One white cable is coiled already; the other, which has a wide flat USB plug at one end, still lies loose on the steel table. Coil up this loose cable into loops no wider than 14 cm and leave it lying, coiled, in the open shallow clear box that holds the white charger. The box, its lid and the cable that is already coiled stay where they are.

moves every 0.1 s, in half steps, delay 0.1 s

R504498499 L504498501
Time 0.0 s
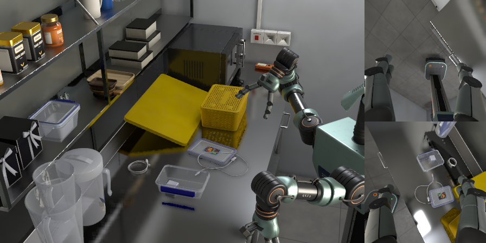C530 R567727670441576474433471568126t500425646i512574647m488574647e618737740 L553750490500600500455500589126t500575645i512426647m488426647e620717524

hold
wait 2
R502498500
hold
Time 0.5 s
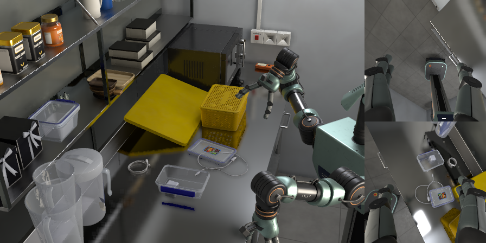C530 R567727670441576474433471568126t500425646i512574647m488574647e618736740 L553750491501600500455500589126t500575645i512426647m488426647e620718524

L504500499
hold
hold
R502498498t500501500i500499500m500499500
R490498498494506499500t500509500i500491500m500491500
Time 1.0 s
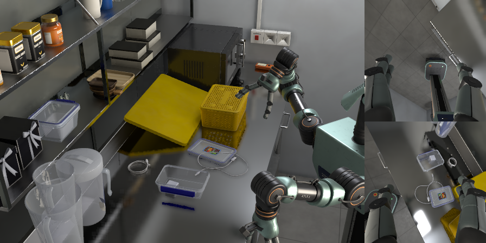C530 R567727670441576474433471568126t500425646i512574647m488574647e618737740 L553750490500600500455500589126t500575645i512426647m488426647e620718524

R476496497489514496500t500512500i500488500m500488500
R460498496483520492500t500511500i500489500m500489500
R454498497479522492500t500508499i500490499m500490499
R452500496477524491500t500506500i500489500m500489500
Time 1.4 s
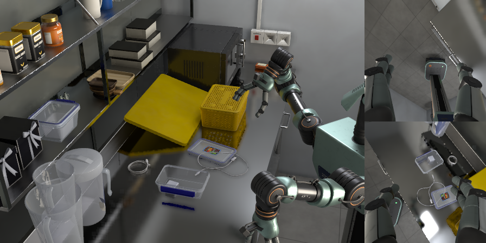C530 R560726669441576473439480577106t500438646i512561647m488561647e614736740 L553750490500600500455500589126t500575645i512426647m488426647e620719524

R454502497479524492500t500506500i500489500m500489500
R464502497485520493500t500506500i500488500m500488500
R476502497489514496500t500507500i500489496m500489496
R490500500494508499500t500508500i500489491m500489491
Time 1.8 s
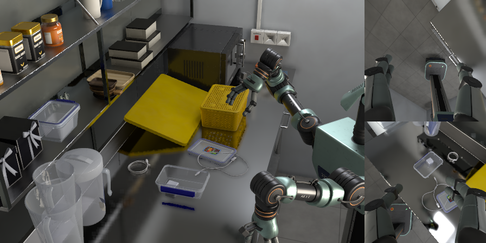C530 R551727669442576472452495587085t500445646i512547647m488547647e607738738 L552750490501600500455500589126t500575645i512426647m488426647e620719524

Rt500508500i500487485m500487485
Rt500509497i500489488m500489488
R504498499t500509493i500489493m500489493
Rt500509489i500490497m500490497
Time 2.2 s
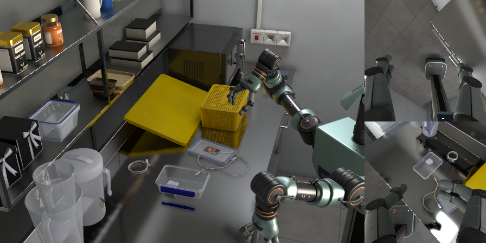C530 R549727669441576472453497588058t500456644i512531632m488531632e604739737 L553750490501600500455500589126t500575645i512426647m488426647e620718524

Rt500512487i500494499m500494499
Rt500511490i500495499m500495499
Rt500509495i500497500m500497500
R504496499t500506498
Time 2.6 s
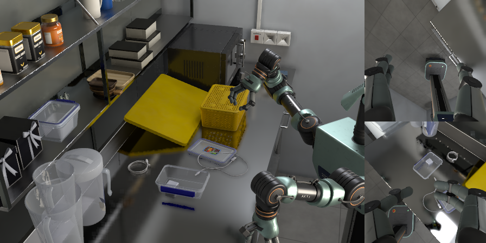C530 R550727669441576472453496588036t500470630i512523631m488523631e605739738 L553750490501600500455500589126t500575645i512426647m488426647e620719524

R506494499t500505500
Rt500504500
Rt500505499i500498499m500498499
Rt500502500i500499500m500499500
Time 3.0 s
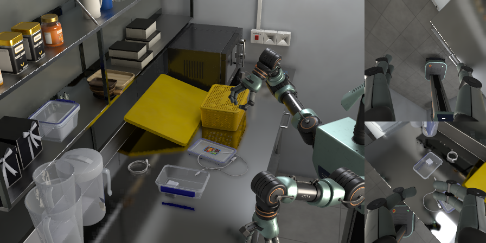C530 R550727669441576472453496588029t500476630i512521631m488521631e607737738 L553750490500600500455500589126t500575645i512426647m488426647e620718524

Rt500503499i500497499m500497499
R502496498t500500501i500501500m500501500e490504498 L506496501e504492501
R504490499e490498498 L506490501e504484501
R504480499t500499500e494484499 L504480501e502480500
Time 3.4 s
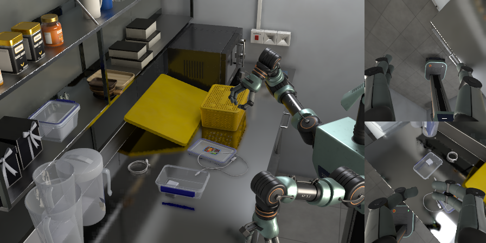C530 R550727669441576472453497588025t500478629i512520630m488520630e607737738 L553749491501600500455500589126t500575645i512426647m488426647e620718524

R504468499500500500500e498472500 L504470499e498474500
R504458499e498462500 L504460499e498464500
R504450499e512446502 L504452499e496466497
R504442499e538424504 L504444499e496462497
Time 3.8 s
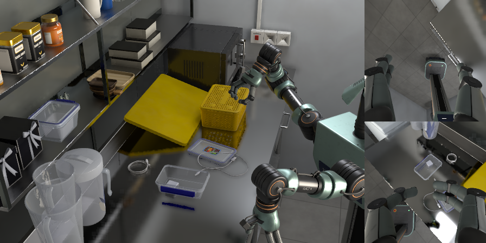C530 R550720669441576472453497588027t500477629i512521630m488521630e606732738 L553742491500600500455500589126t500575645i512426647m488426647e620711524

R504440499e548416504 L506442499e500456500
R504446499e520436500 L506446499e500454500
R504450499e504450499 L506450499e500456500
R500452498e496456499 L502454500e498458500
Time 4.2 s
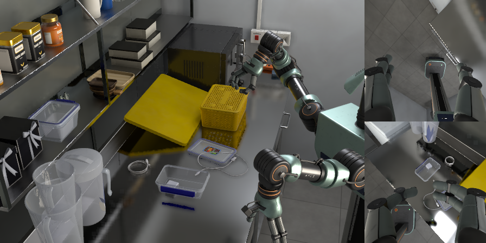C530 R550708669441576472453496588027t500477629i512521630m488521630e613716738 L553731490500600500455500589126t500575645i512426647m488426647e620702524

R500454500e494458499 L502454500e498458500
R504450501e504452501 L502452500e500456500
R504448499e506448499 L504450499e500456500
R506452499e500454500 L506452499e500458500
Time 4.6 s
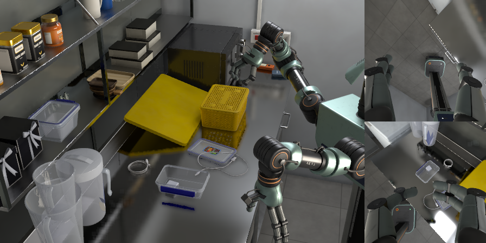C530 R550698669441576472453496588027t500477629i512521630m488521630e613706738 L553721491500600500455500589126t500575645i512426647m488426647e620692524

R504454499e494460499 L506454499e498458500
R502452498e502452500 L502452500e500456500
R502454498e498456500 L502454500e498458500
R504454499e496458499 L504454499e498458500
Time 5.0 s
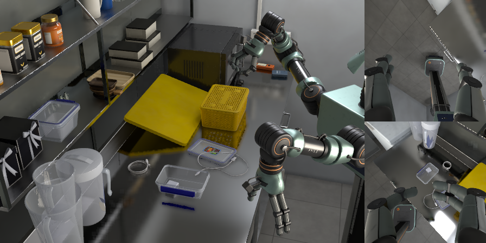C530 R550688669441576472453496588027t500477629i512521630m488521630e613696738 L553711491500600500455500589126t500575645i512426647m488426647e620682524

R504450499e502452500 L506452499e500456500
R504448501e506448499 L504450499e500456500
R504452501e500452500 L504450499e500458500
R504454499e494460499 L504454499e498458500
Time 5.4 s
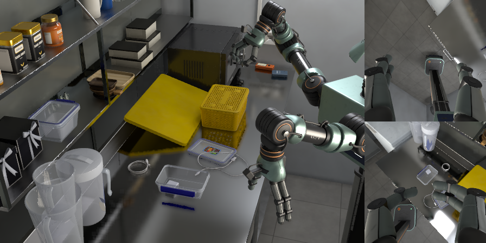C530 R550678669441576472453496588027t500477629i512521630m488521630e613686738 L553701491500600500455500589126t500575645i512426647m488426647e620671524

R502460498e476474499 L504460499e498460500
R502468498e446498495 L504468501e500456500
R502478498e460500496 L504480501e502468500
R502488500 L504490501
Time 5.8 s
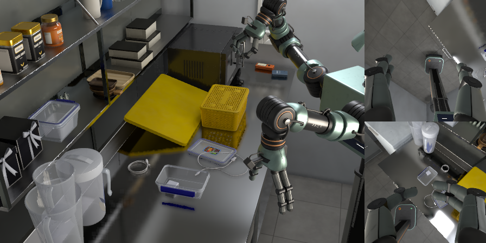C530 R550670669441576471453497588027t500477629i512521630m488521630e607681738 L553693490501600500455500589126t500575645i512426647m488426647e620662524

L506496499
hold
L508498500
hold
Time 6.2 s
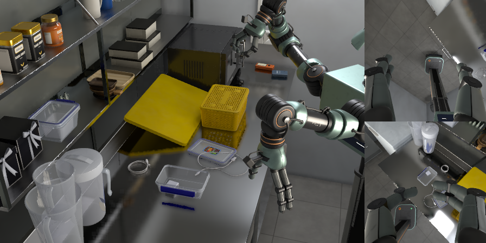C530 R550669669441576472453497588027t500477629i512521630m488521630e607680738 L553692490501600500455500589126t500575645i512426647m488426647e620661524

hold
R500500500498500500500
R496500499496504499500
R486502499493510496500
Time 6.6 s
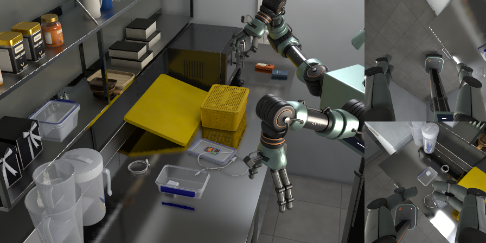C530 R549670669441576471453498588027t500477629i512521630m488521630e605681738 L553692490501600500455500589126t500575645i512426647m488426647e620660524

R474506499489516494500
R464510499484520490500
R451516498478526487500
R439526498475532485500
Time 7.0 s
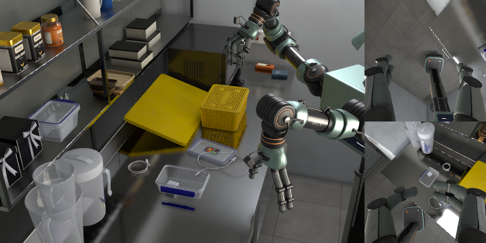C530 R543671669442576471465509593027t500477629i512521630m488521630e602682737 L553692490500600500455500589126t500575645i512426647m488426647e620660524

R429536498471538482500e445532478
R423548498470544477500e448540477
R419560498468550475500e446548473
R419574498467556473500e446560466
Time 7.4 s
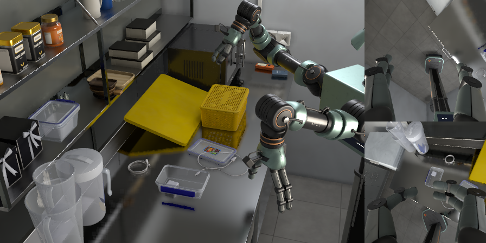C530 R524682668446579471501535594027t500477629i512521630m488521630e588693731 L552692490501600500455500589126t500575645i512426647m488426647e620660524

R419592498466562468500e448570463
R423610498468566465500e453578460
R429624500473568464500e460584455
R439640500475570464500e469588453
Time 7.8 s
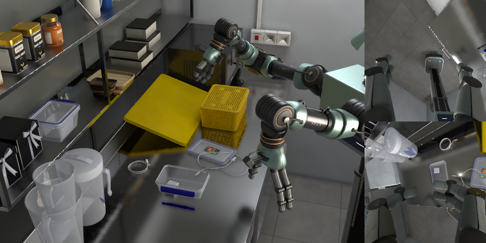C530 R509701668452584474545548575027t500477629i512521630m488521630e580703725 L553692490501600500455500589126t500575645i512426647m488426647e620660524

R453650499477572463500
R469654500483572464500
R484662501487572463500
R498658502491568465500
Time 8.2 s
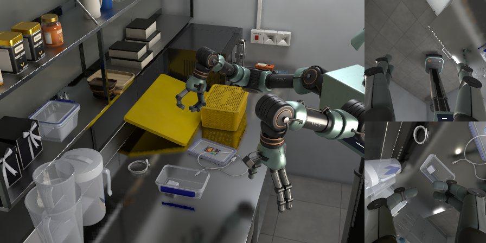C530 R499735669465592482586539532027t500477629i512521630m488521630e575722716 L552692490501600500455500589126t500575645i512426647m488426647e620660524

R512652500496566469500
R522646501500562469500
R531628500501554474500
R535614501505546476500
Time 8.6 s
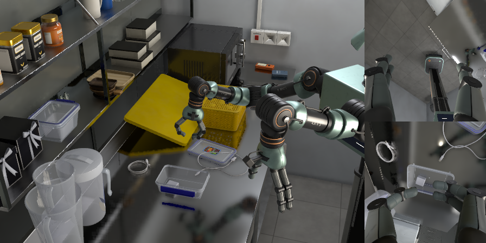C530 R501767669482598492598517487027t500477629i512521630m488521630e578738707 L552692490501600500455500589126t500575645i512426647m488426647e620660524

R536598501506540481500
R535576501505532485500
R529558500504524489500
R522538501504516493500
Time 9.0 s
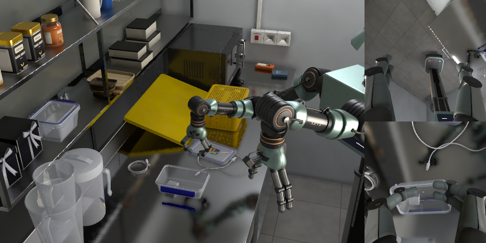C530 R509789670495600499591504459027t500477629i512521630m488521630e583749701 L552692490501600500455500589126t500575645i512426647m488426647e620660524

R512518500503508496500
hold
hold
hold
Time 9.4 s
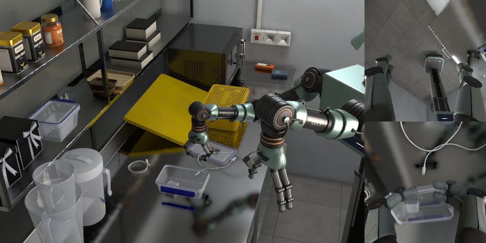C530 R510792670497600500590503456027t500477629i512521630m488521630e584751700 L552692490501600500455500589126t500575645i512426647m488426647e620660524

hold
hold
hold
R504496501
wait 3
R504516503
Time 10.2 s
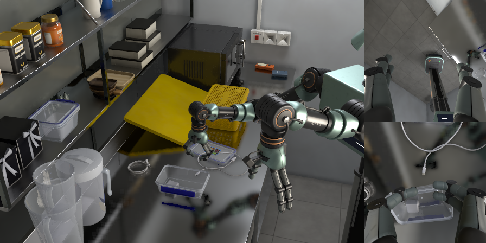C530 R510791670497600500590503456027t500477629i512521630m488521630e584750700 L553692490501600500455500589126t500575645i512426647m488426647e620660524

R503534507500500498500
R502546509
R502548509500500498500
R504548509500500498500
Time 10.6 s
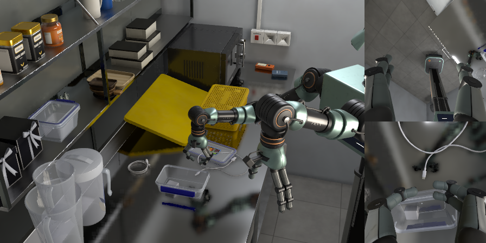C530 R510799672498600500590502456027t500477629i512521630m488521630e585752699 L553692490501600500455500589126t500575645i512426647m488426647e620660524

R502548509498500498500
R503548507500500498500
R503548505500500498500
R504540503
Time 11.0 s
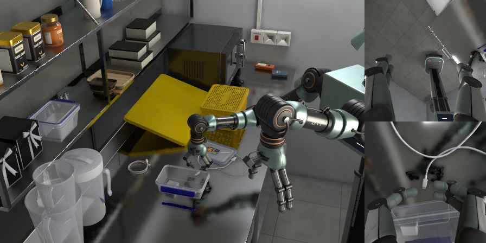C530 R510810673500600500590500456027t500477629i512521630m488521630e586755697 L553692490501600500455500589126t500575645i512426647m488426647e620660524

R502528500
R502512498
hold
hold
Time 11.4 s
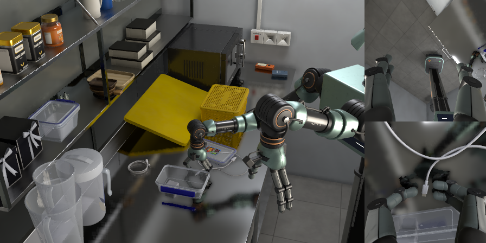C530 R510816674500600500590500457027t500477629i512521630m488521630e587756695 L552692490501600500455500589126t500575645i512426647m488426647e620660524

Rt500505500i500496500m500496500
Rt500506500i500495500m500495500
R502498500
Rt500503500i500495500m500495500
Rt500502500i500495500m500495500
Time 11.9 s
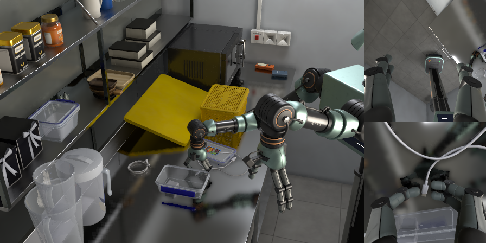C530 R510816674500600500590500456018t500482629i512517630m488517630e587756695 L553692490501600500455500589126t500575645i512426647m488426647e620660524

Rt500502500i500495500m500495500
Rt500503500i500495500m500495500
Rt500503500i500495500m500495500
Rt500504500i500495500m500495500
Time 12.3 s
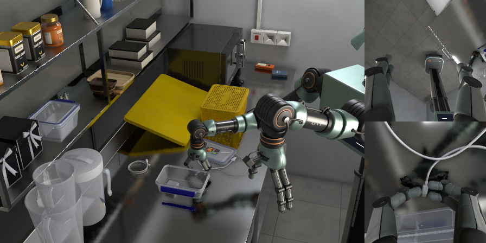C530 R510816674500600500590500456010t500485629i512512630m488512630e587756695 L553692490501600500455500589126t500575645i512426647m488426647e620660524

Rt500499500i500501500m500495500
Ri500501500m500498500
Rt500502498i500497498m500499499
Rt500505498
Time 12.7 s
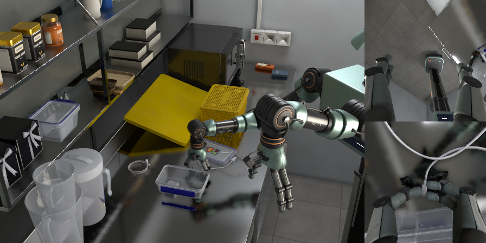C530 R510815674500600500590500456007t500485630i512511631m488508631e587756695 L553692490501600500455500589126t500575645i512426647m488426647e620660524

Rm500499499
Ri500496498
Rm500497498
Rt500505498i500495498m500496498
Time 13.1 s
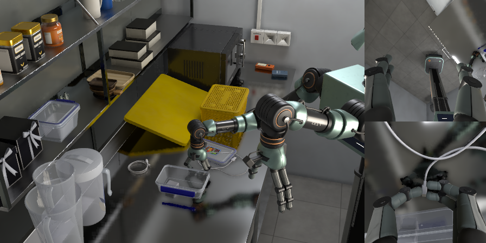C530 R510816674500600500590500456006t500486629i512510631m488508631e587756695 L553692490501600500455500589126t500575645i512426647m488426647e620660524

hold
hold
R504492501
R502486500
R502480500
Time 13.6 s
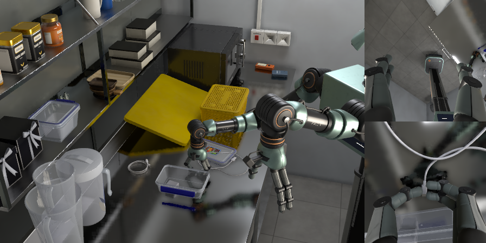C530 R510815674500600500590500456005t500487630i512509631m488509631e587756695 L553692490501600500455500589126t500575645i512426647m488426647e620660524

R502476498
R504470499
R502468500
R502476500
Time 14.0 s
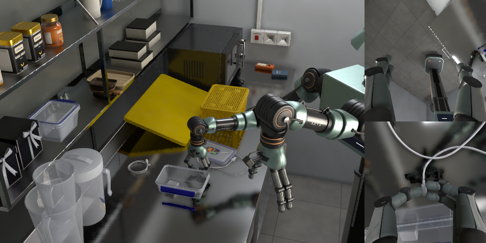C530 R510811674500600500590500456005t500487630i512509630m488509631e587755696 L552692490501600500455500589126t500575645i512426647m488426647e620660524

hold
hold
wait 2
R504496499
R504490499e499492496 L508492502e500490500
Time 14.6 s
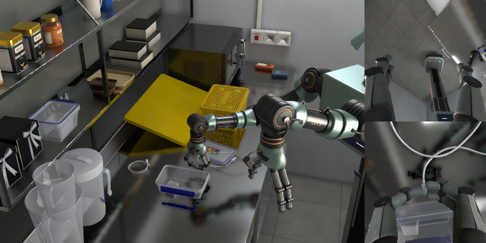C530 R510808674500600500590500456005t500487630i512509630m488509631e586754697 L552692490501600500455500589126t500575645i512426647m488426647e620660524

R504476501e499480496 L508478502e500476500
R502460500e497466495 L508462502e498470498
R504450501e496458497 L508454502e495472497
R502444498e496454497 L506448499e496466497
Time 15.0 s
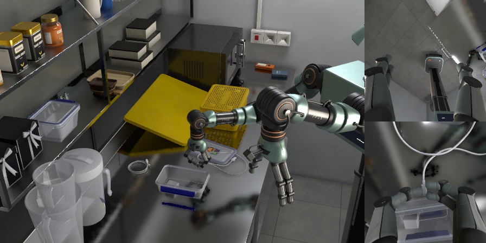C530 R510802674500600500590500456005t500487630i512509630m488509631e586750697 L553686491500600500455500589126t500575645i512426647m488426647e620655524

R502446498e496454497 L506448499e498460498
R502450498e497456495 L506452499e498458500
R504452501e497456495 L506456501e498460500
R504450501e497456495 L506452501e498460500
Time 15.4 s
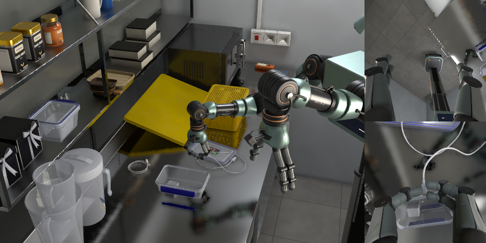C530 R510791674500600500590500456005t500487630i512509630m488509631e586740698 L553676490500600500455500589126t500575645i512426647m488426647e620646524

R504452501e497456495 L506454501e498460500
R502452498t500505497i500498499e497456495 L506454499e498460498
R502458498e497458493 L506460499e496462497
R502466498e500462492 L508468500e500458500
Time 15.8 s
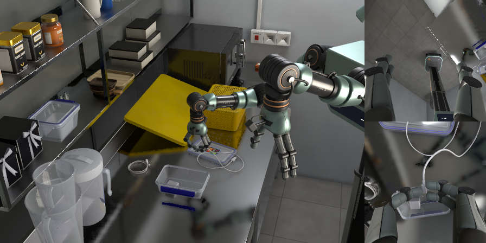C530 R510782674500600500590500456005t500487630i512509631m488509631e586730698 L553666490500600500455500589126t500575645i512426647m488426647e620636524

R504482499e500480492 L508486502e500476500
hold
hold
hold
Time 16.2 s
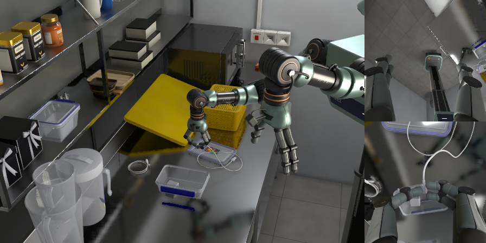C530 R510779674500600500590500456005t500487630i512509631m488509631e586725697 L553663490501600500455500589126t500575645i512426647m488426647e620630524

R502496500
hold
R505488495500488502500 L508498500
R509478488501468504500
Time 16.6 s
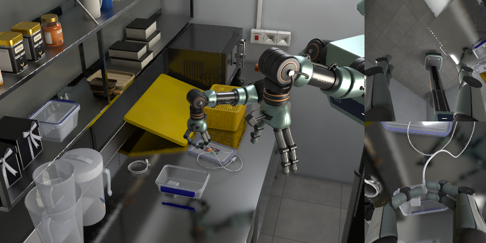C530 R510779674500600500590500457005t500487630i512509631m488509631e586725697 L552663490501600500455500589126t500575645i512426647m488426647e620630525

R510466480503448505500
R512458474503430505500
R512452470503418507500
R514452470505414507500t500505496m500495497
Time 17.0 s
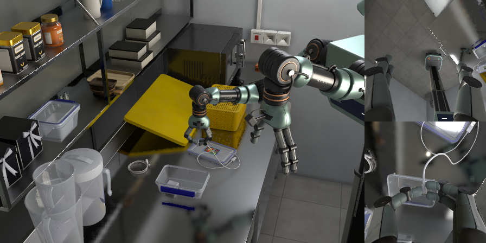C530 R512772669497600501600503499005t500487630i512509631m488509631e587725698 L552663490501600500455500589126t500575645i512426647m488426647e620631524

R515452468507414507500t500506496i500497499
R515450466506410509500
R516452464508410510500
R514454464508412510500t500507496i500496498m500494496
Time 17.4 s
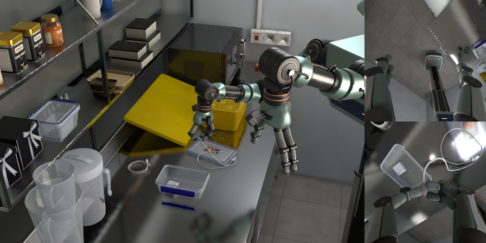C530 R514762662490599502580508559005t500487630i512509631m488509631e587725698 L552663490501600500455500589126t500575645i512426647m488426647e620631524

R514454462508412512500t500506496i500497498 L508500502
R514454460509410514500i500496498
R516456460511412515500t500507496
R515456458513412517500
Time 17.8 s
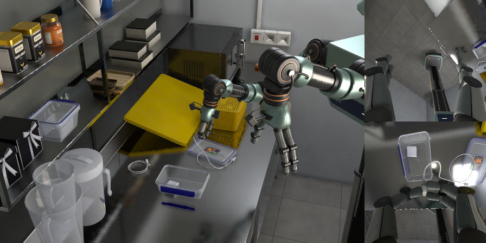C530 R516753654481598499527506596005t500487630i512509631m488509631e588727696 L552663490501600500455500589126t500575645i512426647m488426647e620631524

R513458458513414517500
R515458456512414519500
R516458454514414521500
R514458454516414524500
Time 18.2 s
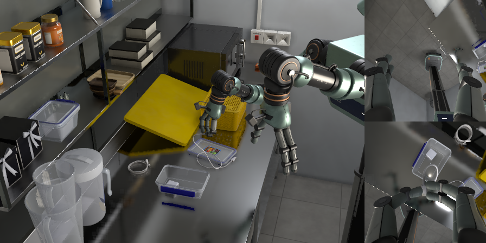C530 R518744644470595493465496593005t500487630i512509631m488509631e588729693 L552663490501600500455500589126t500575645i512426647m488426647e620631524

R511460455517416526500
R511458455519416528500
R512458453520418531500
R510456453522418533500
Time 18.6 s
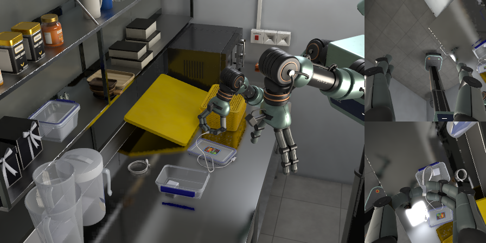C530 R520735634460590483420474554005t500487630i512509631m488509631e589731688 L553663490501600500455500589126t500575645i512426647m488426647e620631524

R510456453521422535500
R509454449523420537500
R507450444522424543500
R505442438517430546500
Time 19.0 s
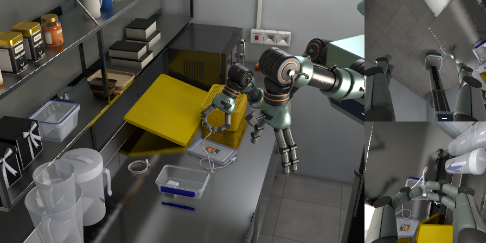C530 R521725622449580469418444492005t500487630i512509631m488509631e590735679 L553663490501600500455500589126t500575645i512426647m488426647e620631524

R503428425501446545500t500506496i500497498
R502418413482466539500i500496498
R497416407465484530500t500505497i500497499m500495497
R491414406457494522500i500498499
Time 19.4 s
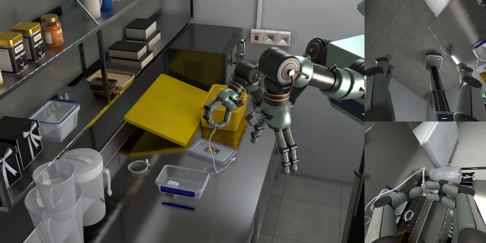C530 R520711606440563450440424476005t500487630i512509631m488509631e591737668 L553663490501600500455500589126t500575645i512426647m488426647e620631524

R485414407454498517500
R480410410452498517500
R473408415452498517500i500497499
R468406420452498515500t500506496i500496498m500494496
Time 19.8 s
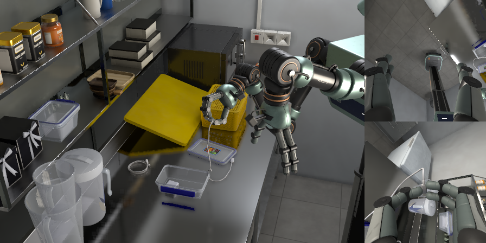C530 R515689583435531431452412506005t500487630i512509631m488509631e593736644 L553663490501600500455500589126t500575645i512426647m488426647e620631524

R460404426456500515500
R455404433458502516500
R450402437459502518500
R445402442461504519500
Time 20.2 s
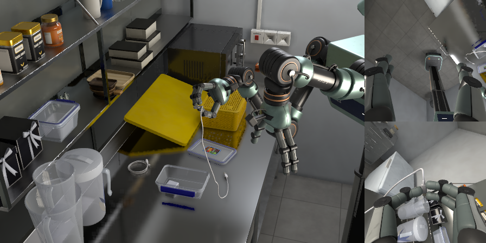C530 R506671569433504426461413530005t500487630i512509631m488509631e592731633 L553663490500600500455500589126t500575645i512426647m488426647e620630524

R442402447463504519500
R437400450463506519500
R431400459465508519500
R424402472470512518500
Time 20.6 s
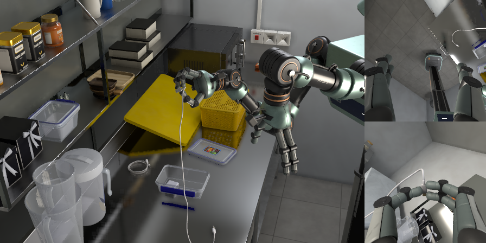C530 R492650558432476431474420554005t500487630i512509631m488509631e585721624 L552663490500600500455500589126t500575645i512426647m488426647e620630524

R417402485474516519500
R416406499476518517500
R423414509480518516500
R434428515483516513500
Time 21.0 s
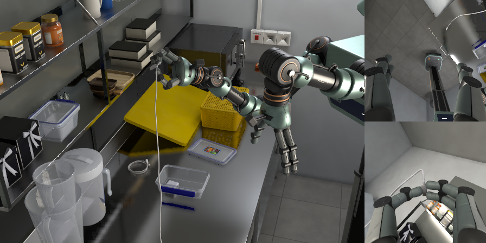C530 R475629555430455445491429570005t500487630i512509631m488509631e573704620 L552663490500600500455500589126t500575645i512426647m488426647e620630524

R447444518484512509500
R462460517485508505500
R479476514489504502500t500505497i500497499m500495497
R494488509496502499500i500498499
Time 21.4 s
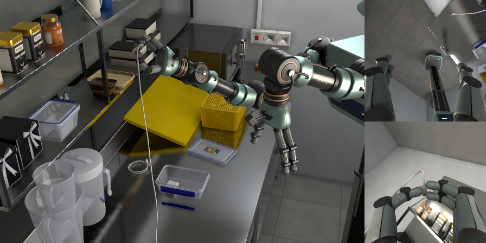C530 R463618558429444457501438578005t500487630i512509631m488509631e566688620 L552663490500600500455500589126t500575645i512426647m488426647e620630524

hold
hold
hold
hold
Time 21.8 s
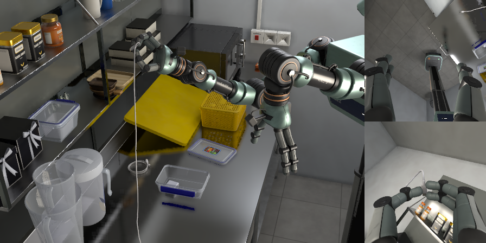C530 R463618558429445457501438578005t500487630i512509631m488509631e565688620 L552663490501600500455500589126t500575645i512426647m488426647e620630524

hold
R509496504
R511496504
hold
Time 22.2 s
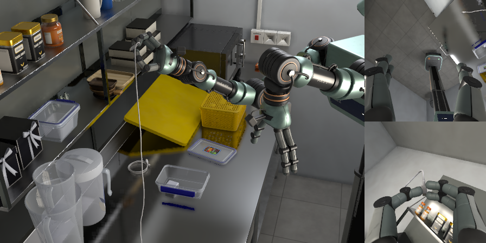C530 R463618558429445457501438578005t500487630i512509631m488509631e565688620 L552663490501600500455500589126t500575645i512426647m488426647e620630524

hold
R508496502500500500500
hold
hold
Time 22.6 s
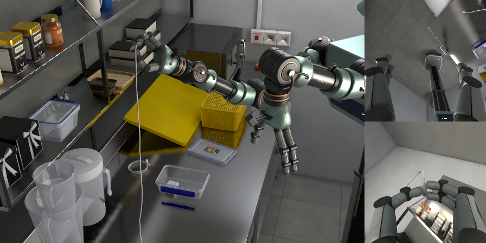C530 R463618558429445457501438578005t500487630i512509631m488509631e565688620 L552663490501600500455500589126t500575645i512426647m488426647e620630524

hold
hold
hold
hold
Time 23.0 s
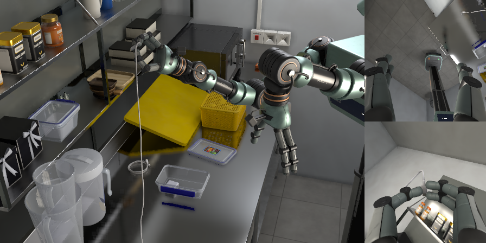C530 R463618558429445456501438578005t500487630i512509631m488509631e565688620 L552663490501600500455500589126t500575645i512426647m488426647e620630524

hold
R512496509485492495500
R517496518466482489500
R517500526447474481500
R514504531437468477500i500496498m500495498
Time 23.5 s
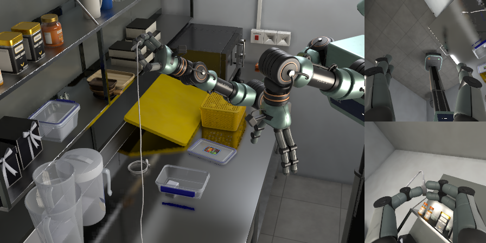C530 R464618560430442459493447585005t500487630i512509631m488509631e566690620 L552663490501600500455500589126t500575645i512426647m488426647e620630524

R513506537430464473500
R513506537424462470500
R513504535422462472500
R514502533424462472500
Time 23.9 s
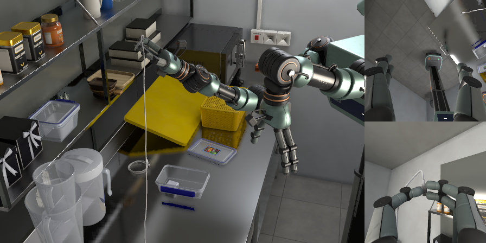C530 R465620567428438471465498593005t500487630i512509631m488509631e568695620 L552663490501600500455500589126t500575645i512426647m488426647e620630524

R514502531422462474500
R513504527424462474500
R512504523421460476500
R512504521421460476500
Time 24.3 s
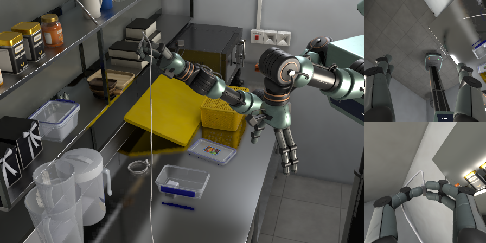C530 R467621573422440485446553565005t500487630i512509631m488509631e571698618 L552663490501600500455500589126t500575645i512426647m488426647e620630524

R513506517423460478500
R513506515423462478500
R511510515423464478500
R510514512421464476500
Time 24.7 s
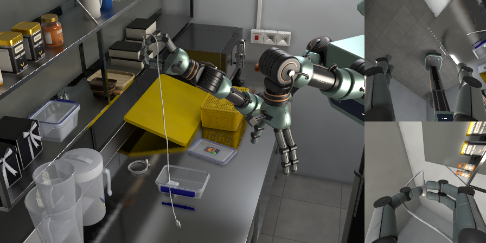C530 R468623576415447494447584508005t500487630i512509631m488509631e574699615 L552663490501600500455500589126t500575645i512426647m488426647e620630524

R509522508419464475500
R505530505422466474500
R504538501422468472500
R504540499422468472500
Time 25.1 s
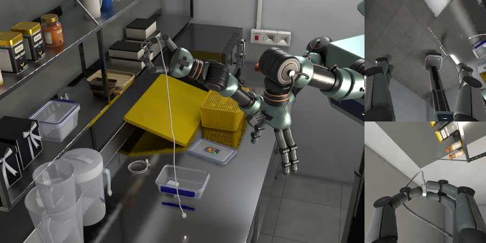C530 R469629577408461498468578446005t500487630i512509631m488509631e576700613 L553663490501600500455500589126t500575645i512426647m488426647e620630524

R505542495420470473500
R506540493420472473500
R508536491418472473500
R512528492417474477500
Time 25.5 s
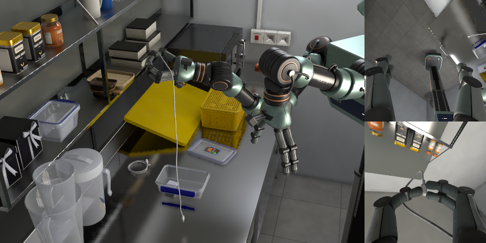C530 R470639576403478495497537407005t500487630i512509631m488509631e579702612 L552663490501600500455500589126t500575645i512426647m488426647e620630524

R514524493415476478500
R513520495415478478500
R511520496415478478500
R509520496417480479500t500507496i500495497m500494497
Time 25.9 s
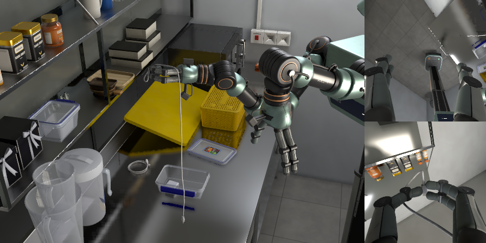C530 R472645573402489486516467407005t500487630i512509631m488509631e580705612 L553663490501600500455500589126t500575645i512426647m488426647e620630524

R509522498415482476500i500494497
R509522498415484476500
R508522500415486476500
R508520500413486478500
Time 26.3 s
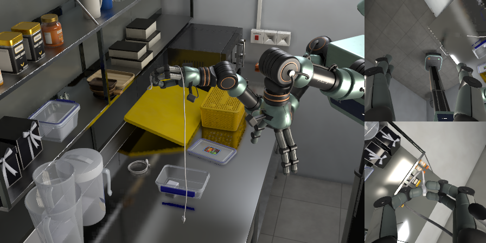C530 R473650572402494480517422440005t500487630i512509631m488509631e581707613 L552663490501600500455500589126t500575645i512426647m488426647e620630524

R508520502413486476500t500508496
R506520501413486476500m500493497
R506520501413488476500
R504522501413488474500
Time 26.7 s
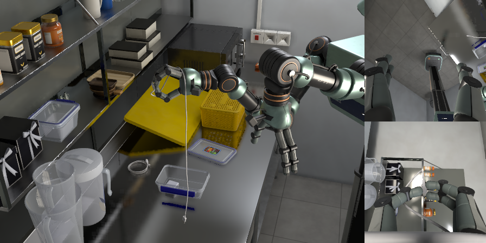C530 R474656571404495473503400509005t500487630i512509631m488509631e583712616 L553663490501600500455500589126t500575645i512426647m488426647e620630524

R504520501416488472500
R504522501414486472500
R504518499414486470500
R504518499415488468500
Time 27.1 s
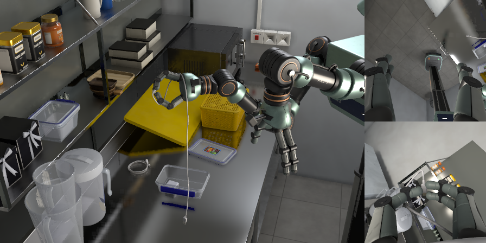C530 R475660571405495468484421559005t500487630i512508631m488508631e583715618 L552663490501600500455500589126t500575645i512426647m488426647e620630524

R503516496415488466500t500507496m500494497
R503516495417488467500t500508495m500493496
R504514493417486465500i500493496
R504512491418486461500
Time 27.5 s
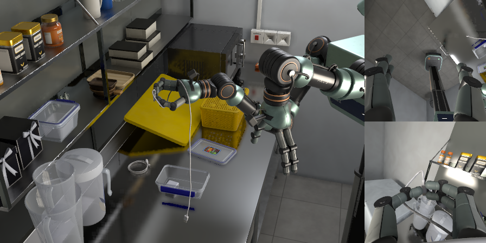C530 R475664569408495462463483591005t500487630i512508631m488508631e584717621 L552663490501600500455500589126t500575645i512426647m488426647e620630524

R504510491421486459500
R504508489423488458500t500507496i500494497m500494497
R502506488424490452500t500508495m500493496
R499508487431492447500
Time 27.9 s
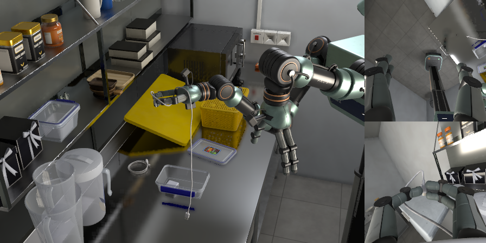C530 R475667567410498456459540582005t500487630i512508631m488508631e583718622 L552663490501600500455500589126t500575645i512426647m488426647e620630524

R495538487450498437500
R494570491473502425500
R506596499498506420500
R521610508518506422500
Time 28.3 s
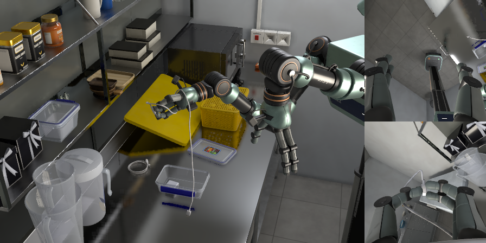C530 R474676564415521452487580558005t500487630i512508631m488508631e579713621 L553663490500600500455500589126t500575645i512426647m488426647e620630524

R540604516530504424500
R556588526538504424500
R563560529538500432500
R563540529536496442500
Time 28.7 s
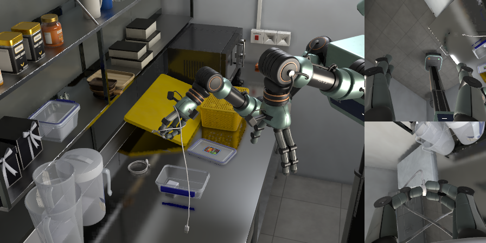C530 R481699567439571465532563571005t500487630i512508631m488508631e573704620 L552663490501600500455500589126t500575645i512426647m488426647e620630524

R550524525529490459500
R537514518522486474500
R520506510513490488500t500507496m500494497
Rt500506496i500495497
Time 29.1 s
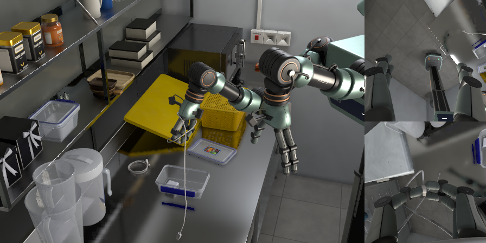C530 R492706572467592480543534584005t500487630i512508631m488508631e569695619 L552663490500600500455500589126t500575645i512426647m488426647e620630524

hold
hold
R502498502500500500500
hold
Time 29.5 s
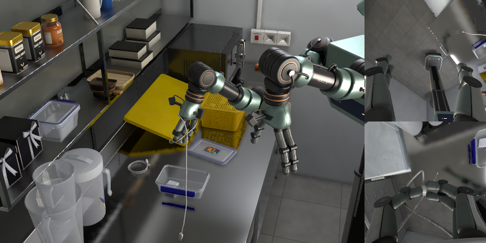C530 R493707572469593482542531585005t500487631i512508631m488508631e569695618 L552663490501600500455500589126t500575645i512426647m488426647e620630524

hold
hold
hold
hold
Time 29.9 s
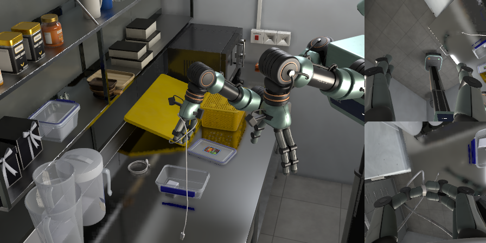C530 R493707572469593482542531585005t500487631i512508631m488508631e569695618 L552663490501600500455500589126t500575645i512426647m488426647e620630524

hold
hold
hold
hold
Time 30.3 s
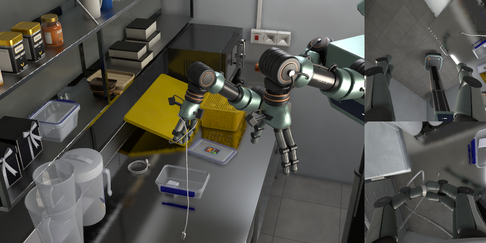C530 R493707572469593482542531585005t500487631i512508631m488508631e569695618 L552663490501600500455500589126t500575645i512426647m488426647e620630524

hold
hold
hold
hold
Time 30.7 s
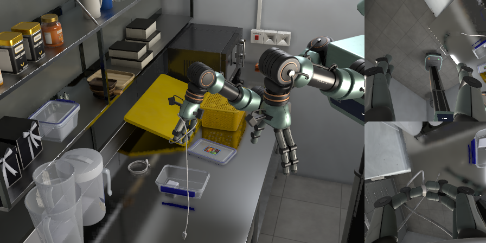C530 R493707572469593482542531585005t500487631i512508631m488508631e569695618 L552663490501600500455500589126t500575645i512426647m488426647e620630524

hold
hold
hold
hold
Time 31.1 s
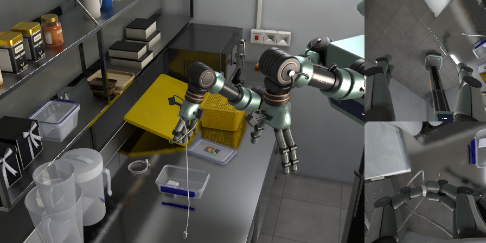C530 R493707572469593482542531585005t500487631i512508631m488508631e569695618 L552663490501600500455500589126t500575645i512426647m488426647e620630524

hold
hold
hold
hold
hold
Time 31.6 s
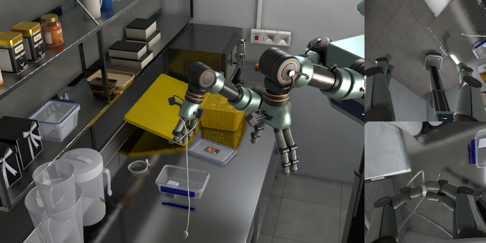C530 R493707572469593482542531585005t500487631i512508631m488508631e569695618 L552663490501600500455500589126t500575645i512426647m488426647e620630524

hold
R507500506509480498500
R511504508519458498500
R512504511525438499500
R514504511526422501500
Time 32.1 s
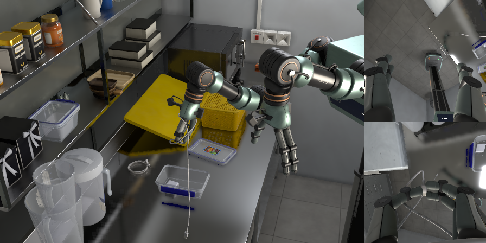C530 R494707573472595483530525592005t500487631i512508631m488508631e568693618 L552663490501600500455500589126t500575645i512426647m488426647e620630524

R512500509527412506500
R511500506527404510500t500507496i500494497
R508498502522404513500t500508495m500493496
R504498501521402515500i500493496
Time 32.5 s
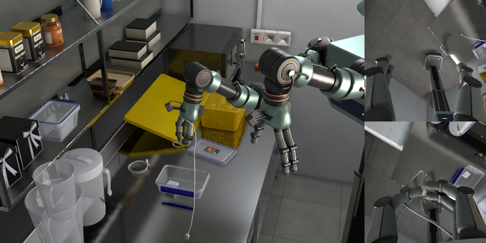C530 R496708575479597487468505595005t500487631i512508631m488508631e568691618 L552663490501600500455500589126t500575645i512426647m488426647e620630524

R504498503521402515500
R504498503522402513500
R502498502522402513500
R502498502521402515500
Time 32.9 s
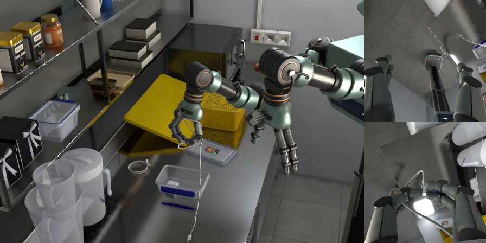C530 R496708574479597487414488550005t500487631i512508631m488508631e568691618 L552663490501600500455500589126t500575645i512426647m488426647e620630524

R504498503521400515500
R504498503521402515500
R504498503521400515500
R504498503521400515500
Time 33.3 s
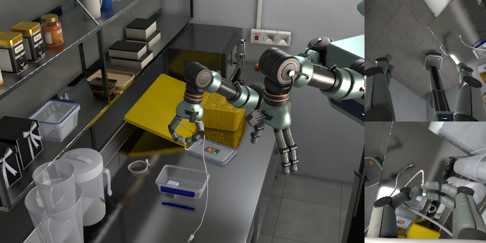C530 R496708574479597487405476479005t500487631i512508631m488508631e568691618 L552663490501600500455500589126t500575645i512426647m488426647e620630524

R504498503522402513500
R504498503522402513500
R502498502521402515500
R502498502521400515500
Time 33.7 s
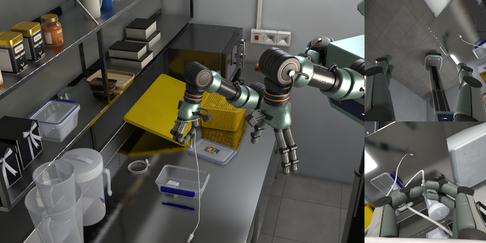C530 R496708575479597487446478419005t500487631i512508631m488508631e567691618 L552663490501600500455500589126t500575645i512426647m488426647e620630524

R504498501521402515500
R504496501521402515500
R504498503521400515500
R504498503521402515500
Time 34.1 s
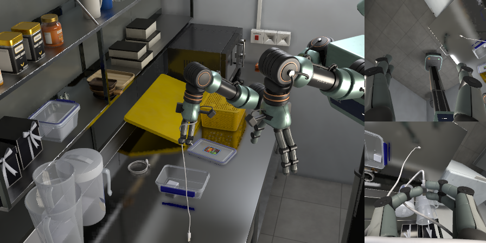C530 R496708574479597487516490402005t500487631i512508631m488508631e568691618 L552663490501600500455500589126t500575645i512426647m488426647e620630524

R504498503523402515500
R502498502523402515500
R495502505529404518500
R484504507534408525500
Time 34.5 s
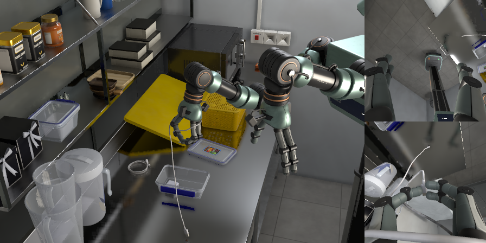C530 R496708574478597487577509437005t500487631i512508631m488508631e568691618 L552663490501600500455500589126t500575645i512426647m488426647e620630524

R474508507540414533500
R462506506546422542500
R443494500547444559500
R426476495541462576500
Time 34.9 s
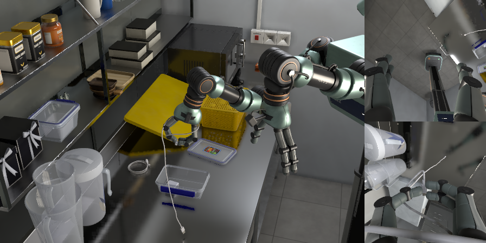C530 R490710576462593497593538500005t500487631i512508631m488508631e570694616 L552663490501600500455500589126t500575645i512426647m488426647e620630524

R417446495528478592500
R419414498515488597500
R432386502507488595500
R452370506505484593500
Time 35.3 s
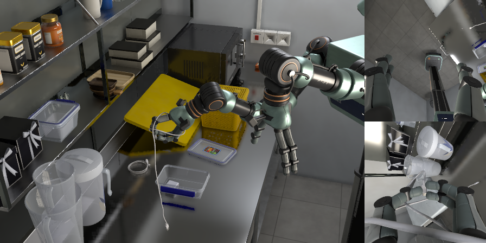C530 R471699575417555504554579529005t500487631i512508631m488508631e579704613 L553663490501600500455500589126t500575645i512426647m488426647e620630524

R481376502502476588500
R509394496491468582500
R535440497460462555500
R551490502428456520500
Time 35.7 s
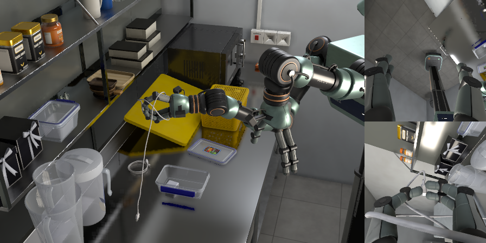C530 R465673574401496489492594534005t500487631i512508631m488508631e583714617 L552663490501600500455500589126t500575645i512426647m488426647e620630524

R549516512414458490500
R540524516410464473500
R530528512412470461500
R525536509411474455500
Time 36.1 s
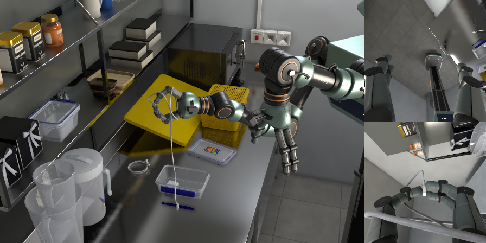C530 R475674574407482469490596474005t500487631i512508631m488508631e590725624 L553663490501600500455500589126t500575645i512426647m488426647e620630524

R523536507412476453500
R523534509414480454500
R522532513412482453500
R521532519412486453500
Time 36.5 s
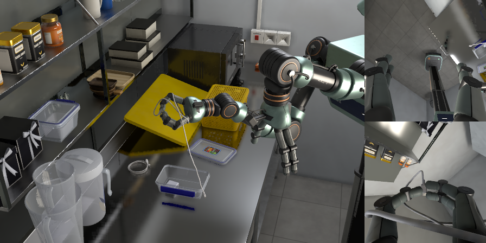C530 R480683576408491461529550419005t500487631i512508631m488508631e595731629 L552663490501600500455500589126t500575645i512426647m488426647e620630524

R518532522410490453500
R515534526408492452500
R511532527409496455500
R508532530409498455500
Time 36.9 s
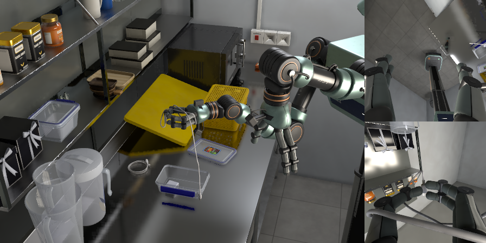C530 R483690580409495459541488410005t500487631i512508631m488508631e598734633 L553663490501600500455500589126t500575645i512426647m488426647e620630524

R505528534408500459500
R503530537407502458500
R500526541406502460500
R497526542406504462500
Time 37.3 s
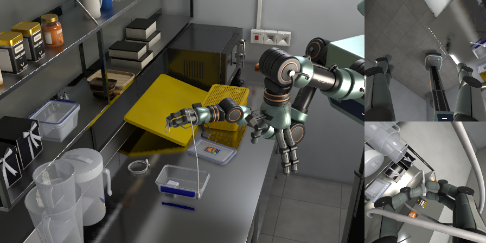C530 R484697587407497463524418448005t500487631i512508631m488508631e601738640 L553663490501600500455500589126t500575645i512426647m488426647e620630524

R497526542407506464500
R495526542409506467500
R493524543412506470500
R493522545412506472500
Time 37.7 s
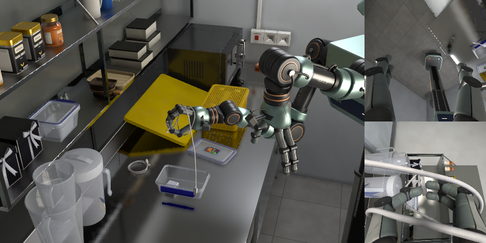C530 R483703595405497468502400503005t500487631i512508631m488508631e602740646 L553663490501600500455500589126t500575645i512426647m488426647e620630524

R490522549412508474500
R490522549413508476500
R487520552411508475500
R487520554413508478500
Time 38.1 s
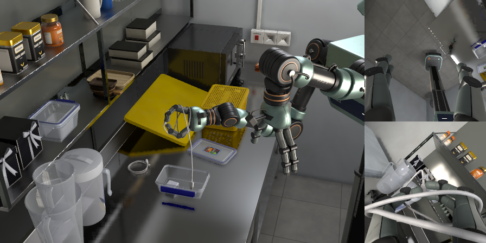C530 R480708605403497475487423562005t500487631i512508631m488508631e602742653 L553663490501600500455500589126t500575645i512426647m488426647e620631524

R484518556413510478500
R484518556414510480500
R484518558412512480500
R482522560410512479500
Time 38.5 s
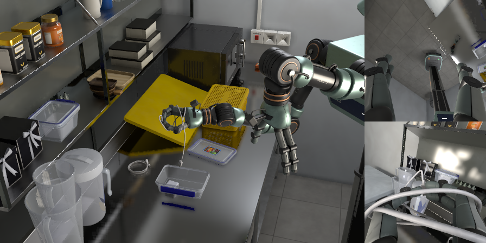C530 R476712617401498483484477596005t500487631i512508631m488508631e600742662 L553663490501600500455500589126t500575645i512426647m488426647e620631524

R482530560409510477500t500507496i500495497m500494497
R485550554407508466500
R493572554419508459500m500495497
R508596559452510455500m500494497
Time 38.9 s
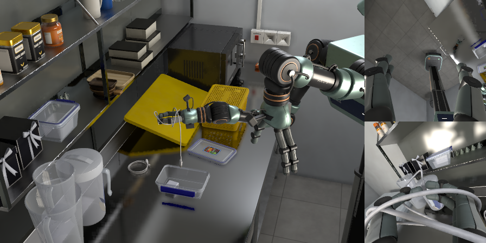C530 R472720630401508489493544590005t500487631i512508631m488508631e597740672 L553663490501600500455500589126t500575645i512426647m488426647e620631524

R522614570483510456500
R534610581506510460500m500495497
R542598582517510465500
R547586569517510469500
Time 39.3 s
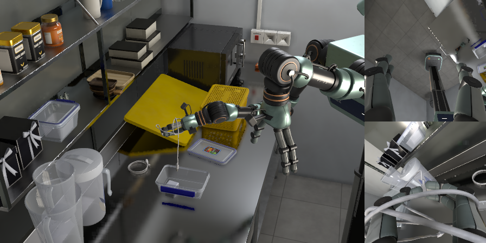C530 R476743644407535493516559579005t500487631i512508631m488508631e599738685 L552663490501600500455500589126t500575645i512426647m488426647e620631524

R545568550510508473500m500494497
R538550534504504478500
R528534522503502484500
R516516510
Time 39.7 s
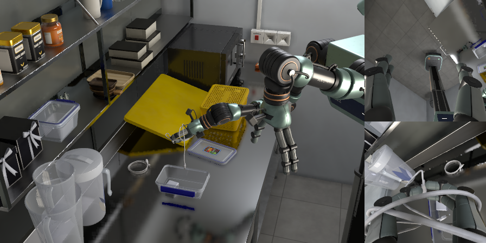C530 R485759656415553501531547582005t500487631i512508631m488508631e604736694 L553663490501600500455500589126t500575645i512426647m488426647e620631524

hold
R502496498
hold
hold
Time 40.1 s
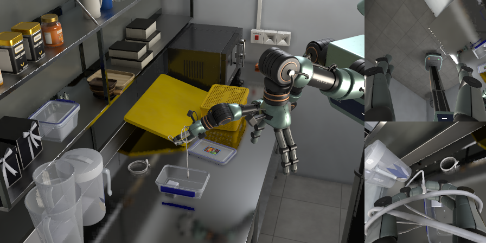C530 R487762658417556502533546583005t500487631i512508631m488508631e604736695 L553663490501600500455500589126t500575645i512426647m488426647e620631524

hold
R500496498
R498498498
hold
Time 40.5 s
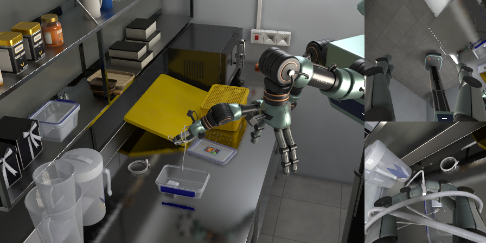C530 R486761657417556502533546583005t500487631i512508631m488508631e604736695 L553663490501600500455500589126t500575645i512426647m488426647e620631524

hold
hold
hold
hold
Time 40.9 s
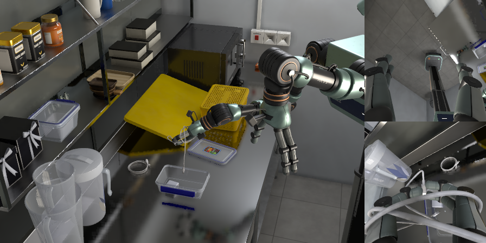C530 R486762657417556502533546583005t500487631i512508631m488508631e604736695 L552663490501600500455500589126t500575645i512426647m488426647e620631524

hold
hold
hold
hold
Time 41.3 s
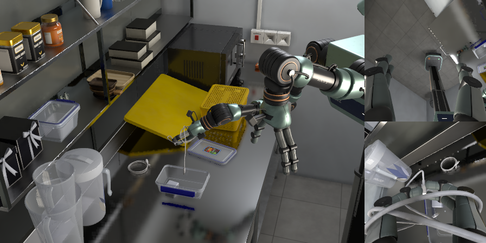C530 R486762657417556502533546583005t500487631i512508631m488508631e604736695 L553663490501600500455500589126t500575645i512426647m488426647e620631524

hold
hold
hold
hold
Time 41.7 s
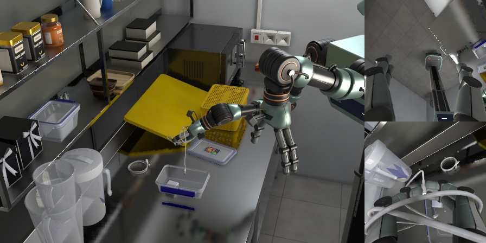C530 R486762657417556502533546583005t500487631i512508631m488508631e604736695 L553663490501600500455500589126t500575645i512426647m488426647e620631524

hold
hold
R516504501506500499500
R530512504512500500500
R544520505516500501500
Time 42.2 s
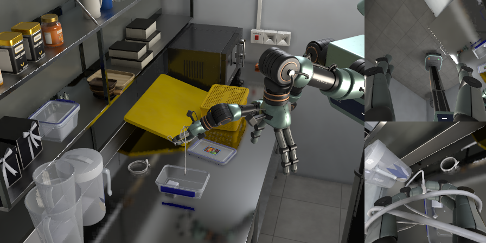C530 R487762657417556503533544583005t500487631i512508631m488508631e605736694 L552663490501600500455500589126t500575645i512426647m488426647e620631524

R552526505516500501500
R553538503514498501500
R545550501510496500500
R529558498506496499500
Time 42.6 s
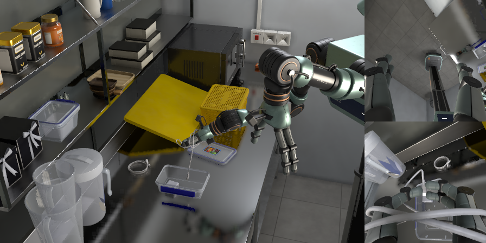C530 R496768658417555509532535588005t500487631i512508631m488508631e614739694 L553663490501600500455500589126t500575645i512426647m488426647e620631524

R516564493504496499500
R498560481
R484552470496502499500
R478546461493504496500
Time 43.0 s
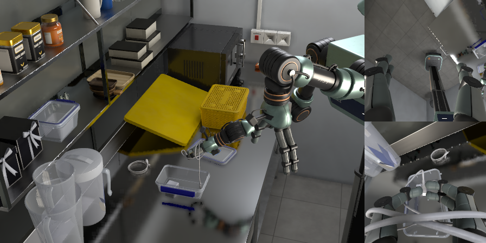C530 R500782657417555508530532590005t500487631i512508631m488508631e619743688 L553663490501600500455500589126t500575645i512426647m488426647e620631524

R476546458493502494500
R479548463494502491500
R486552470491504486500
R492550480488510481500
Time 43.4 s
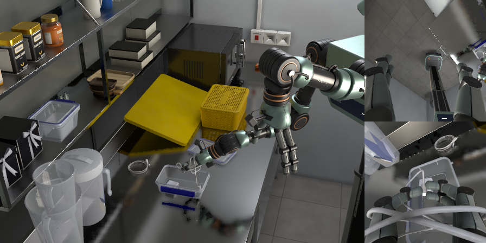C530 R494793649420559508534534588005t500487631i512508631m488508631e613745676 L553663490501600500455500589126t500575645i512426647m488426647e620631524

R498542489484514476500
R504528493481516474500
R509518496481516472500
R511510498484516470500
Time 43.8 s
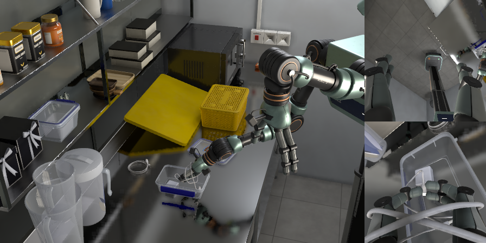C530 R493802645431572507547537580005t500487631i512508631m488508631e606743670 L553663490500600500455500589126t500575645i512426647m488426647e620631524

R513508499484516468500
R513506499486514469500
R513506499488514467500
R513502499492512472500
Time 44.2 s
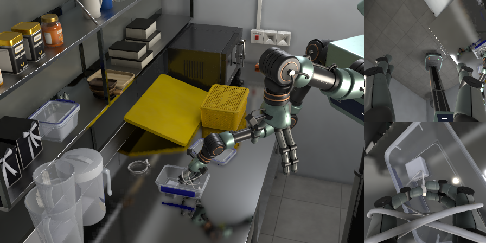C530 R496806645452587505566533568005t500487631i512508631m488508631e597740669 L553663490500600500455500589126t500575645i512426647m488426647e620631524

R512502500493510476500
R510502502494506480500
R508500502495504485500
R506498499
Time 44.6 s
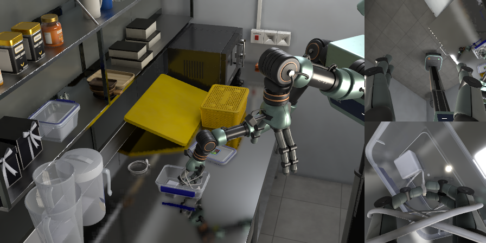C530 R498807645466594503574525562005t500487631i512508631m488508631e593738668 L552663490501600500455500589126t500575645i512426647m488426647e620631524

hold
hold
hold
Rt500505499i500498500m500498500
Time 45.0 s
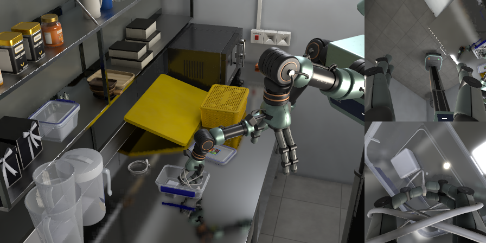C530 R499807645470595502576523561005t500487631i512508631m488508631e591737668 L553663490501600500455500589126t500575645i512426647m488426647e620631524

Rt500520503i500494508m500494508
Rt500536505i500497518m500496518
Rt500548498i500503520m500503520
Rt500542491i500497511m500497511
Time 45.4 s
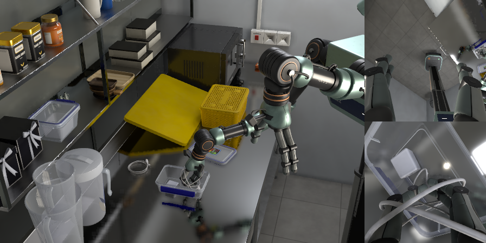C530 R499807645470595502576523561000t500502643i512515649m488515649e591737668 L552663490501600500455500589126t500575645i512426647m488426647e620631524

Rt500531485i500492503m500492503
Ri500489500m500489500
Rt500516489i500487499
Rt500516489i500489499m500489499
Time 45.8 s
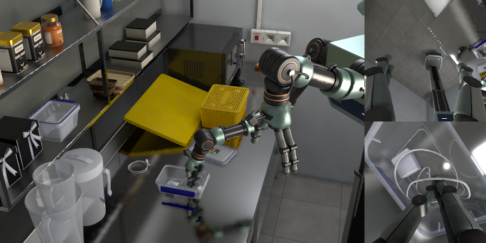C530 R499807644469595502576523561000t500521644i512523657m488522657e591737668 L553663490501600500455500589126t500575645i512426647m488426647e620631524

Rt500516489m500490499
Ri500487498
Rt500515489m500493499
Rt500516488i500488498m500492499
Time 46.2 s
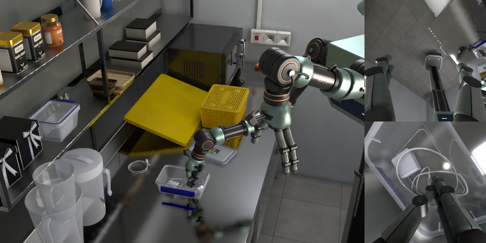C530 R499807644469595502576523561000t500520644i512522658m488522658e591737668 L553663490501600500455500589126t500575645i512426647m488426647e620631524

Rt500515488
Rt500516487i500489499m500494499
Rt500517486i500490499m500495499
Rt500517486i500489499m500493499
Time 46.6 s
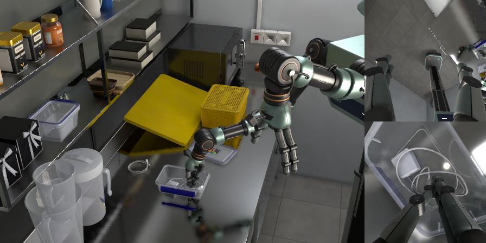C530 R499807644470595502576523561000t500519644i512522658m488522658e591737668 L553663490501600500455500589126t500575645i512426647m488426647e620631524

Ri500490499m500490499
Rt500516486i500489499m500489499
hold
Rt500517485m500491499
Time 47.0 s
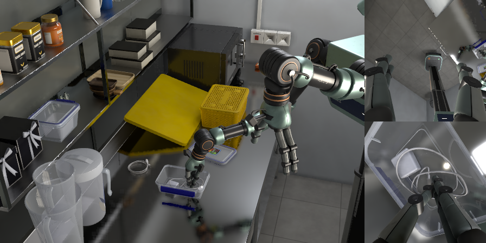C530 R499807644470595502576523561000t500519644i512522658m488522658e591737668 L553663490501600500455500589126t500575645i512426647m488426647e620631524

Rt500521481m500491499
Rt500520481
Rt500518483i500490499
hold
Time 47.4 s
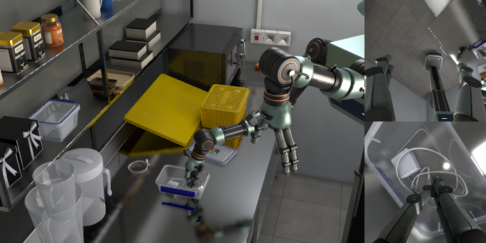C530 R499807644470595502576523561000t500519643i512522658m488521658e591737668 L553663490501600500455500589126t500575645i512426647m488426647e620631524

Rt500518483i500491499m500492499
R504492501t500519482
R508478502502498500500t500518483
R510462500504488501500t500518483i500492499
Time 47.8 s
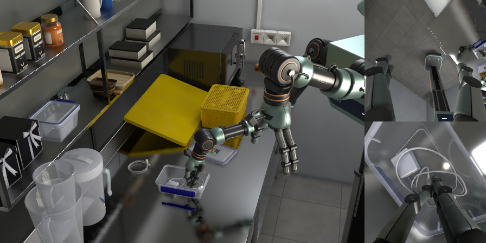C530 R499806645470595502576523561000t500518642i512521658m488521658e592737668 L552663490501600500455500589126t500575645i512426647m488426647e620631524

R509452498509472504500t500518482m500493499
R507452497513456505500i500493499
R500464498519440506500
R494480499521430506500t500519482
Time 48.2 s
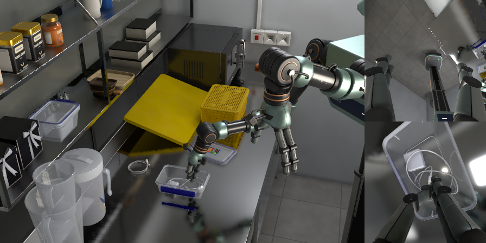C530 R500797644467594502558519579000t500517642i512520658m488520657e594738671 L553663490501600500455500589126t500575645i512426647m488426647e620631524

R492488500521428506500
R491492502523428507500
R491496504523428507500
R490498508523428507500
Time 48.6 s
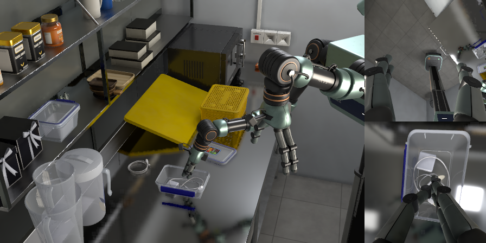C530 R498795644463593499509505599000t500517642i512520657m488520657e594738673 L552663490501600500455500589126t500575645i512426647m488426647e620631524

R487500512521428506500
R485502513521428506500t500519483
R483502515523426507500t500520482
R480502516523428507500t500519483
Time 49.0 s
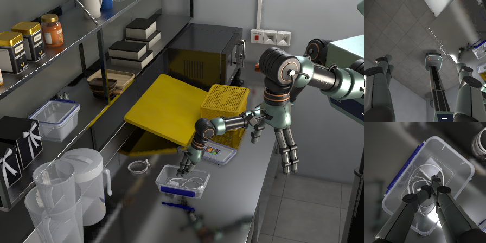C530 R495796646462592493457489590000t500517642i512520657m488520657e593737676 L553663490501600500455500589126t500575645i512426647m488426647e620631524

R476502519521430506500t500520482
R473504521521432506500t500519483
R470506518517442506500t500520482
R470510516513454505500t500519483
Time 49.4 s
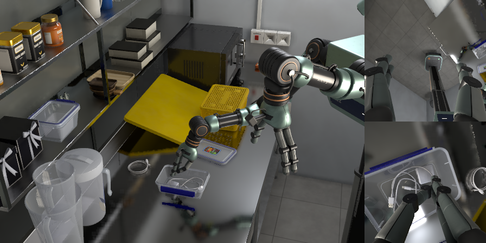C530 R489797650463592488421475555000t500517642i512520657m488520657e588734678 L552663490501600500455500589126t500575645i512426647m488426647e620631524

R477512514509470504500t500520482
R486512507505482503500t500519483
R496506501t500520482
Rt500519483
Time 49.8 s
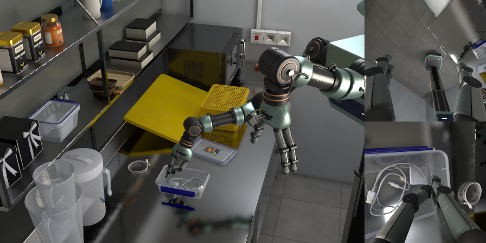C530 R484800653463592486412471537000t500517642i512520657m488520657e583731676 L552663490501600500455500589126t500575645i512426647m488426647e620631524

Rt500520482
Rt500519483
R504500501t500520482
R502510500t500519483
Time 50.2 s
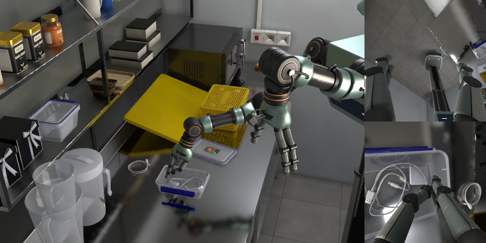C530 R484800653463592486412470537000t500517642i512520657m488520657e582730676 L553663490501600500455500589126t500575645i512426647m488426647e620630524

R504518499t500520482
R509516498t500519483
R517510497t500520482
R522502494t500519483
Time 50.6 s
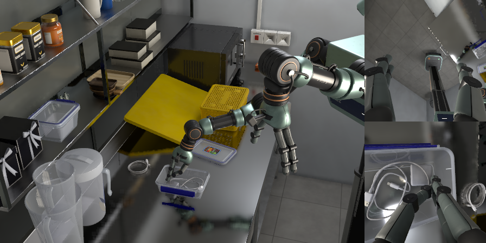C530 R485804652463592486412471537000t500517642i512520657m488520657e582731675 L552663490501600500455500589126t500575645i512426647m488426647e620631524

R526498491t500520483i500493499m500493499
R526498491t500521485i500492499
R528498492t500522485m500492499
R526496491t500521485i500491499
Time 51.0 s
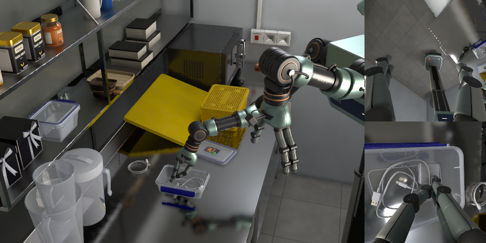C530 R490804651463592486412470537000t500517643i512520657m488520657e587733676 L553663490501600500455500589126t500575645i512426647m488426647e620630524

R524498491t500521485m500491499
R524498493t500520486m500490498
R526498493t500519487i500489498m500489498
R526500493t500520486
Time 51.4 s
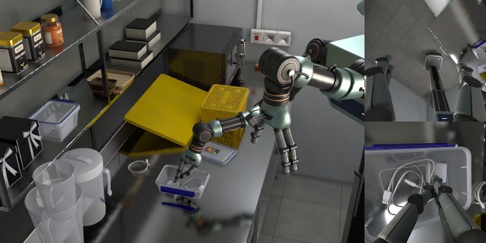C530 R494804649463592486412470537000t500520643i512522658m488522658e591736678 L552663490501600500455500589126t500575645i512426647m488426647e620631524

R522504492t500519486
R516510493i500487498m500489499
R509512494t500517488i500488498
R507512497t500517488m500489499
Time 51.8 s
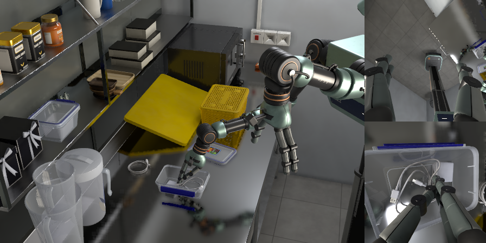C530 R498805647462592486412470537000t500522643i512524658m488524658e595737679 L553663490500600500455500589126t500575645i512426647m488426647e620631524

Ri500485498m500491499
Rt500515489i500482497m500490499
Rt500514490i500480497
R506508501501500496500i500479497
R508502502i500477496
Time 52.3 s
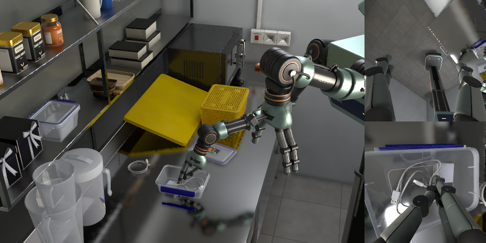C530 R498805647461591486413469537000t500522643i512524658m488524658e595738678 L553663490500600500455500589126t500575645i512426647m488426647e620631524

R510498500505500495500i500485498
R516496499514500493500i500489499
R519502496520500492500i500491499
R513508495524500493500t500516488i500491499
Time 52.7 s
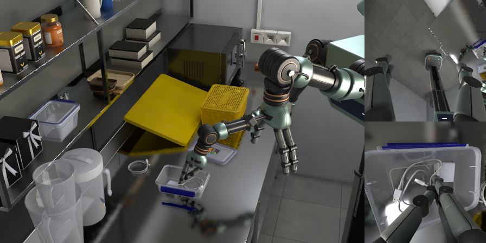C530 R500805647464593490412469536000t500522643i512523658m488524658e596738677 L552663490501600500455500589126t500575645i512426647m488426647e620631524

R505508495524500495500t500515489i500491499
R495492497515500497500m500489499
R490476498t500516489i500491499
R492470500
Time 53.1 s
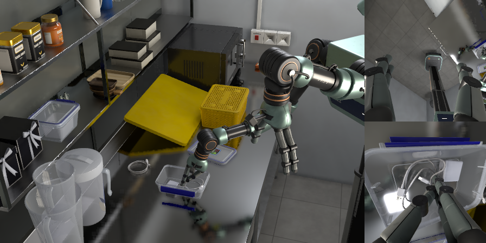C530 R500806646468595504410468531000t500522643i512524658m488524658e594739670 L553663490501600500455500589126t500575645i512426647m488426647e620631524

R492470498t500515489i500492499m500490499
R487474493t500514490i500490499m500490499
R480480490
R476488489i500490499
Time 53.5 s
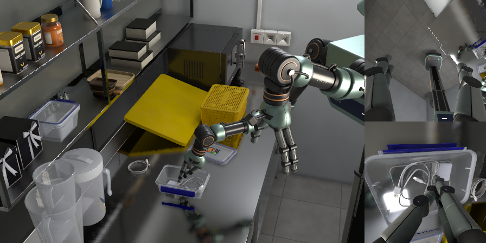C530 R498801646468595505410468531000t500522643i512524658m488524658e592737669 L553663490501600500455500589126t500575645i512426647m488426647e620630524

R471490490i500492499
R473494492i500491499
R475498495t500514489i500492499m500491499
R480502496i500490499
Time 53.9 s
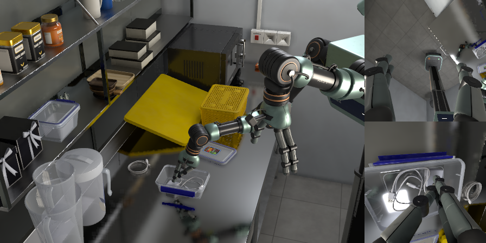C530 R491799644468595505410468531000t500522643i512524658m488524658e585733665 L552663490501600500455500589126t500575645i512426647m488426647e620631524

R484502497t500514488
R490504500t500516486m500490499
R494504501i500494499
Rt500516486i500493499m500491499
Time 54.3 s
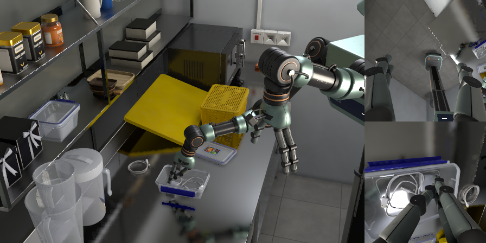C530 R488800643468595505410468531000t500521643i512524658m488524658e582731663 L552663490501600500455500589126t500575645i512426647m488426647e620630524

Rt500517485i500494499
Rt500517484m500492499
Rt500516485
Ri500493500
Rt500515485m500492499
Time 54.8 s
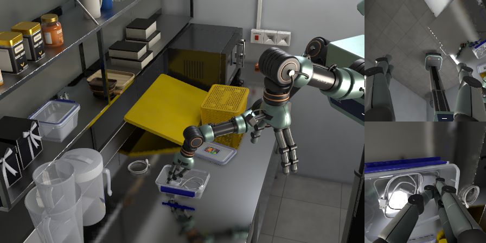C530 R487801643468595505410468531000t500521642i512523657m488524658e581731662 L552663490501600500455500589126t500575645i512426647m488426647e620630524

R508504500i500494500
R513510499t500515484i500493499m500493499
R519512496t500515485i500491499
R522506494t500516484i500490499m500495500
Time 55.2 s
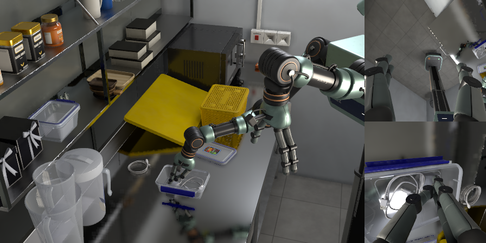C530 R488802643468595505410468531000t500519642i512523658m488522658e582732662 L552663490501600500455500589126t500575645i512426647m488426647e620630524

R524502493t500516484
R526500493
R526498493t500517485i500492499m500495500
R526498493t500518487i500491499
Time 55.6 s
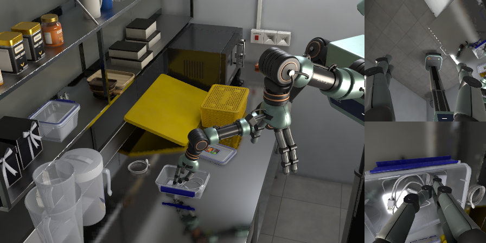C530 R492804642468595505410468531000t500518641i512520658m488521658e586734663 L552663490501600500455500589126t500575645i512426647m488426647e620630524

R524500493m500495499
R522504492t500518488i500490499
R517510495m500496500
R511514498t500517488m500495500
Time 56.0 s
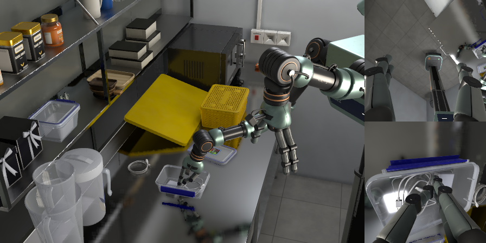C530 R497804640468595505410468531000t500520642i512522658m488521657e590737664 L553663490501600500455500589126t500575645i512426647m488426647e620631524

R504512499i500488498m500493499
Rt500520486i500487498m500489499
R502498500t500520485i500485498m500487498
Rt500520486i500484497
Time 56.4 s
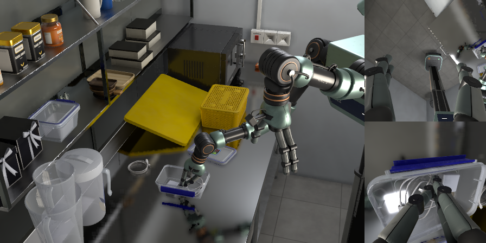C530 R498807640468595505410468531000t500520643i512522658m488522658e591737663 L552663490501600500455500589126t500575645i512426647m488426647e620631524

Rt500518488i500482496m500487498
Rm500490498
Rt500515489i500491498m500491499
R500494500t500514491i500492499m500491499
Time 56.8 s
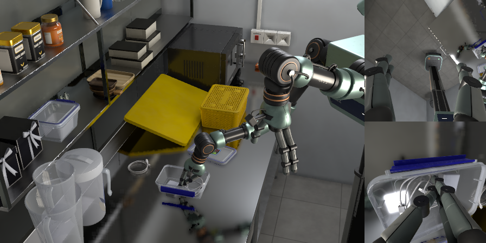C530 R498807640468595505410468531000t500523642i512521657m488523658e591737663 L553663490501600500455500589126t500575645i512426647m488426647e620631524

R496488501i500492499m500492499
R496476501t500514490m500492499
R499462504
R503442507498498502500m500491499
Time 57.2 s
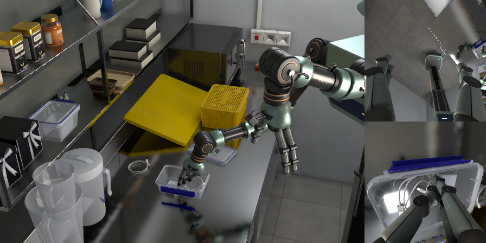C530 R497805640468595505410468531000t500524642i512523657m488524658e590737663 L552663490501600500455500589126t500575645i512426647m488426647e620631524

R506426511497498505500m500490499
R510420522498500508500t500513490i500491499
R509422535496500509500m500491499
R512428541496500509500t500512489
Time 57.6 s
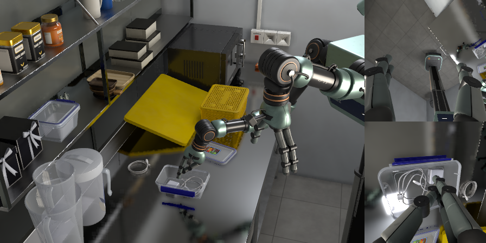C530 R498790642464593503411465531000t500524642i512524657m488525658e593738670 L552663490501600500455500589126t500575645i512426647m488426647e620630524

R513430548496500511500t500513488i500491499
R513438554496498511500t500515487
R513446558496498511500t500515487i500492499m500492499
R513456556496500509500t500515486
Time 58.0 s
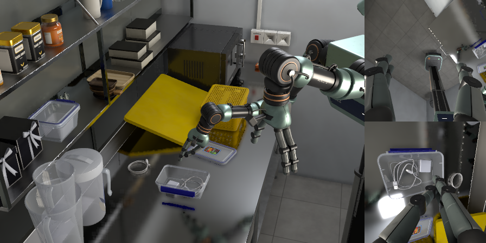C530 R500776652457590500414459531000t500523642i512524658m488524658e596736687 L553663490501600500455500589126t500575645i512426647m488426647e620631524

R512466551496500507500t500515485i500493500
R510478543496498507500t500515485m500493499
R508486532t500515484i500494500
R504492519500500502500t500515485i500493499m500494500
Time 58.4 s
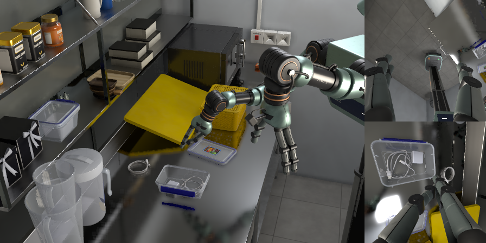C530 R502769663451587497417454531000t500523641i512524658m488523657e598726707 L553663490501600500455500589126t500575645i512426647m488426647e620631524

R503494507t500515485i500491499m500494500
Rt500514486i500489499
Rt500514487m500493499
Ri500496500m500495500
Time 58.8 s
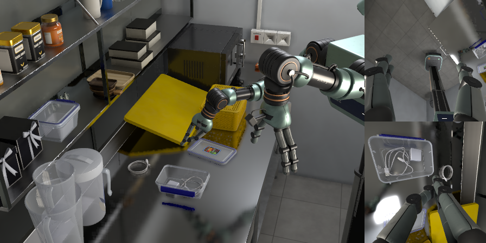C530 R502768665451587497417454532000t500521641i512523658m488523658e598725709 L553663490501600500455500589126t500575645i512426647m488426647e620631524

Rt500506492i500504500m500504500
Rt500481504i500520499m500522499
Rt500449510i500536495m500535496
Rt500416505i500552490m500544492
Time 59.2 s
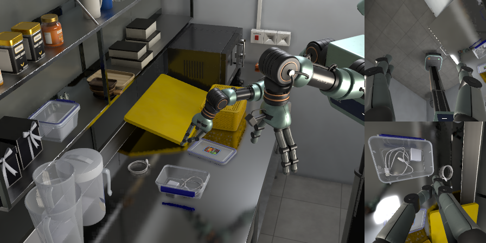C530 R502768665451587497417454532002t500512642i512528658m488532658e598725709 L553663490501600500455500589126t500575645i512426647m488426647e620631524

Rt500427499i500537491m500536490
Rt500455494i500522493m500522493
Rt500479494i500512494m500511495
Rt500492498
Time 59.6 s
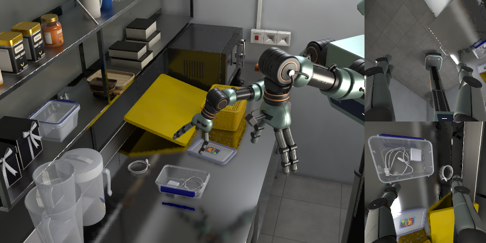C530 R502768665451587497417454532117t500434647i512565652m488571649e598725709 L552663490501600500455500589126t500575645i512426647m488426647e620631524

Rt500496499m500503498
Rt500499500m500501500
Rt500500501
Rt500498500
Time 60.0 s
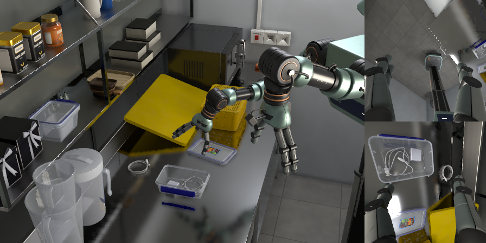C530 R502768665451587497417454532126t500426645i512569650m488576647e598725709 L553663490501600500455500589126t500575645i512426647m488426647e620631524

Rt500498500
Rm500499500
Rt500500501i500505496m500499499
hold
Ri500501498
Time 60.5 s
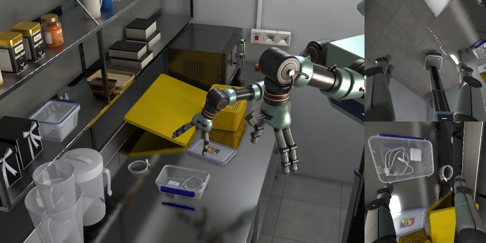C530 R502768665451587497417454532126t500424645i512571650m488574648e598725709 L553663490501600500455500589126t500575645i512426647m488426647e620631524

Ri500503498
hold
hold
hold
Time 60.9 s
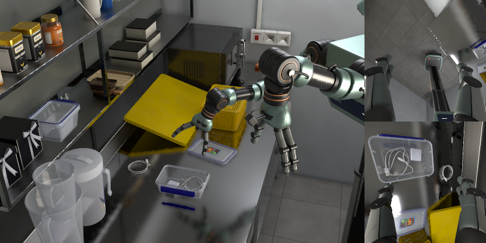C530 R502768665451587497417454532126t500425646i512573647m488574647e598725709 L553663490501600500455500589126t500575645i512426647m488426647e620631524

hold
hold
hold
hold
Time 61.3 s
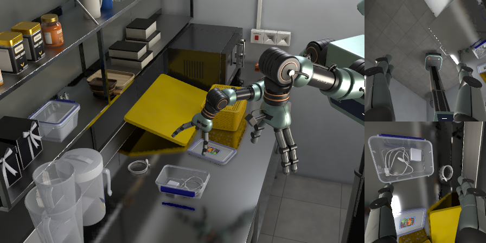C530 R502768665451587497417454532126t500425646i512574647m488574647e598725709 L553663490501600500455500589126t500575645i512426647m488426647e620631524

done
